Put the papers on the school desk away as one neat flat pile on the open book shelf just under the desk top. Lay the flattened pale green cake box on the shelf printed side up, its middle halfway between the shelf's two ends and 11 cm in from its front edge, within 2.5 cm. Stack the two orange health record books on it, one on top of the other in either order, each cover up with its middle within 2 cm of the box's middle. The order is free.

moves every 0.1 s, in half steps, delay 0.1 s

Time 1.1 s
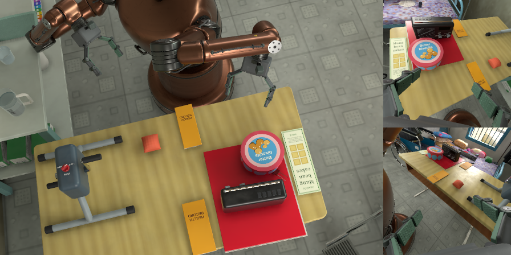C567 R393873473553561442458459419138e304899525 L525872431478581445406498535138e457807443

hold
R500496500 L499496502
R501490502e497486510 L501490502e502496499
R501480502e495472519 L501482502e502492499
R503468505e496458530 L503470503e504484499
R503458505e499450535 L503462505e501476504
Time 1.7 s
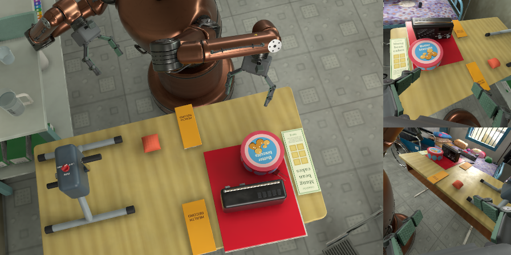C567 R393870473553561442458459419138e303895527 L525869431478581445406497535138e457806443

R501450502e502442540 L501450502498500501500e500466508
R501442502498500501500e504434540 L501442502e498460514
R501432502e505426536 L501432502e497456518
R501430502e506426533 L501430502e495454519
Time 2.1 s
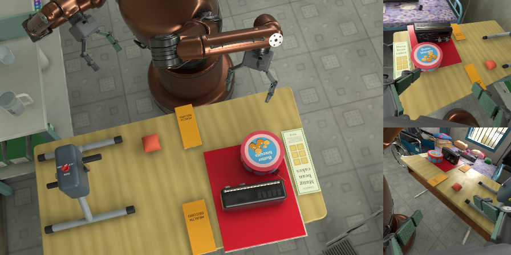C567 R393861474553561441458458419138e304885533 L525861432477580445406497534138e457801445

R499432502e506428531 L500432500e494454521
R499438502e506434531 L500438500e495456519
R500444500e509440529 L500444500e495456519
R500444500e509442529 L499444502e495456517
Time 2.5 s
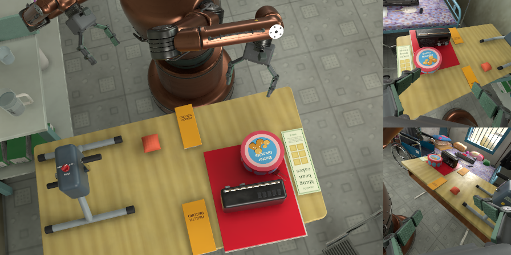C567 R393851474553561441459458419138e305874538 L525850432477580445406497534138e456794448

R500444500e509440529 L501442502e495454519
R500444500e509440527 L502444501e495454517
R499442502e509438527 L500442500e495454519
R500444500e510440525 L500444500e495454517
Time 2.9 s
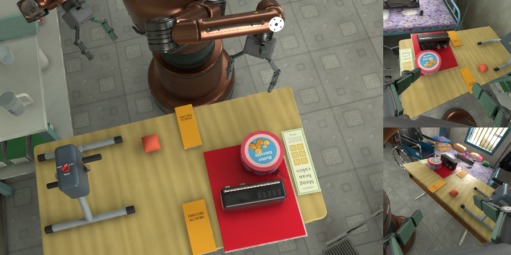C567 R393842474553561441458458419138e306864542 L525841432477580445406497535138e455786451

R500442500e510438525 L500442500e495452519
R502442501e510438525 L500442500e497452518
R500440500e510436523 L500440500e497452520
R500444500e508438523 L500444500e497452518
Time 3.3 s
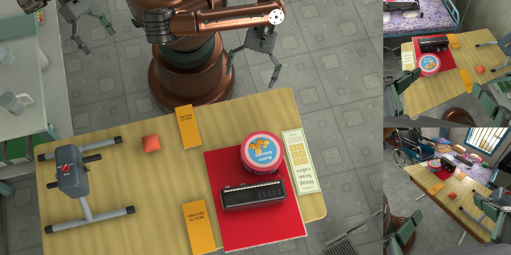C567 R393833474553561441458458419138e308855546 L525832432477580445406497535138e455779454

R500446500e509440521 L500444500e498454516
R500444500e507440520 L500444500e496454515
R500444500e508440519 L500444500e498454516
R500444500e508442519 L499446502e496456514
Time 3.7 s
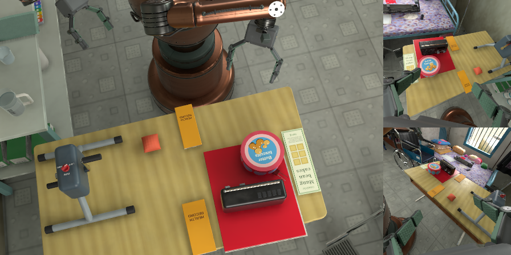C567 R393824473553561441458458419138e309845549 L525823432477580445406497534138e454771457

R500446500e508440519 L500444500e496454514
R500444500e508438519 L500442500e496454514
R500446500e508440519 L500444500e498454514
R500446500e506442516 L500446500e499454512
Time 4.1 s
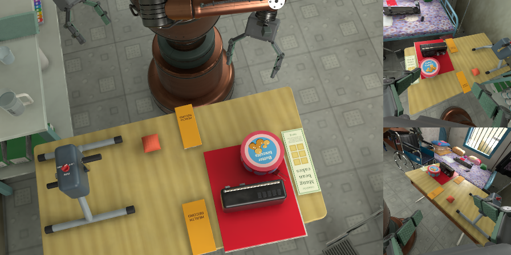C567 R393816473553561441459458419138e310838551 L525816432477580445406497534138e454766458

R498448499501500498500e506442516 L500448500e497456512
R500448500e507444514 L500448500e497458512
R500450500e505444514 L500450500e497458510
R500450500e505446512 L500450500500500500500e497460510
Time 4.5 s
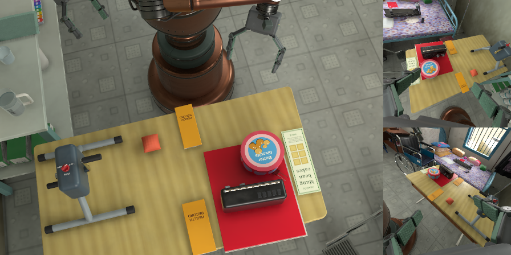C567 R393807473553561441458459419138e311827554 L525806432477580445406497534138e454757461

R500454500e505448512 L500454500e498462508
R500456500e505448512 L501456498e498462506
R500454500e505446512 L501454498e498462506
R500454500e505446514 L500454500e498462506
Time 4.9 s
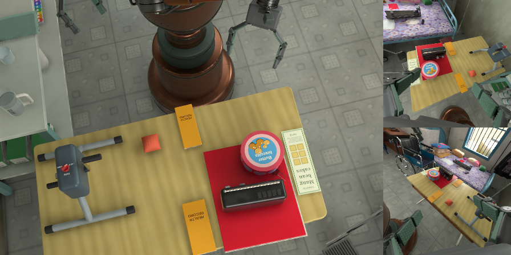C567 R393800473553561441458459419138e312818556 L525799431477580445406497534138e454751462

R500456500e505446514 L500456500e497464503
R498462499e504450516 L500462500e498466501
R498470499502500501500e502458515 L498470499501500498500e498474499
Re501470511 L500480500e499486498
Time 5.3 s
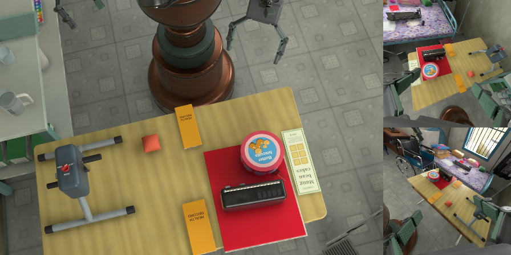C567 R393794473553561441458459419138e312811559 L525793431478580445406497534138e453746462

L500490500e499496498
Le503502497
hold
hold
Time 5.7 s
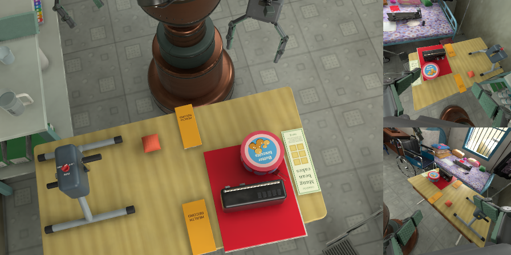C567 R393793473553562442458459419138e312809559 L525792431478581445406498534138e453746462

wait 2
R500498500 L502500501
L506500502502498499500
L512498501503498495500
L520498503504496491500
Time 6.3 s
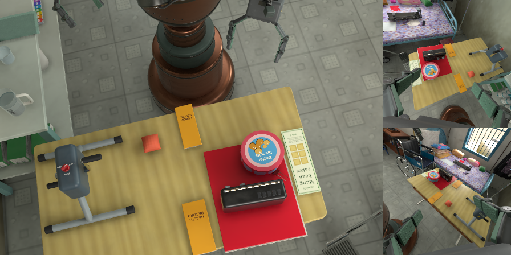C567 R393793473553562442458459419138e312808559 L525792431479581446406498534138e453746461

L526496503505494489500e502522484
L534496505508492486500e504530478
L540494504509490482500e505538474
L546492506512490478500e503540474
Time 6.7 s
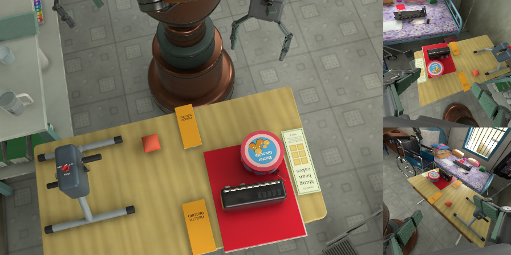C567 R393793473553562442458459419138e312808559 L529791432486584448405503531138e454749459

L550490507511488474500e505544474
L556486508513486473500e506550470
L559482511514484469500e507560467
L561476512517484465500e509562467
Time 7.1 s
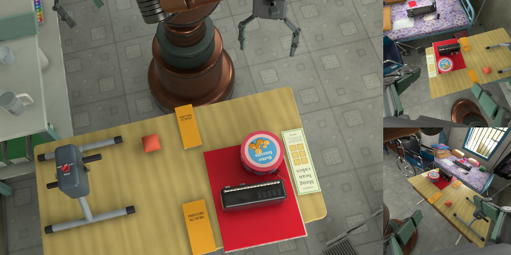C567 R393793473553562442458459419138e312809559 L539790433503589454404516524138e455757454

L561470512518484461500e512572464
L560464514519482458500e511578466
L560458514520480456500e516586463
L556452515521480452500e519588466
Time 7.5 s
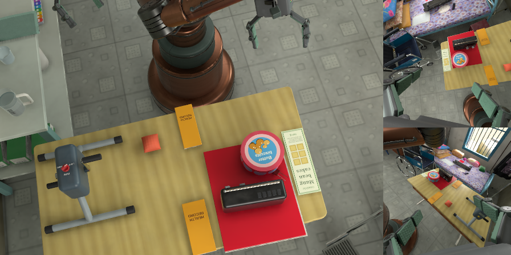C567 R393793473553562442458459419138e312809559 L548784435527590465408535518138e457769448

L552444514524480448500e524598465
L544436512525480445500e527604468
L535428507526480441500e530610471
L522422502527480437500e538612475
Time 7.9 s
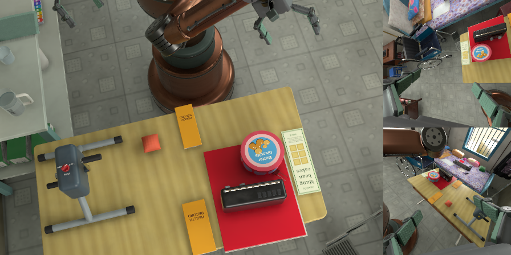C567 R393793473553562442458459419138e312808559 L556775437555581481420558515138e461784443

L511418497529480435500e539616479
L497416489530480432500e546620483
L480416480532480428500e548624490
L464420472533482424500e555630496
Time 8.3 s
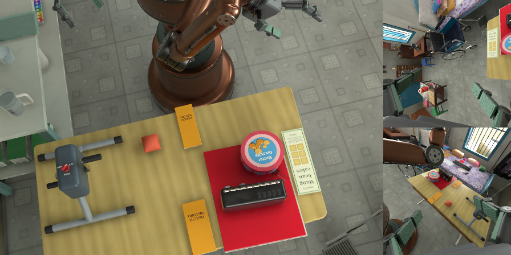C567 R393793473553562442458459419138e312809559 L556762436582557500444581518138e467803440

L451428464535484422500e561632504
L443438458535486420500e568632510
L439448455537486421500e574632517
L442460454537488421500
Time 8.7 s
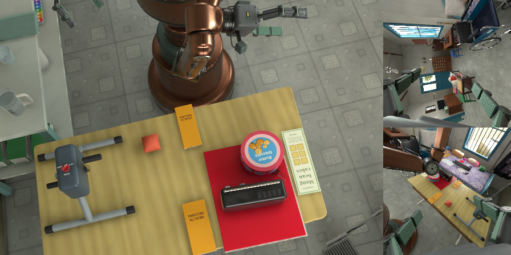C567 R393793473553562442458459419138e312808559 L548751430597517515479592532138e477824441

L449470458539488421500
L461476467541488422500e594628543
L471478476545488423500e600624551
L477480484547486423500e603620562
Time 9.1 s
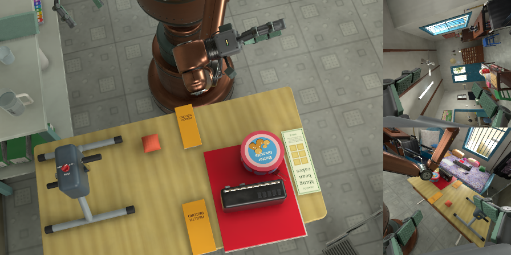C567 R393793473553562442458459419138e312808559 L541746424594471520515584552138e491844447

L478480490549484424500e610612570
L473482493551482425500e616604578
L465486493553480425500e620596587
L456494488555480426500e622586594
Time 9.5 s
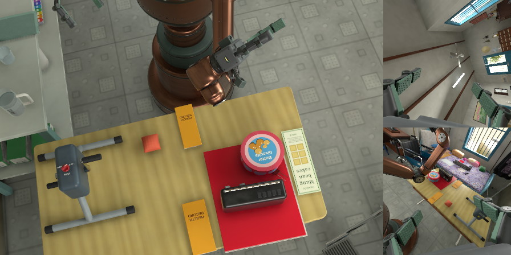C567 R393793473553562442458459419138e312808559 L537743422571431513539555574138e509861458

L444506483557478424500e622576603
L433518478557476424500e622566609
L427534472557474424500e623554613
L424550467557474424500e622542617
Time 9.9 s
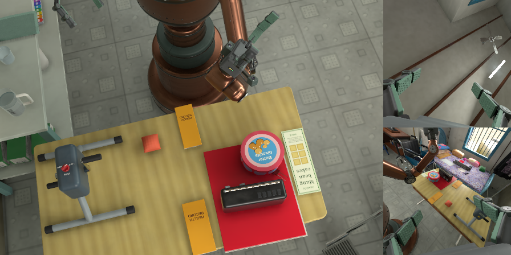C567 R393793473553562442458459419138e312808559 L528745419537407494542511590138e527872475

L422568465559474425500e621530621
L423584463559472425500e618518624
L427600462559472425500e616506626
L435618462559470425500e609496626
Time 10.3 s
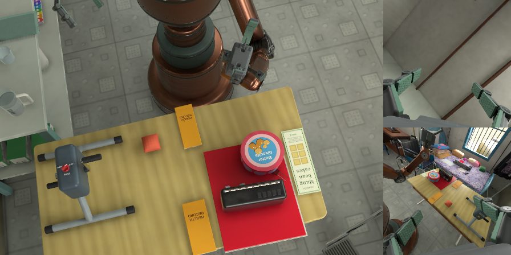C567 R393793473553562442458459419138e312808559 L515757413501406466523467591138e545876494

L451634460561468425500e605486627
L468652456564466422500e601476626
L492666452566462422500
L519674451568460423500
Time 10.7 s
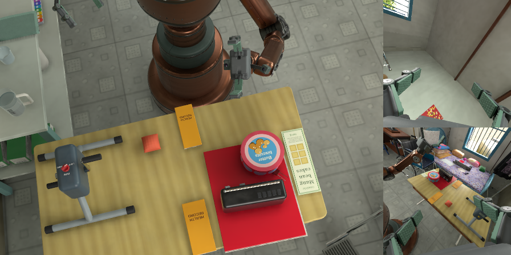C567 R393793473553562442458459419138e312809559 L509780406475429434486435575138e560874514

L547674455567458427500
L566668462564460430500
L582660472561464433500e545466572
L593652483560468437500e535470563
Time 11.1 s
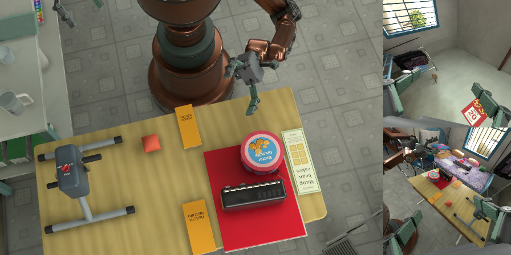C567 R393793473553562442458459419138e312809559 L517807399473468409445428542138e570869528

L598644497559470441500e527474555
L601638510556474444500e522476549
L599628524555478448500e519480544
L599620534554482452500e518480542
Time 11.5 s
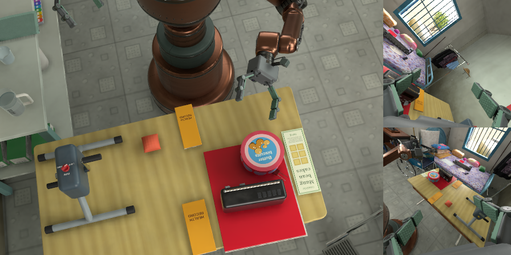C567 R393793473553562442458459419138e312808559 L533829400483505402420441511138e574865537

L594610543553486456500e517480538
L590602553550488459500e514480535
L584592559550492461500e512482532
L578582564547494465500e513482530
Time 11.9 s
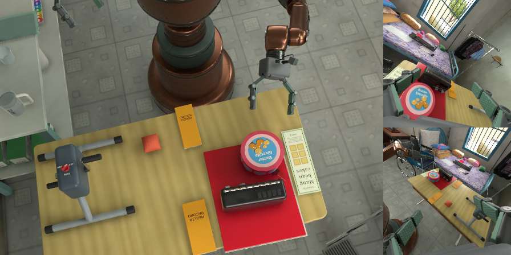C567 R393793473553562442458459419138e312808559 L548846407494534406408461492138e577861543

L571572566544496468500e512482526
L567566567541498471500e512480526
L561556566540498475500e513482522
L553548564537500479500e509484519
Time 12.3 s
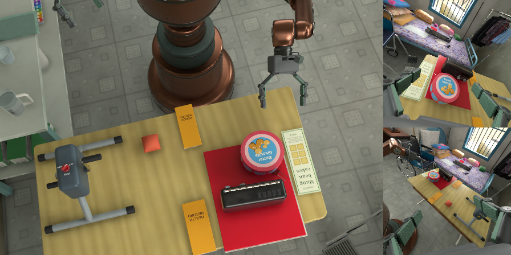C567 R393793473553562442458459419138e312808559 L559857418503555416403480484138e578859548

L546540562534500480500e509486515
L541534556529500483500e509486515
L534528550524500486500e507488512
L529524545522502487500e507488512
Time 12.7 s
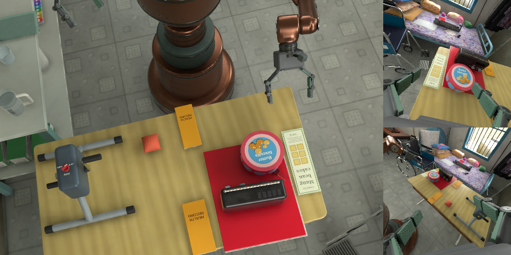C567 R393793473553562442458459419138e312808559 L566863427509568427402493481138e579857551

L523518537519502491500e506492510
L519514532514502493500e503490505
L513510522512500495500e505494503
L509506515e503496503
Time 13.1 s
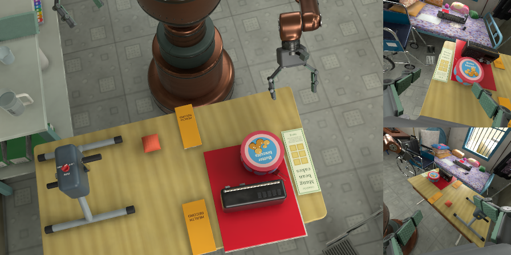C567 R393793473553562442458459419138e312808559 L569866432511573433402499482138e580855553

Le502498499
hold
hold
hold
L501518498500500500464
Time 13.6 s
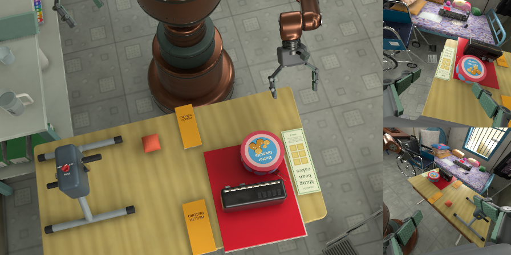C567 R393793473553562442458459419138e312808559 L569866433512574434402500482138e580855553

L501540496
L502574492
L503600488
L505620483
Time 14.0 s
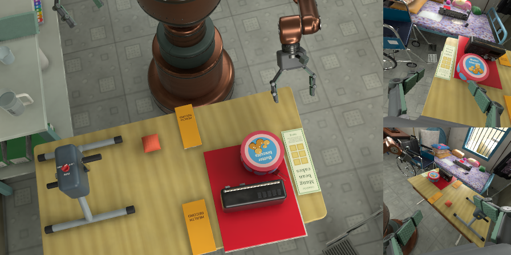C567 R393793473553562442458459419138e312808559 L570875432512574434402500482115e577859555

L506628479
L505624472
L506614469
L507594465
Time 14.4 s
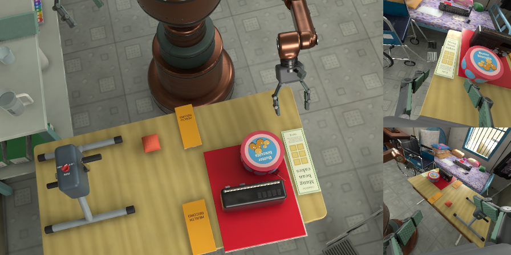C567 R393793473553562442458459419138e312808559 L571895428512574434402500482102e570865556

L506574462
L507552467
L505536472
hold
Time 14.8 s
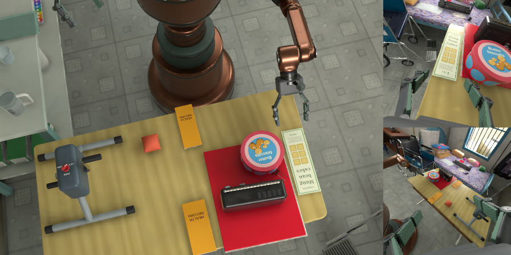C567 R393793473553562442458459419138e312808559 L572905422512574434402500482102e567869552

hold
L501502498
hold
hold
L504514486
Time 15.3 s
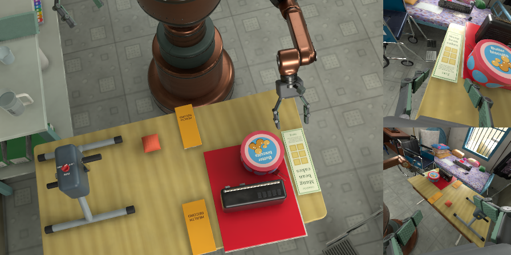C567 R393793473553562442458459419138e312808559 L572906421512574434402500482102e567869551

L509528475
L510544470
L510552472
L505548481
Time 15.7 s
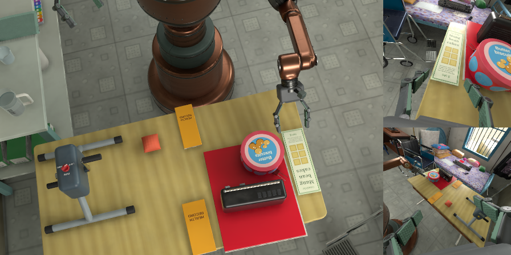C567 R393793473553562442458459419138e312808559 L573912417512574434402500482102e566870548

L503538488
hold
L501510498500498500500
L502510501
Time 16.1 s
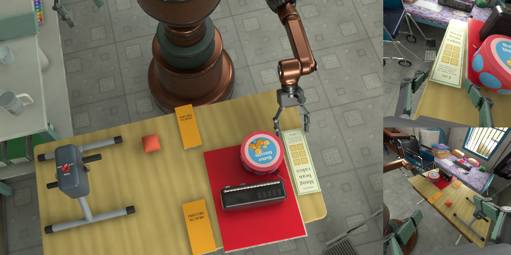C567 R393793473553562442458459419138e312808559 L574916416512574434402499482102e565871547

hold
hold
hold
L504502501
L502498501
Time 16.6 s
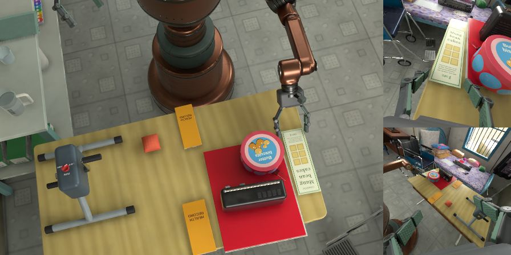C567 R393793473553562442458459419138e312809559 L573916416511574434402498482102e565872547

L502496501
hold
hold
hold
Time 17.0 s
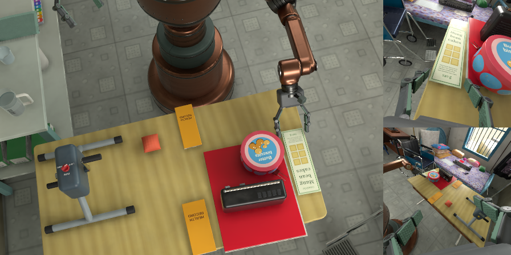C567 R393793473553562442458459419138e312808559 L574916416512574434402500481102e565872547

L500498500
L500498500500500500482
hold
hold
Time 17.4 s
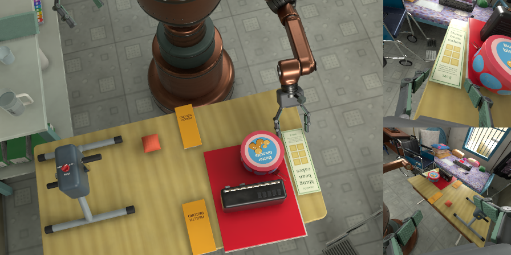C567 R393793473553562442458459419138e312808559 L574915416512574434402500481098e565872546

hold
hold
hold
hold
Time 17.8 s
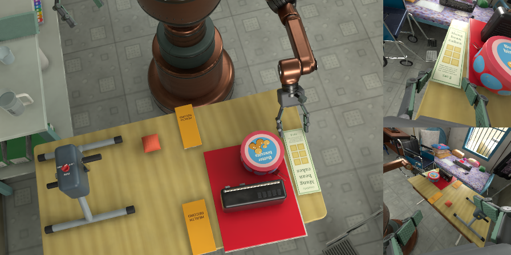C567 R393793473553562442458459419138e312808559 L574915416513574434402500481089e565871547

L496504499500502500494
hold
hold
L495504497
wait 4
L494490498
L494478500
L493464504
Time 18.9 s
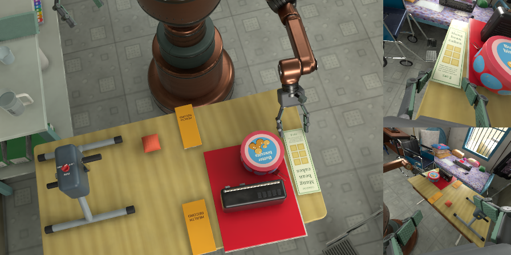C567 R393793473553562442458459419138e312809559 L574915416512574434402500481089e566871547

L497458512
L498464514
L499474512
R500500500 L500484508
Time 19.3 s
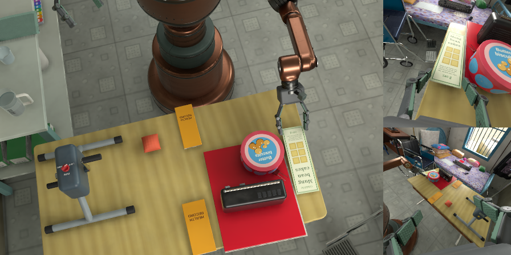C567 R393793473553562442458459419138e312808559 L573909417512574434402500482090e567870548

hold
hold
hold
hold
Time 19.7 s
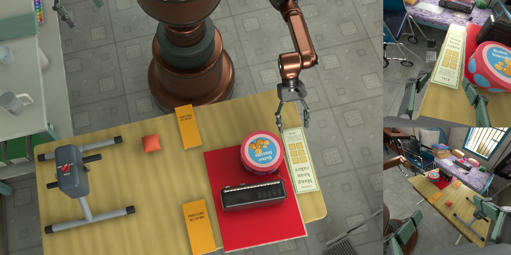C567 R393793473553562442458459419138e312808559 L573907418512574434402500481090e568869548

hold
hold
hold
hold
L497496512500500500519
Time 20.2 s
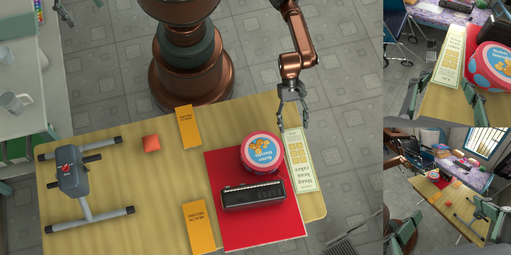C567 R393793473553562442458459419138e312808559 L573907418512574434402500481084e568869548

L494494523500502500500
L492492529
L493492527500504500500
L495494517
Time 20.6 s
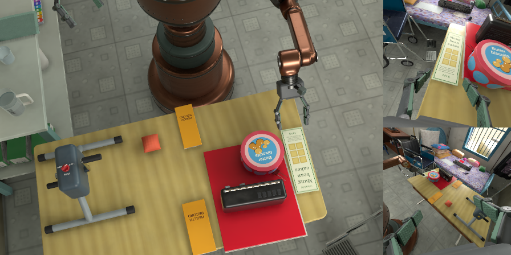C567 R393793473553562442458459419138e312808559 L572906422512574434402500482102e568868552

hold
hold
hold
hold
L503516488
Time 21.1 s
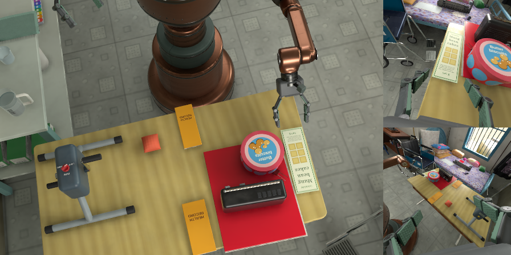C567 R393793473553562442458459419138e312809559 L572906423511574434401500483102e568868553

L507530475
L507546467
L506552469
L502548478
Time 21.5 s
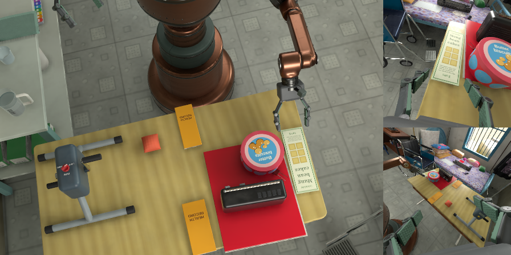C567 R393793473553562442458459419138e312809559 L573912419511575434401500483102e567870549

L501538488
L500524494
hold
L502510501
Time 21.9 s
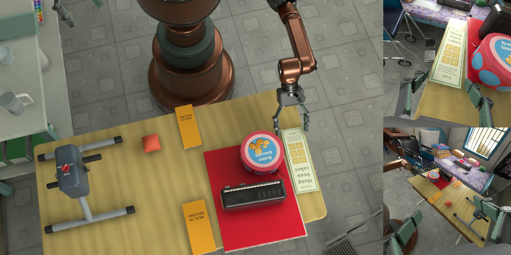C567 R392793473553562442458459419138e312808559 L573916417510574434401499484103e566871548

L502510501501500498500
hold
hold
hold
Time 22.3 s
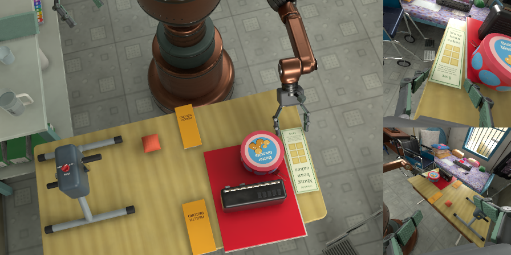C567 R392793473553562442458459419138e312809559 L573916417510574433401499484103e566871548

L502504501
L502498501
hold
L502498501501500496497
L500498500501500498500
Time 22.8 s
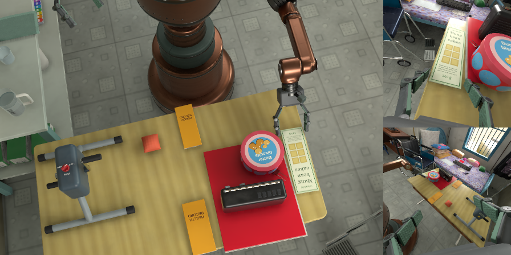C567 R393793473553562442458459419138e312809559 L573916417510574434401499484102e566871548

hold
hold
L500500500500500500490
L500500500500500500490
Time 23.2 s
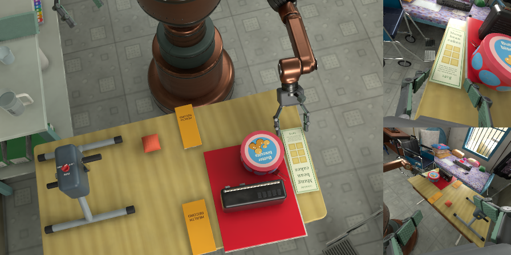C567 R393793473553562442458459419138e312808559 L573915417511574434401500484098e566870548

L500502500500500500490
L496504499500500500490
R501500498
hold
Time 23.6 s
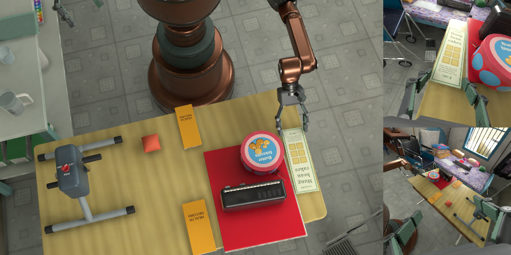C567 R393793473553562442458459419138e312808559 L574915417511574434401500483089e566870548

hold
hold
L498492499
R500500500 L498478501
L497466505
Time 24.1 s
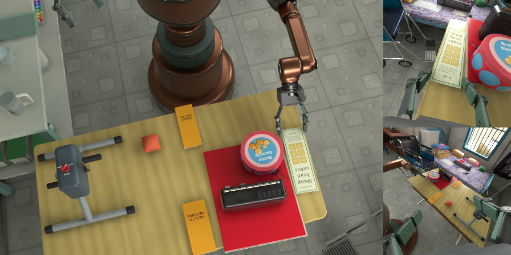C567 R393793473553562442458459419138e312808559 L573914417511574434401500483089e566870548

L497458512
L498464514
L498472514
hold
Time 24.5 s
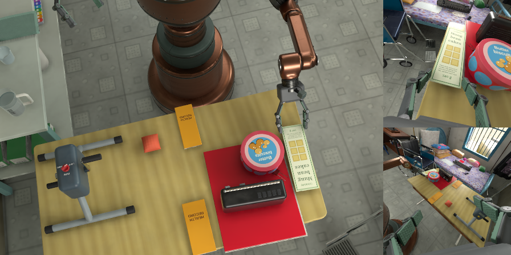C567 R393793473553562442458459419138e312808559 L573909419511574434401500483089e568869549

hold
hold
hold
L501478498500496500500e497502495
L501454498500494500500e501500488
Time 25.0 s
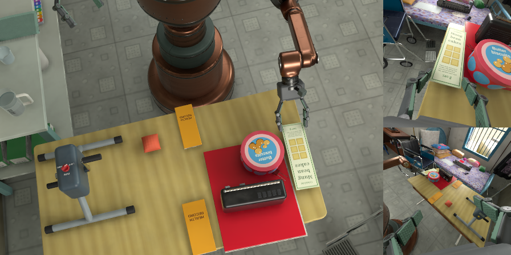C567 R393793473553562442458459419138e312808559 L573908420511574434401500483089e568868550

L497418495500490500500
L491392496500488500500
L473374493500488500500
L456364493502492501500
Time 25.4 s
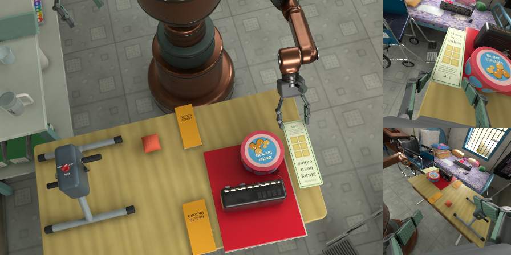C567 R393793473553562442458459419138e312808559 L572895419514574435402500478089e570867545

L438366494
L421372496504502501500
L403382499504506501500
L392392501504512501500
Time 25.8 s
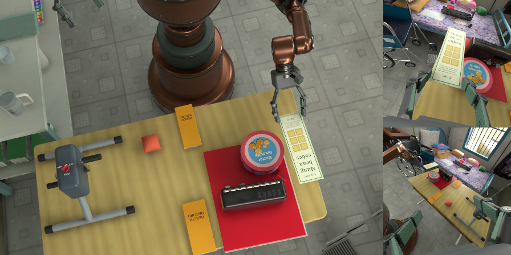C567 R393793473553562442458459419138e312808559 L563874418516575436403500476089e576864533

L381402504504514499500e531456392
L375410504504518501500e549422391
L367420508506520502500e564388391
L364430512506524502500e566356389
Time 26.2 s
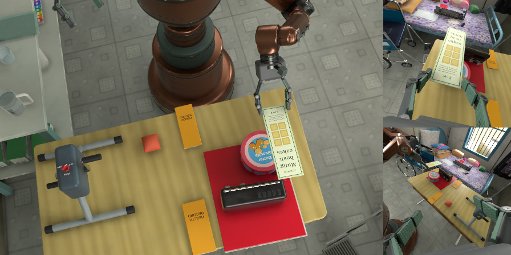C567 R393793473553562442458459419138e312808559 L544859418511576436401500483089e582854516

L360440515506526502500e550356387
L355448517506526502500e532356380
L352456521508528502500e504378375
L349462522508528502500e488378373
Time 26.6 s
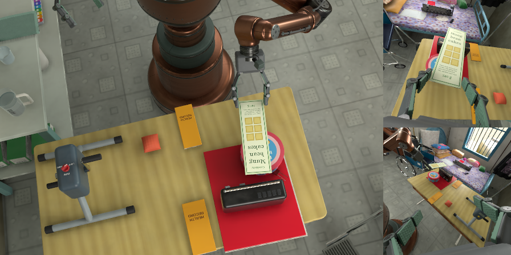C567 R393793473553562442458459419138e312808559 L522849420503578438400501496089e589831497

L350470527508530502500e471378376
L352476529506528502500e459386380
L361484534506528502500e450396392
L371490534506526502500e440406399
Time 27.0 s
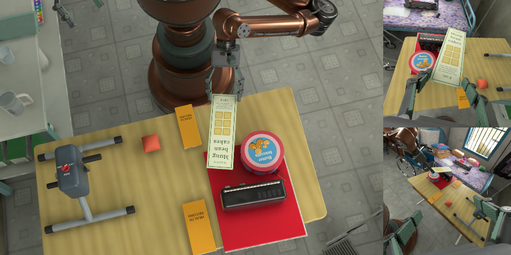C567 R393793473553562442458459419138e312808559 L498844424494581441401501511089e583812477

L379494534506524502500e432436405
L383502537506522502500e416486403
L378506540506522502500
L371514551504524501500e380546398
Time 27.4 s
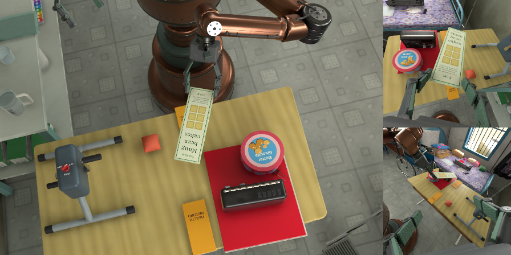C567 R393793473553562442458459419138e312808559 L479844430488582444403501523089e571807461

L365520557504526501500e368538403
L366528568502524499500e361518407
L370536575504524499500e360500418
L377544581504522499500e358494427
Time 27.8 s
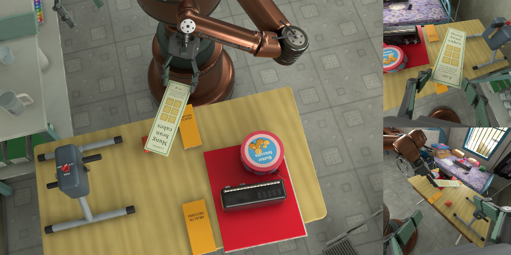C567 R393793473553562442458459419138e312808559 L458847439481583448406501535089e548812445

L385554583504520501500e358496442
L390562587504516501500e354496449
L397568591502516501500e351502461
L405574595502514501500e347500470
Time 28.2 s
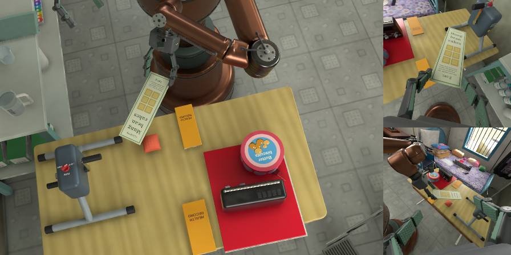C567 R393793473553562442458459419138e312808559 L440856452476584452410500544089e525812436

L411580594502512501500e344496481
L419586596502510501500e341494491
L425590596e342504502
L433596596e339502513
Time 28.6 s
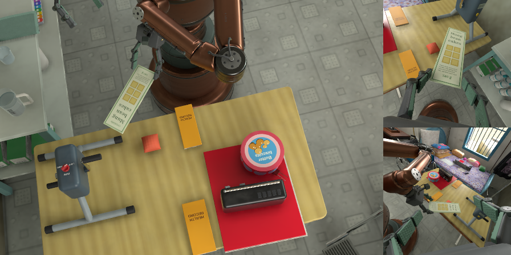C567 R393793473553562442458459419138e312808559 L425869467474584453413500550089e499812434

L438600593e344512525
L445606591e347518540
L450612588500500500500e363540549
L457618584499496502500e371546559
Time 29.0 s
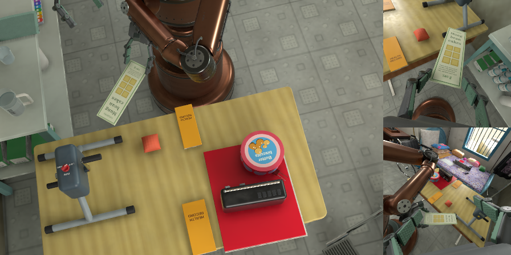C567 R393793473553562442458459419138e312808559 L415885481473584454413500550089e474815439

L465624578499494502500e383550566
L475630564498488501500e395550569
L485634548498484501500e409548569
L499634518495476503500e441558559
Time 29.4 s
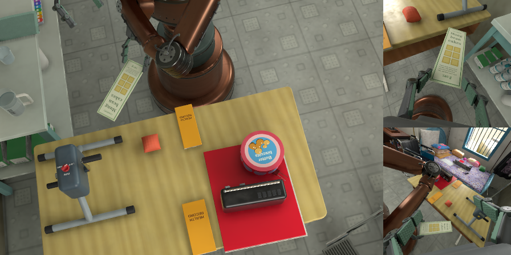C567 R393793473553562442458459419138e312808559 L410905493475584451411500546089e456823450

L515628490495472505500e481566542
L533618455493466504500
L547608425493462504500
L557594403493460502500
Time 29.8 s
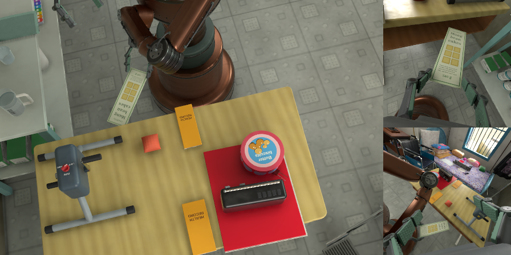C567 R392793473553562442458459419138e312808559 L412926491482582445405500531089e455834456

L565580389491458502500
L567568381491458502500e566526476
L570560378489458501500e564520476
L569554373489458501500e561514479
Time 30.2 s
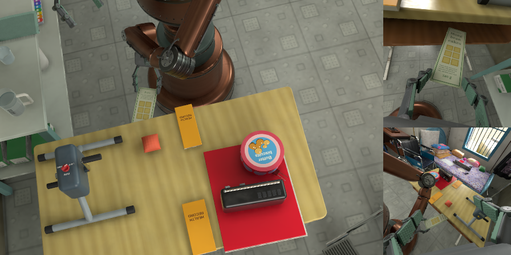C567 R393793473553562442458459419138e312808559 L421939474495579439400500509089e466839452

L568550375490458499500e558516482
L561546380490462499500e551512487
L554540388492466500500e544510489
L543530402494476500500
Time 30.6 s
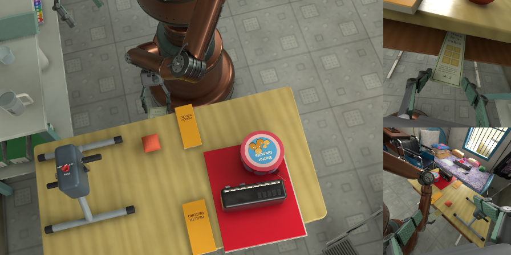C567 R393793473553562442458459419138e312808559 L432947454509576435401500486089e475841450

L533520416496484499500
L524512434
L515508452
L510504472
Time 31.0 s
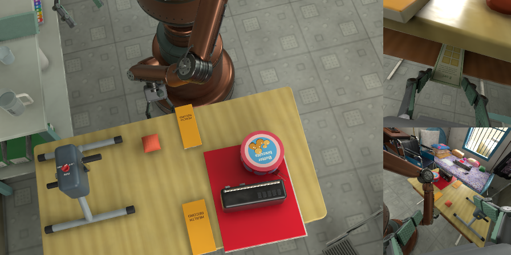C567 R393793473553562442458459419138e312808560 L437951441516574435403500477089e479841448

hold
hold
hold
hold
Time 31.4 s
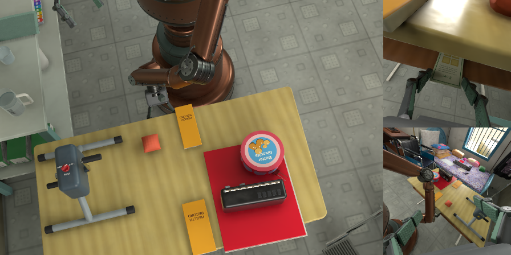C567 R393793473553562442458459419138e312808560 L438951438516574435403500477089e480841448

L501502490
L504506478
L506512470
L508518471
L505518481
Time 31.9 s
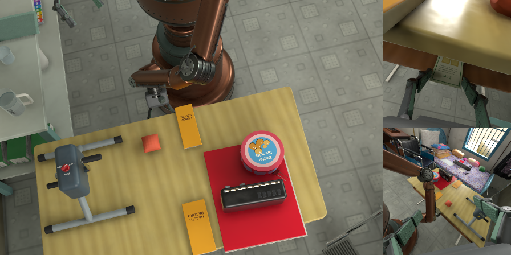C567 R393793473553562442458459419138e312808559 L438952435516574435403500477089e481841447

L503516488
L501512496
hold
hold
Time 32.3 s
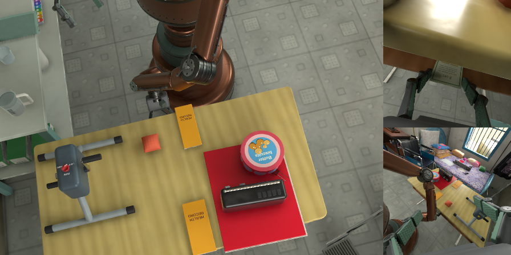C567 R393793473553562442458459419138e312808559 L439955433516574435403500477089e481842448

hold
L502500501500500500515
hold
hold
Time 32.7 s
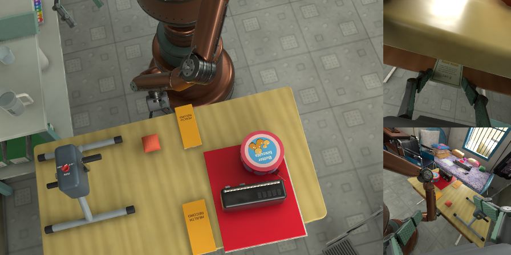C567 R393793473553562442458459419138e312808560 L439955433515574434403500477092e481842448

hold
hold
hold
L499498502
L496492514
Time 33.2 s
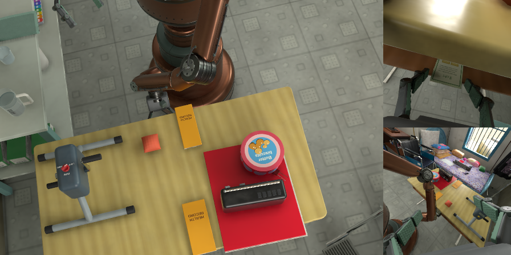C567 R393793473553562442458459419138e312808560 L439955433516574434403500477104e481842448

L492484529
L486476554
L481470573
L479468586
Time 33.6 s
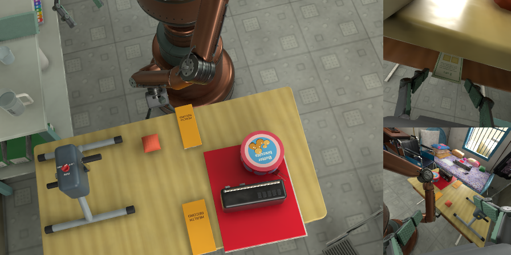C567 R393793473553562442458459419138e312808560 L437952440515574435403500477104e479842449

L479466588e463506515
L480468582e463506515
L483472572e465504514
L487476557
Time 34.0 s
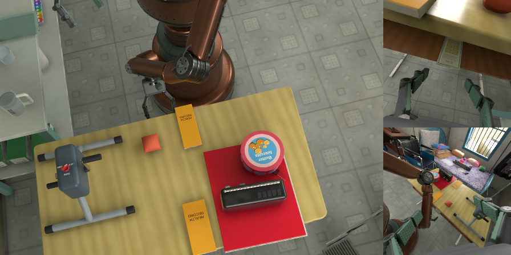C567 R393793473553562442458459419138e312808559 L434948452515574434403500477104e475843450

L491480543
hold
L496494514
hold
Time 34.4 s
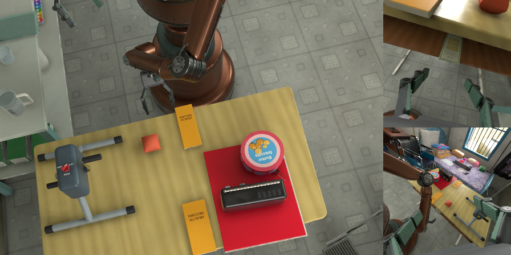C567 R393793473553562442458459419138e312808559 L433945458515574434403500477104e472843452

hold
hold
L502480494500498500497
L501456488
L500422475502498501500
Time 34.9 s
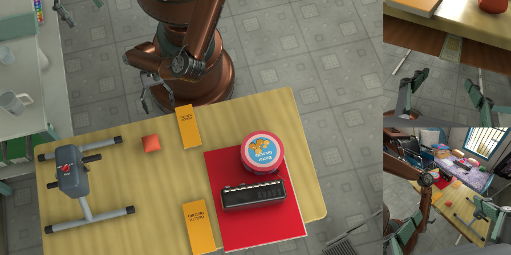C567 R393793473553562442458459419138e312808559 L433943458516574434403500477102e472842451

L500396467502496501500
L502376453502496501500
L504366445502494501500
L512368431e543392447
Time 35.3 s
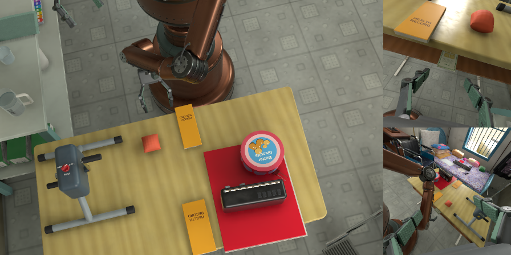C567 R393793473553562442458459419138e312809559 L433928453516575436403500475101e476829443

L518376416500494500500e552392452
L527396398500494500500e565396457
L535414383502492501500
L541434370
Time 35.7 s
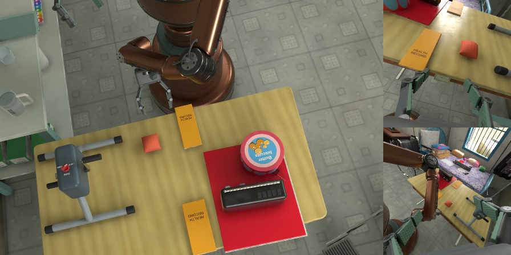C567 R393793473553561442458459419138e312808559 L436909439518575437404500473101e486813436

L546450363500496500500
L552464359
L554474357496498499500
L555482355494500498500e569462496
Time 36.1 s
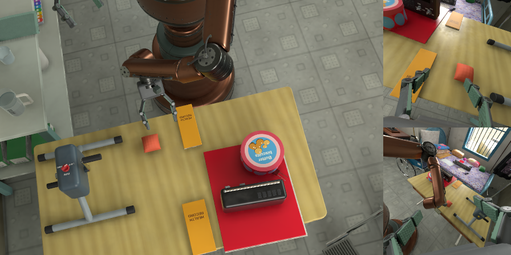C567 R393793473553562442458459419138e312808559 L443901418519576438405500470101e501803433

L556490358492500498500e558472499
L558496358492502498500e551480501
L560500359490504497500e547486502
L563502357488504497500
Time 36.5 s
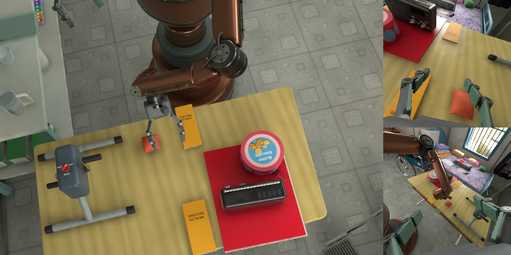C567 R393793473553562442458459419138e312808559 L451899395520573435405500470101e509799433

L563506357486506496500
L562510359486506496500
L561512361486506496500
L557516370486506496500
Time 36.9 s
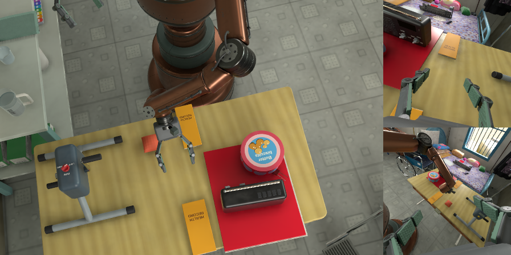C567 R393793473553562442458459419138e312808559 L461901372520568430404500473101e514800433

L553516379486506498500e504522501
L544520398488506499500e498522501
L535520416490506499500
L523520438
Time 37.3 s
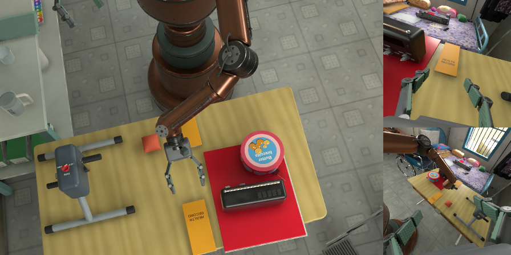C567 R393793473553562442458459419138e312808559 L469903353519563425403500475101e515804433

L515518458
L508512477
hold
hold
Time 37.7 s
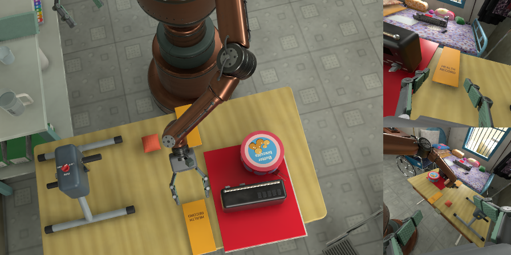C567 R393793473553562442458459419138e312808559 L472906346518562424403500477101e514806434

L500500500
hold
hold
L501512488
L502524476
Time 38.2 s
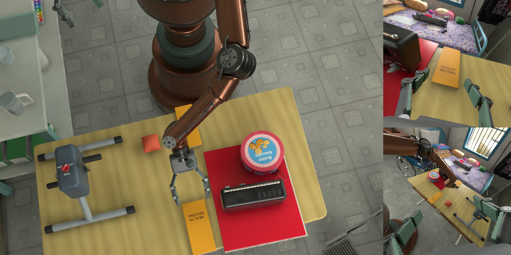C567 R393793473553562442458459419138e312808559 L472906346518562423403500477101e513807434

L504538470
L503544474
L503540482498502499500
L502532492
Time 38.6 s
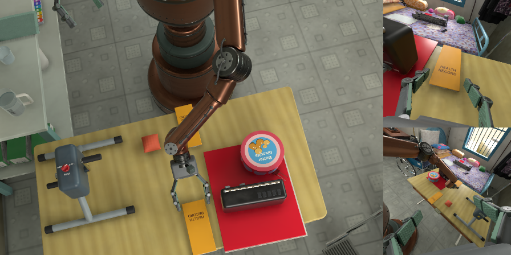C567 R393793473553562442458459419138e312808559 L472913341518562423403500477101e509813434

L501520496
L500510500
L501502498500500500500
hold
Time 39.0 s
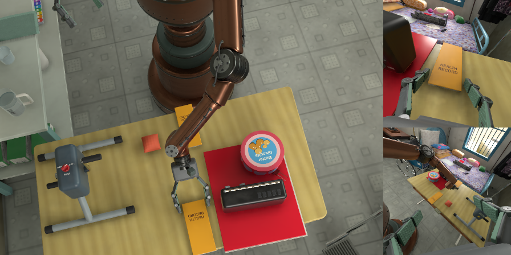C567 R393793473553562442458459419138e312808559 L473915341518561423403500477101e508815435

hold
L499500502
hold
L499500502500500500481
hold
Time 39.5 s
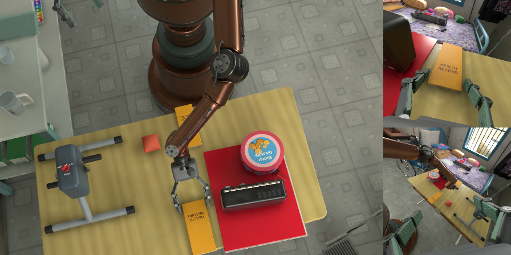C567 R393793473553562442458459419138e312808559 L472915341518561423403500477100e508815435

hold
hold
hold
hold
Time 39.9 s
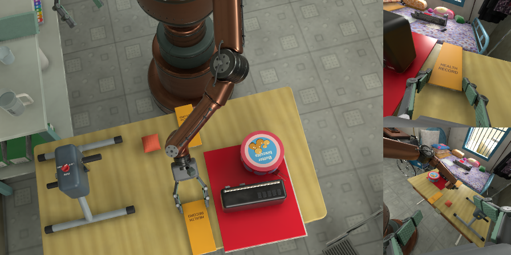C567 R393793473553562442458459419138e312808559 L473915341518561423403500477089e508815435

L500500500500500500492
hold
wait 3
L499486502
L499474504
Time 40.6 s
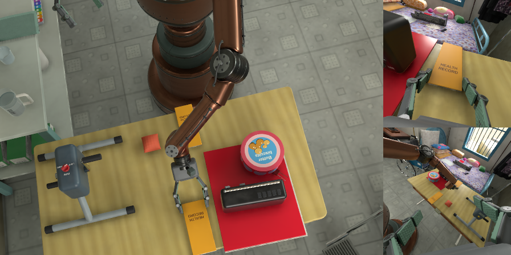C567 R393793473553562442458459419138e312808559 L473915341518561423403500477089e508815435

L498460506
L499456510
L499462512
L499474512
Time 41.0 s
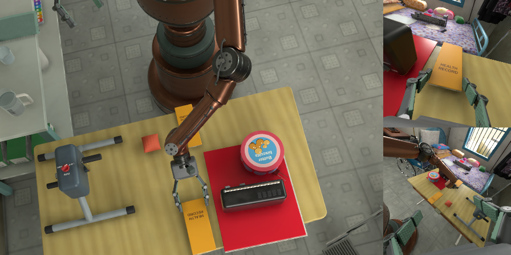C567 R393793473553562442458459419138e312808559 L472910342518562423403500477089e511810434

L497484510
hold
hold
hold
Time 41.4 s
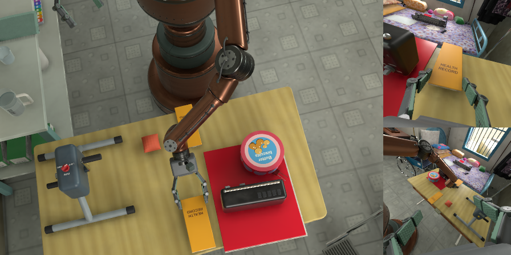C567 R393793473553562442458459419138e312808559 L472908343518562423403500477089e512809434

hold
L492496516e496490499
L480492538
L461488568
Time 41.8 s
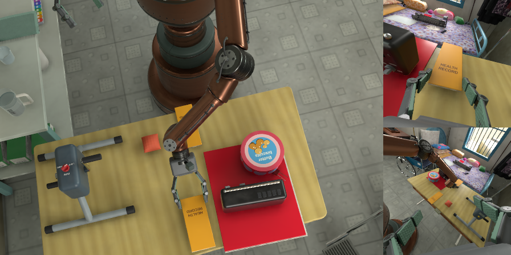C567 R393793473553562442458459419138e312808559 L471907345518561423403500477089e512808434

L449486592498502499500
L437484612
L432482623498504499500e486484496
L429482628e472486497
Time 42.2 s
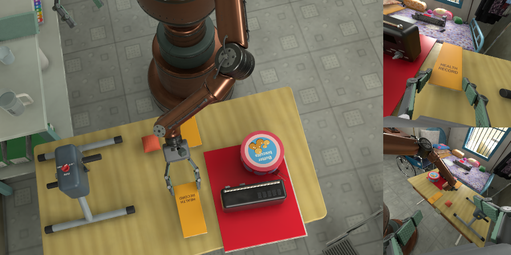C567 R393793473553562442458459419138e312808559 L462905361517561422402500479089e512805433

L428482632501504498500
L429484634499506498500
L429484634498508499500
L431486635498510499500e455504498
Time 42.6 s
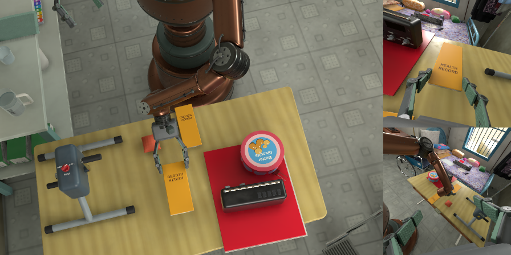C567 R393793473553562442458459419138e312808560 L451902382515561422402500482089e507804433

L432484633500510500500e451504499
L433484635500512500500e442506501
L433484635501512498500e435510504
L435488638498514499500
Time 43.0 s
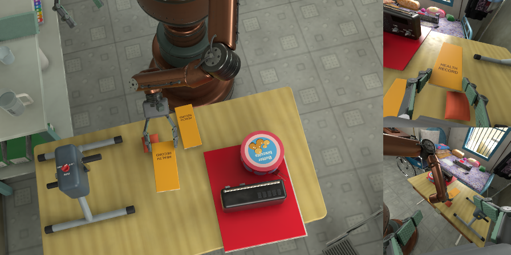C567 R393793473553562442458459419138e312808559 L440900403509560421401500488089e499805433

L435490636498514499500e413510510
L437490636498516499500e396500516
L437490636500516500500e376484523
L440492639501516498500e374488531
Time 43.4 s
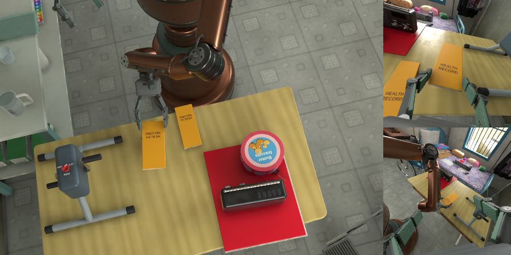C567 R393793473553562442458459419138e312808559 L430898425503560420400500496089e483806435

L440496639500518500500e365488541
L442500640500518500500e369500550
L444504640500518500500e364498561
L449510640501518498500e374514568
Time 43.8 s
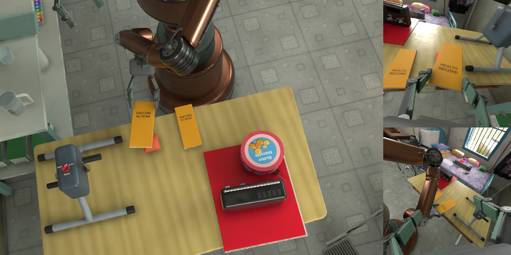C567 R393793473553562442458459419138e312808559 L421898447495560420400500506089e462805442

L449516640502518499500e378518577
L453528639502516499500e384528585
L458540636504512499500e398544589
L464558629
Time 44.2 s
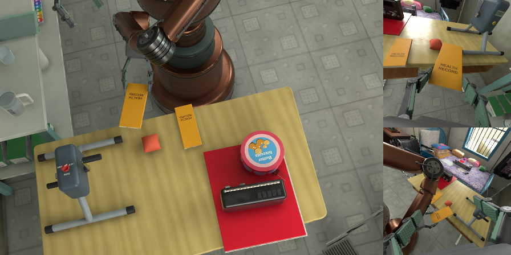C567 R393793473553562442458459419138e312808559 L413902469488561421401500515089e443809455

L475576619506502500500e431572589
L488592594506498500500e445572583
L502604565508492500500e468572566
L518610527506486500500
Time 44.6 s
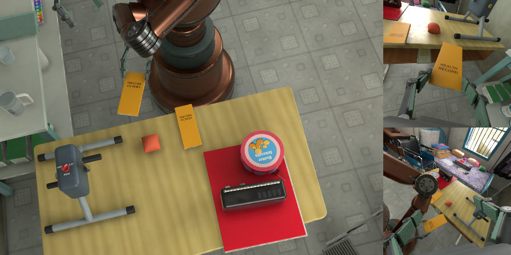C567 R393793473553562442458459419138e312808559 L410915485489563423401501514089e434820469

L533610492504484501500
L546604452500482500500
L555594424498482501500
L562580398496480501500
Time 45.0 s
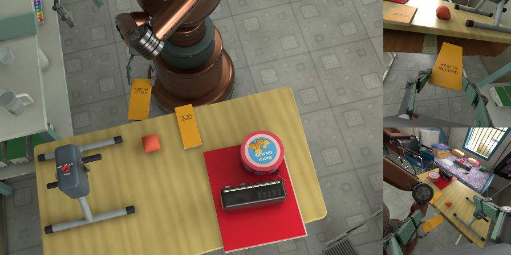C567 R393793473553562442458459419138e312808559 L416932481497564423400500504089e438832470

L566566385496480501500
L568556377496480501500e573520445
L567548373498478499500
L565542372498478499500
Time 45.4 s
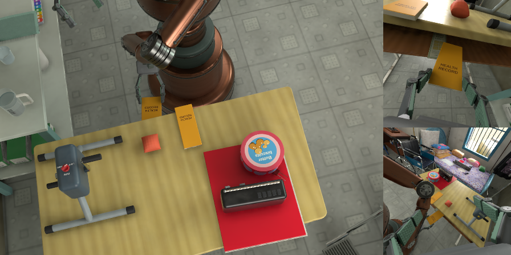C567 R393793473553562442458459419138e312808559 L426942462505562422400500493089e449836462

L563536372498478499500
L557530377498482499500
L551526385498484501500
L541520401498488501500
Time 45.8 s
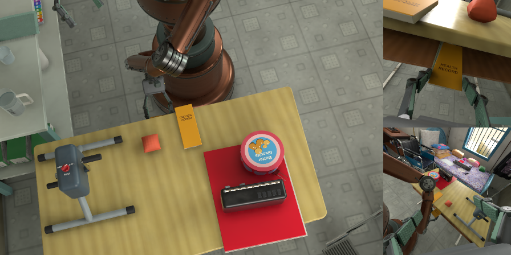C567 R393793473553562442458459419138e312808559 L435948442514561422402500482089e459836455

L532516417
L523510438500496500500
L514506454
L508502471
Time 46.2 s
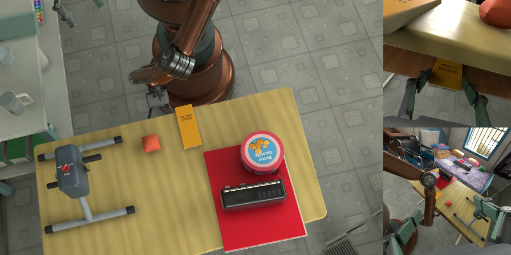C567 R393793473553562442458459419138e312808559 L439950431517561423402500479089e464836451

L504500486
hold
hold
hold
L503502488
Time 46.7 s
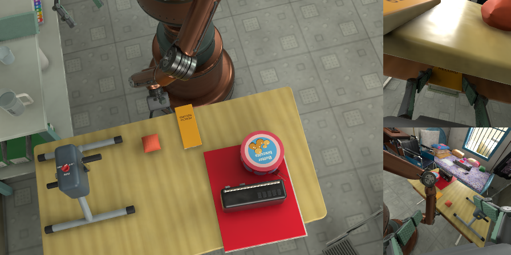C567 R393793473553562442458459419138e312808559 L440950429517562423402500479089e464835451

L506506477e500500500
L508512469
L508516471
L503518480
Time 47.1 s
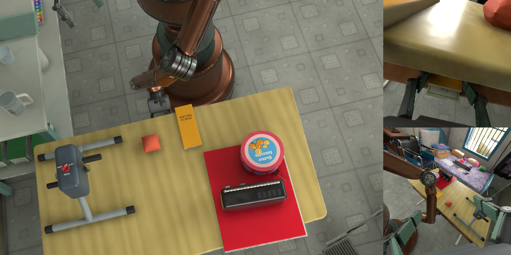C567 R393793473553562442458459419138e312808559 L441952426517561423402500479089e465835451

L503516488
L499512496
hold
hold
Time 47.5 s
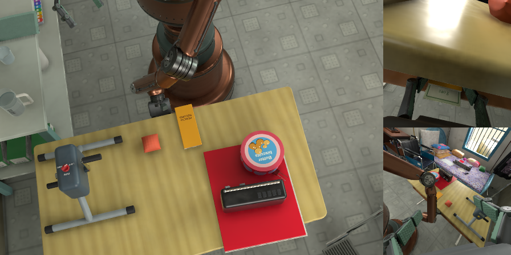C567 R393793473553562442458459419138e312808559 L441954424517561423402500479089e465837451

hold
L500502500500500500515
hold
hold
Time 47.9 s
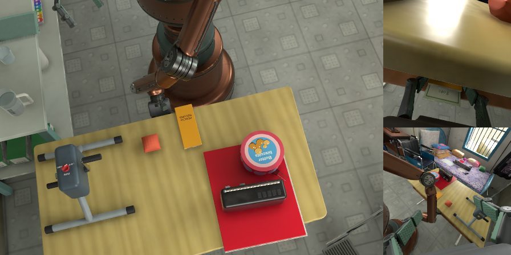C567 R393793473553562442458459419138e312808560 L441954424517561423402500479096e465837452

hold
L501498504
L498492516
L494484531
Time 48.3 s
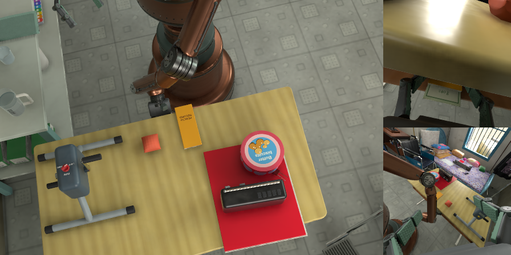C567 R393793473553562442458459419138e312808560 L441954424517561423402500479104e465837452

L488476555
L483470574
L481468586
L481466588
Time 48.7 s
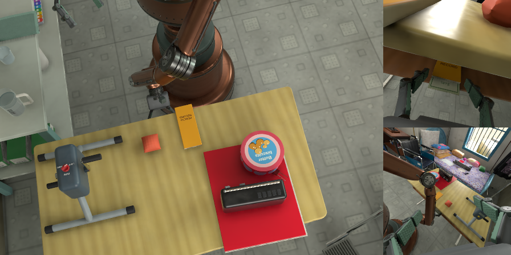C567 R393793473553562442458459419138e312808559 L438950434516562423402500479104e462836452

L483468580
L485472571
L487476557
L491480543e478498513
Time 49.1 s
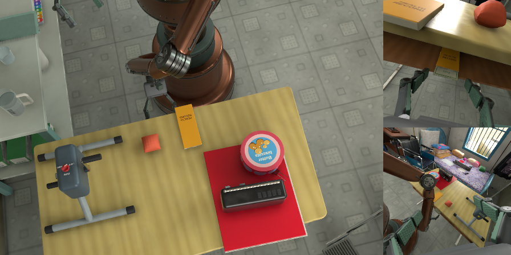C567 R393793473553562442458459419138e312808559 L436945446517562423402500479104e459836455

Le483498508
L498494514
hold
hold
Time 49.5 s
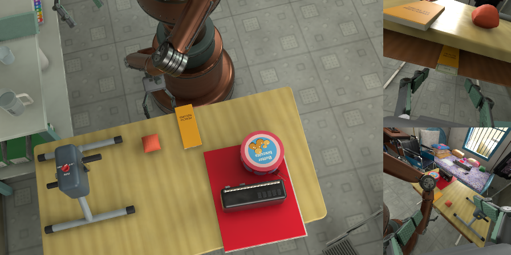C567 R393793473553562442458459419138e312808559 L435944449517561423402500479104e457835456

hold
L497480503504500501483
L496460507512500503500
L495428511519500505500
L497404518526500505500
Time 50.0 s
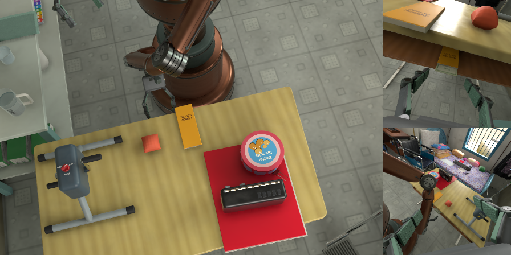C567 R392793473553562442458459419138e312808559 L435940450516564425402500479096e458830452

L503382519528502505500e537382437
L515370521526502505500e545374439
L533368517518502503500e547376448
L548374515
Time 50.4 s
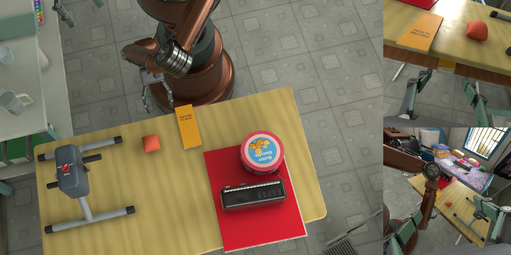C567 R393793473553561442458459419138e312809559 L436922453513574435402500480087e464811442

L568394510494500498500
L581416505483498495500
L590444497471496492500
L587468490467494491500
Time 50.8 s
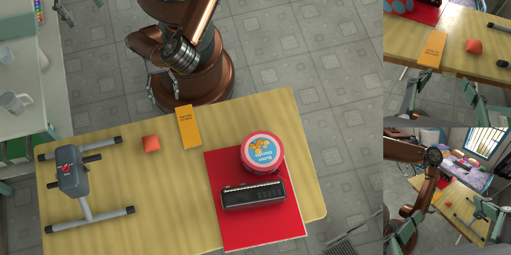C567 R393793473553562442458459419138e312808559 L446906454513573433402499480087e469802439

L579490484467494491500
L563504479471496492500e485540510
L545512477
L530516479486498496500
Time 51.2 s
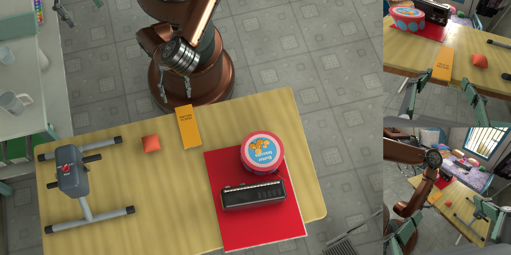C567 R393793473553562442458459419138e312808559 L458904452517561422402500478087e468807440

L516512486
hold
hold
hold
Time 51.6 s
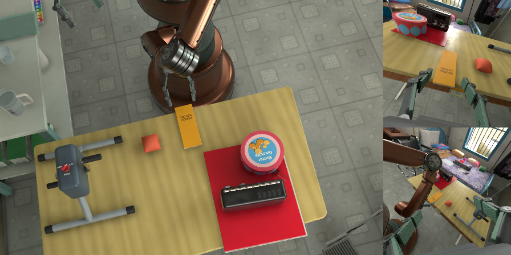C567 R393793473553562442458459419138e312808559 L461906449519557420403500477087e468809441

hold
L504512486
L507524475
L510538470
L509544473
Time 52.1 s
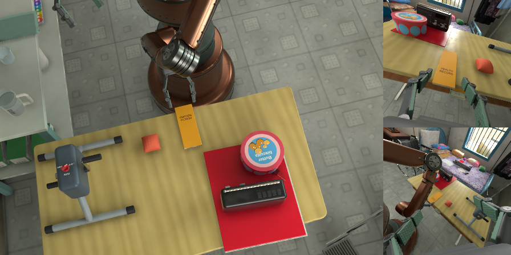C567 R393793473553562442458459419138e312808559 L461908447519557420403500477087e469810440

L505542483
L503534490
hold
hold
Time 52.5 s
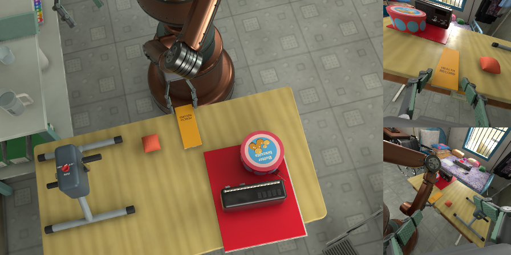C567 R393793473553562442458459419138e312808559 L462914444519557420403500477087e470814440

hold
L500500500
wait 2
L500500500500500500480
hold
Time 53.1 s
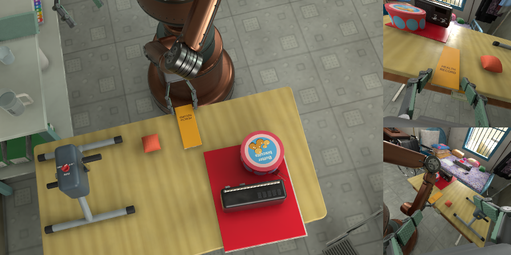C567 R393793473553562442458459419138e312808559 L462915444519557420403500477087e470814440

hold
hold
hold
hold
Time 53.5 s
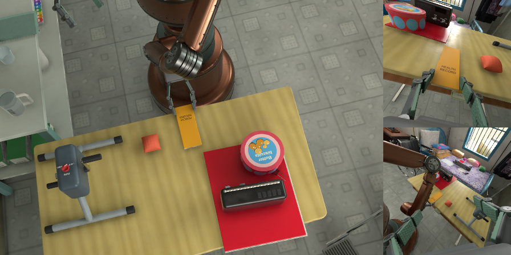C567 R393793473553562442458459419138e312808559 L462915444519557420403500477074e470814440

L500500500500500500492
hold
hold
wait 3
L499486502
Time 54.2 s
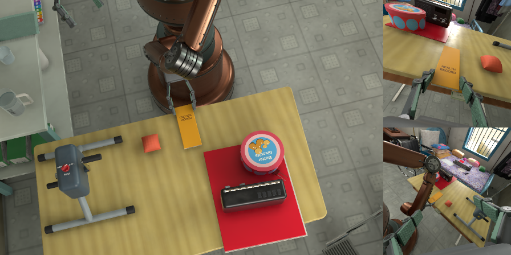C567 R393793473553562442458459419138e312808559 L462915444519557420403500477074e470814440

L501474504e497478497
L500462506e495470497
L499460510
L497464512
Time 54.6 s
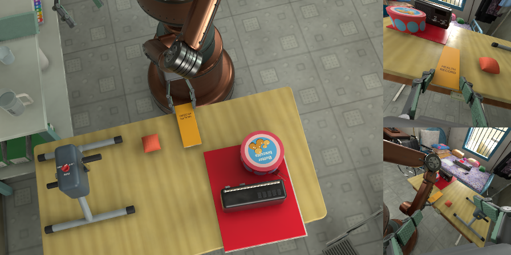C567 R393793473553562442458459419138e312808560 L462911445519557420403500477074e470810440

L497472512
hold
hold
hold
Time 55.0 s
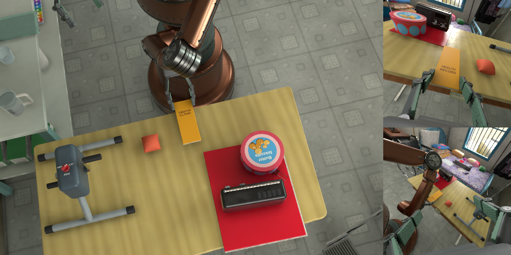C567 R393793473553562442458459419138e312808560 L462907446519557420403500477074e469808440

L499498502
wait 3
L481488501502504501500
L460478504502508501500
L427462510504516501500
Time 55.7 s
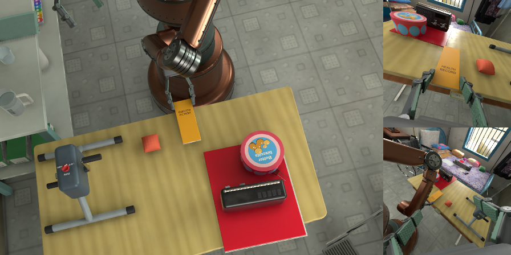C567 R393793473553562442458459419138e312808560 L460906447518558420402500478074e469807440

L402452520506520502500e453450514
L381450535506526502500e438450523
L369454548506528502500e425458534
L369470567504530501500e416480544
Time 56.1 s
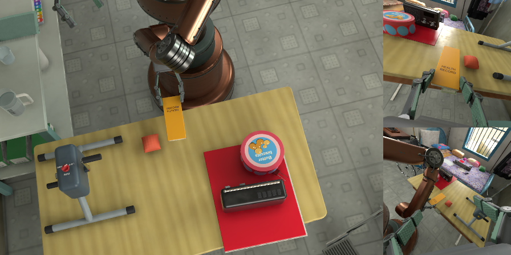C567 R393793473553562442458459419138e312808559 L445899450509560421401500489074e460800443

L373486582502530501500e409502555
L383506597500530500500e404528568
L393524608498528499500e403546576
L406546612498524501500e407564585
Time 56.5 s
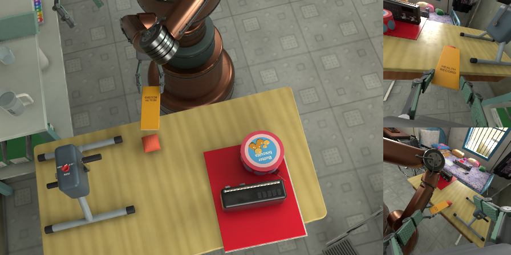C567 R393793473553562442458459419138e312808559 L425898463496561421400500505074e445802453

L417564610498520501500
L435584597
L452600578
L477612548500500500500
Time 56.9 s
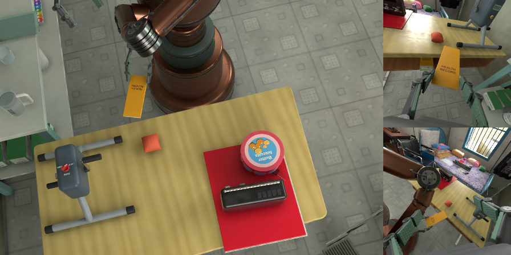C567 R392793473553562442458459419138e312808559 L412908479489560421401501515074e434816467

L496620515499494502500
L521620477498488501500
L540614444498482501500
L555598415496478501500
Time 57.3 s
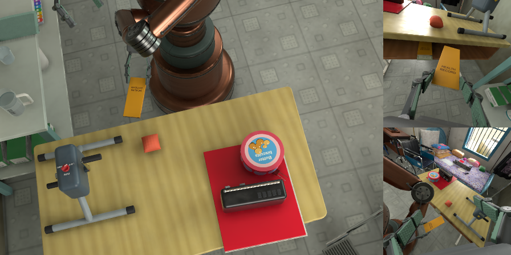C567 R392793473553562442458459419138e312808559 L411927482492559420401500511074e436831472

L567582394496476501500
L573564381496476501500e557524455
L577550373496474501500e559510449
L578538370498474499500
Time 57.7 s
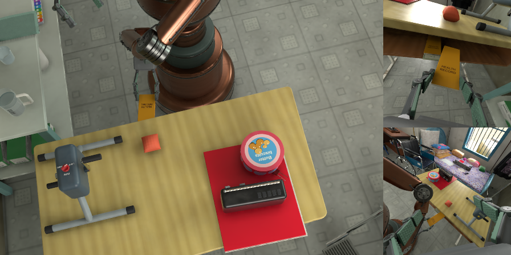C567 R393793473553562442458459419138e312808559 L422940465502557418400500498074e445836466

L576528369498474499500
L571522374500478500500
L562518382500482500500
L550514397500486500500
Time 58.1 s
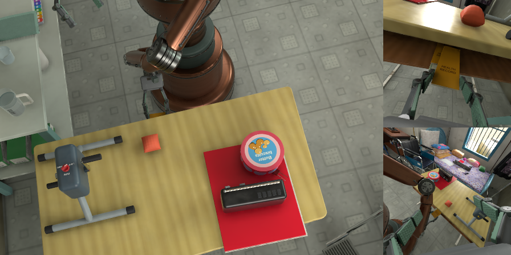C567 R393793473553562442458459419138e312808560 L433945445513557419401500484074e455835457

L538510413500490500500
L526508432
L517504451
L510502472
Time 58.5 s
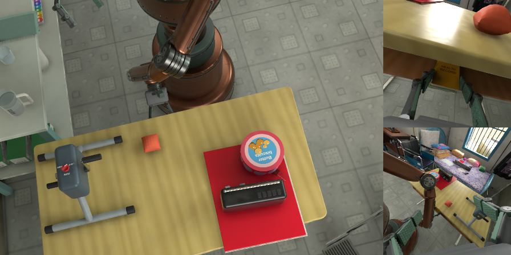C567 R393793473553562442458459419138e312808559 L439947431518557420402500479074e460834453

L504500486
hold
hold
hold
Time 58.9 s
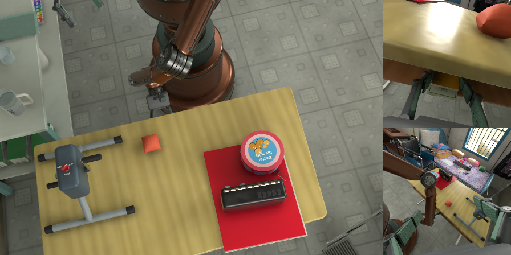C567 R393793473553562442458459419138e312808559 L440947428518557420402500479074e461834452

L503502488
L506506477
L508512469
L507516473
L505518481
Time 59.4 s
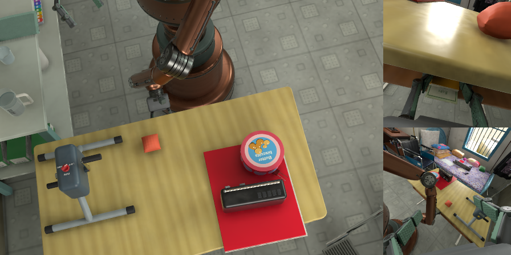C567 R393793473553562442458459419138e312808559 L441949425518557420402500478074e462835452

L503516490
L502512494
L501506498
hold
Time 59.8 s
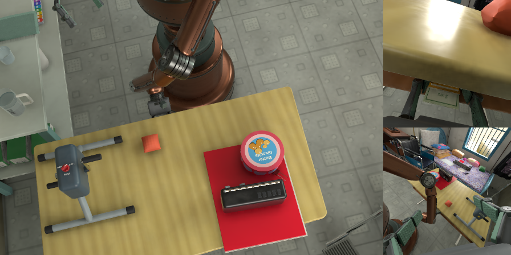C567 R393793473553562442458459419138e312808559 L441951423518557420402500478074e463836452

hold
L500500500500500500515
hold
hold
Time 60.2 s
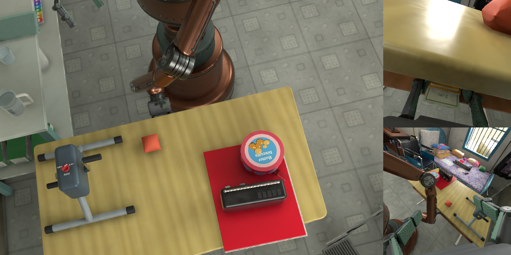C567 R393793473553562442458459419138e312808559 L441951423518557420402500479077e463836452

hold
hold
hold
L498496508
L496490522e487492503
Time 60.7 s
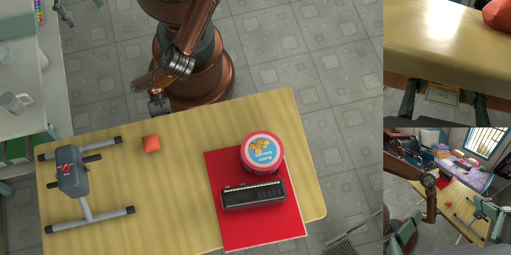C567 R393793473553562442458459419138e312808559 L441951423518557420402500479089e463836452

L491482543
L485476566
L480472590
L476470605
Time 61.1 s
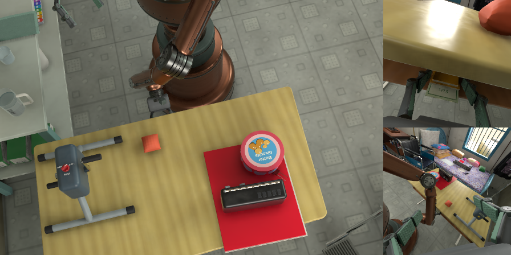C567 R393793473553562442458459419138e312808559 L440949430518557420402500479089e459835454

L475470611
L476472607
L479476596
L482478582
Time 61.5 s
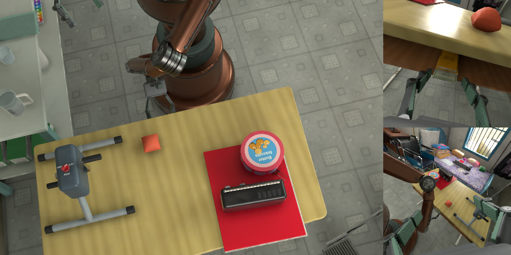C567 R393793473553562442458459419138e312808559 L436944445517557420402500479089e455836457

L486482569
L490486553
L492490537
hold
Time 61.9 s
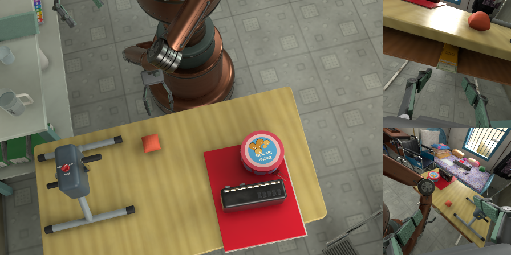C567 R393793473553562442458459419138e312808559 L433941458518557420402500479089e450838461

L497498510
hold
hold
hold
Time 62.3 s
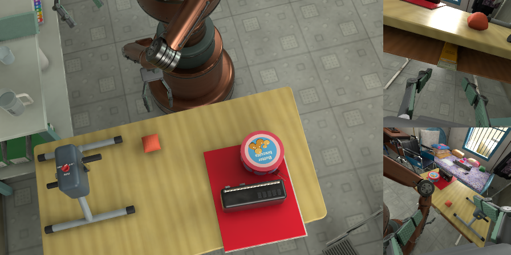C567 R393793473553562442458459419138e312808559 L433941459518557420402500479089e450838462

hold
hold
hold
hold
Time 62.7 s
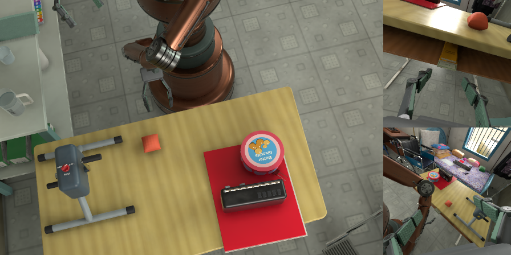C567 R393793473553562442458459419138e312808559 L433941459518557420402500479089e450838462

hold
hold
hold
hold
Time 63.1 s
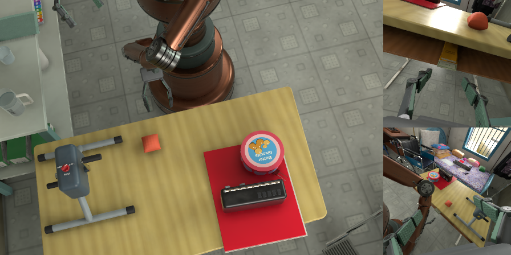C567 R393793473553562442458459419138e312808559 L433941459518557420402500479089e450838462

done
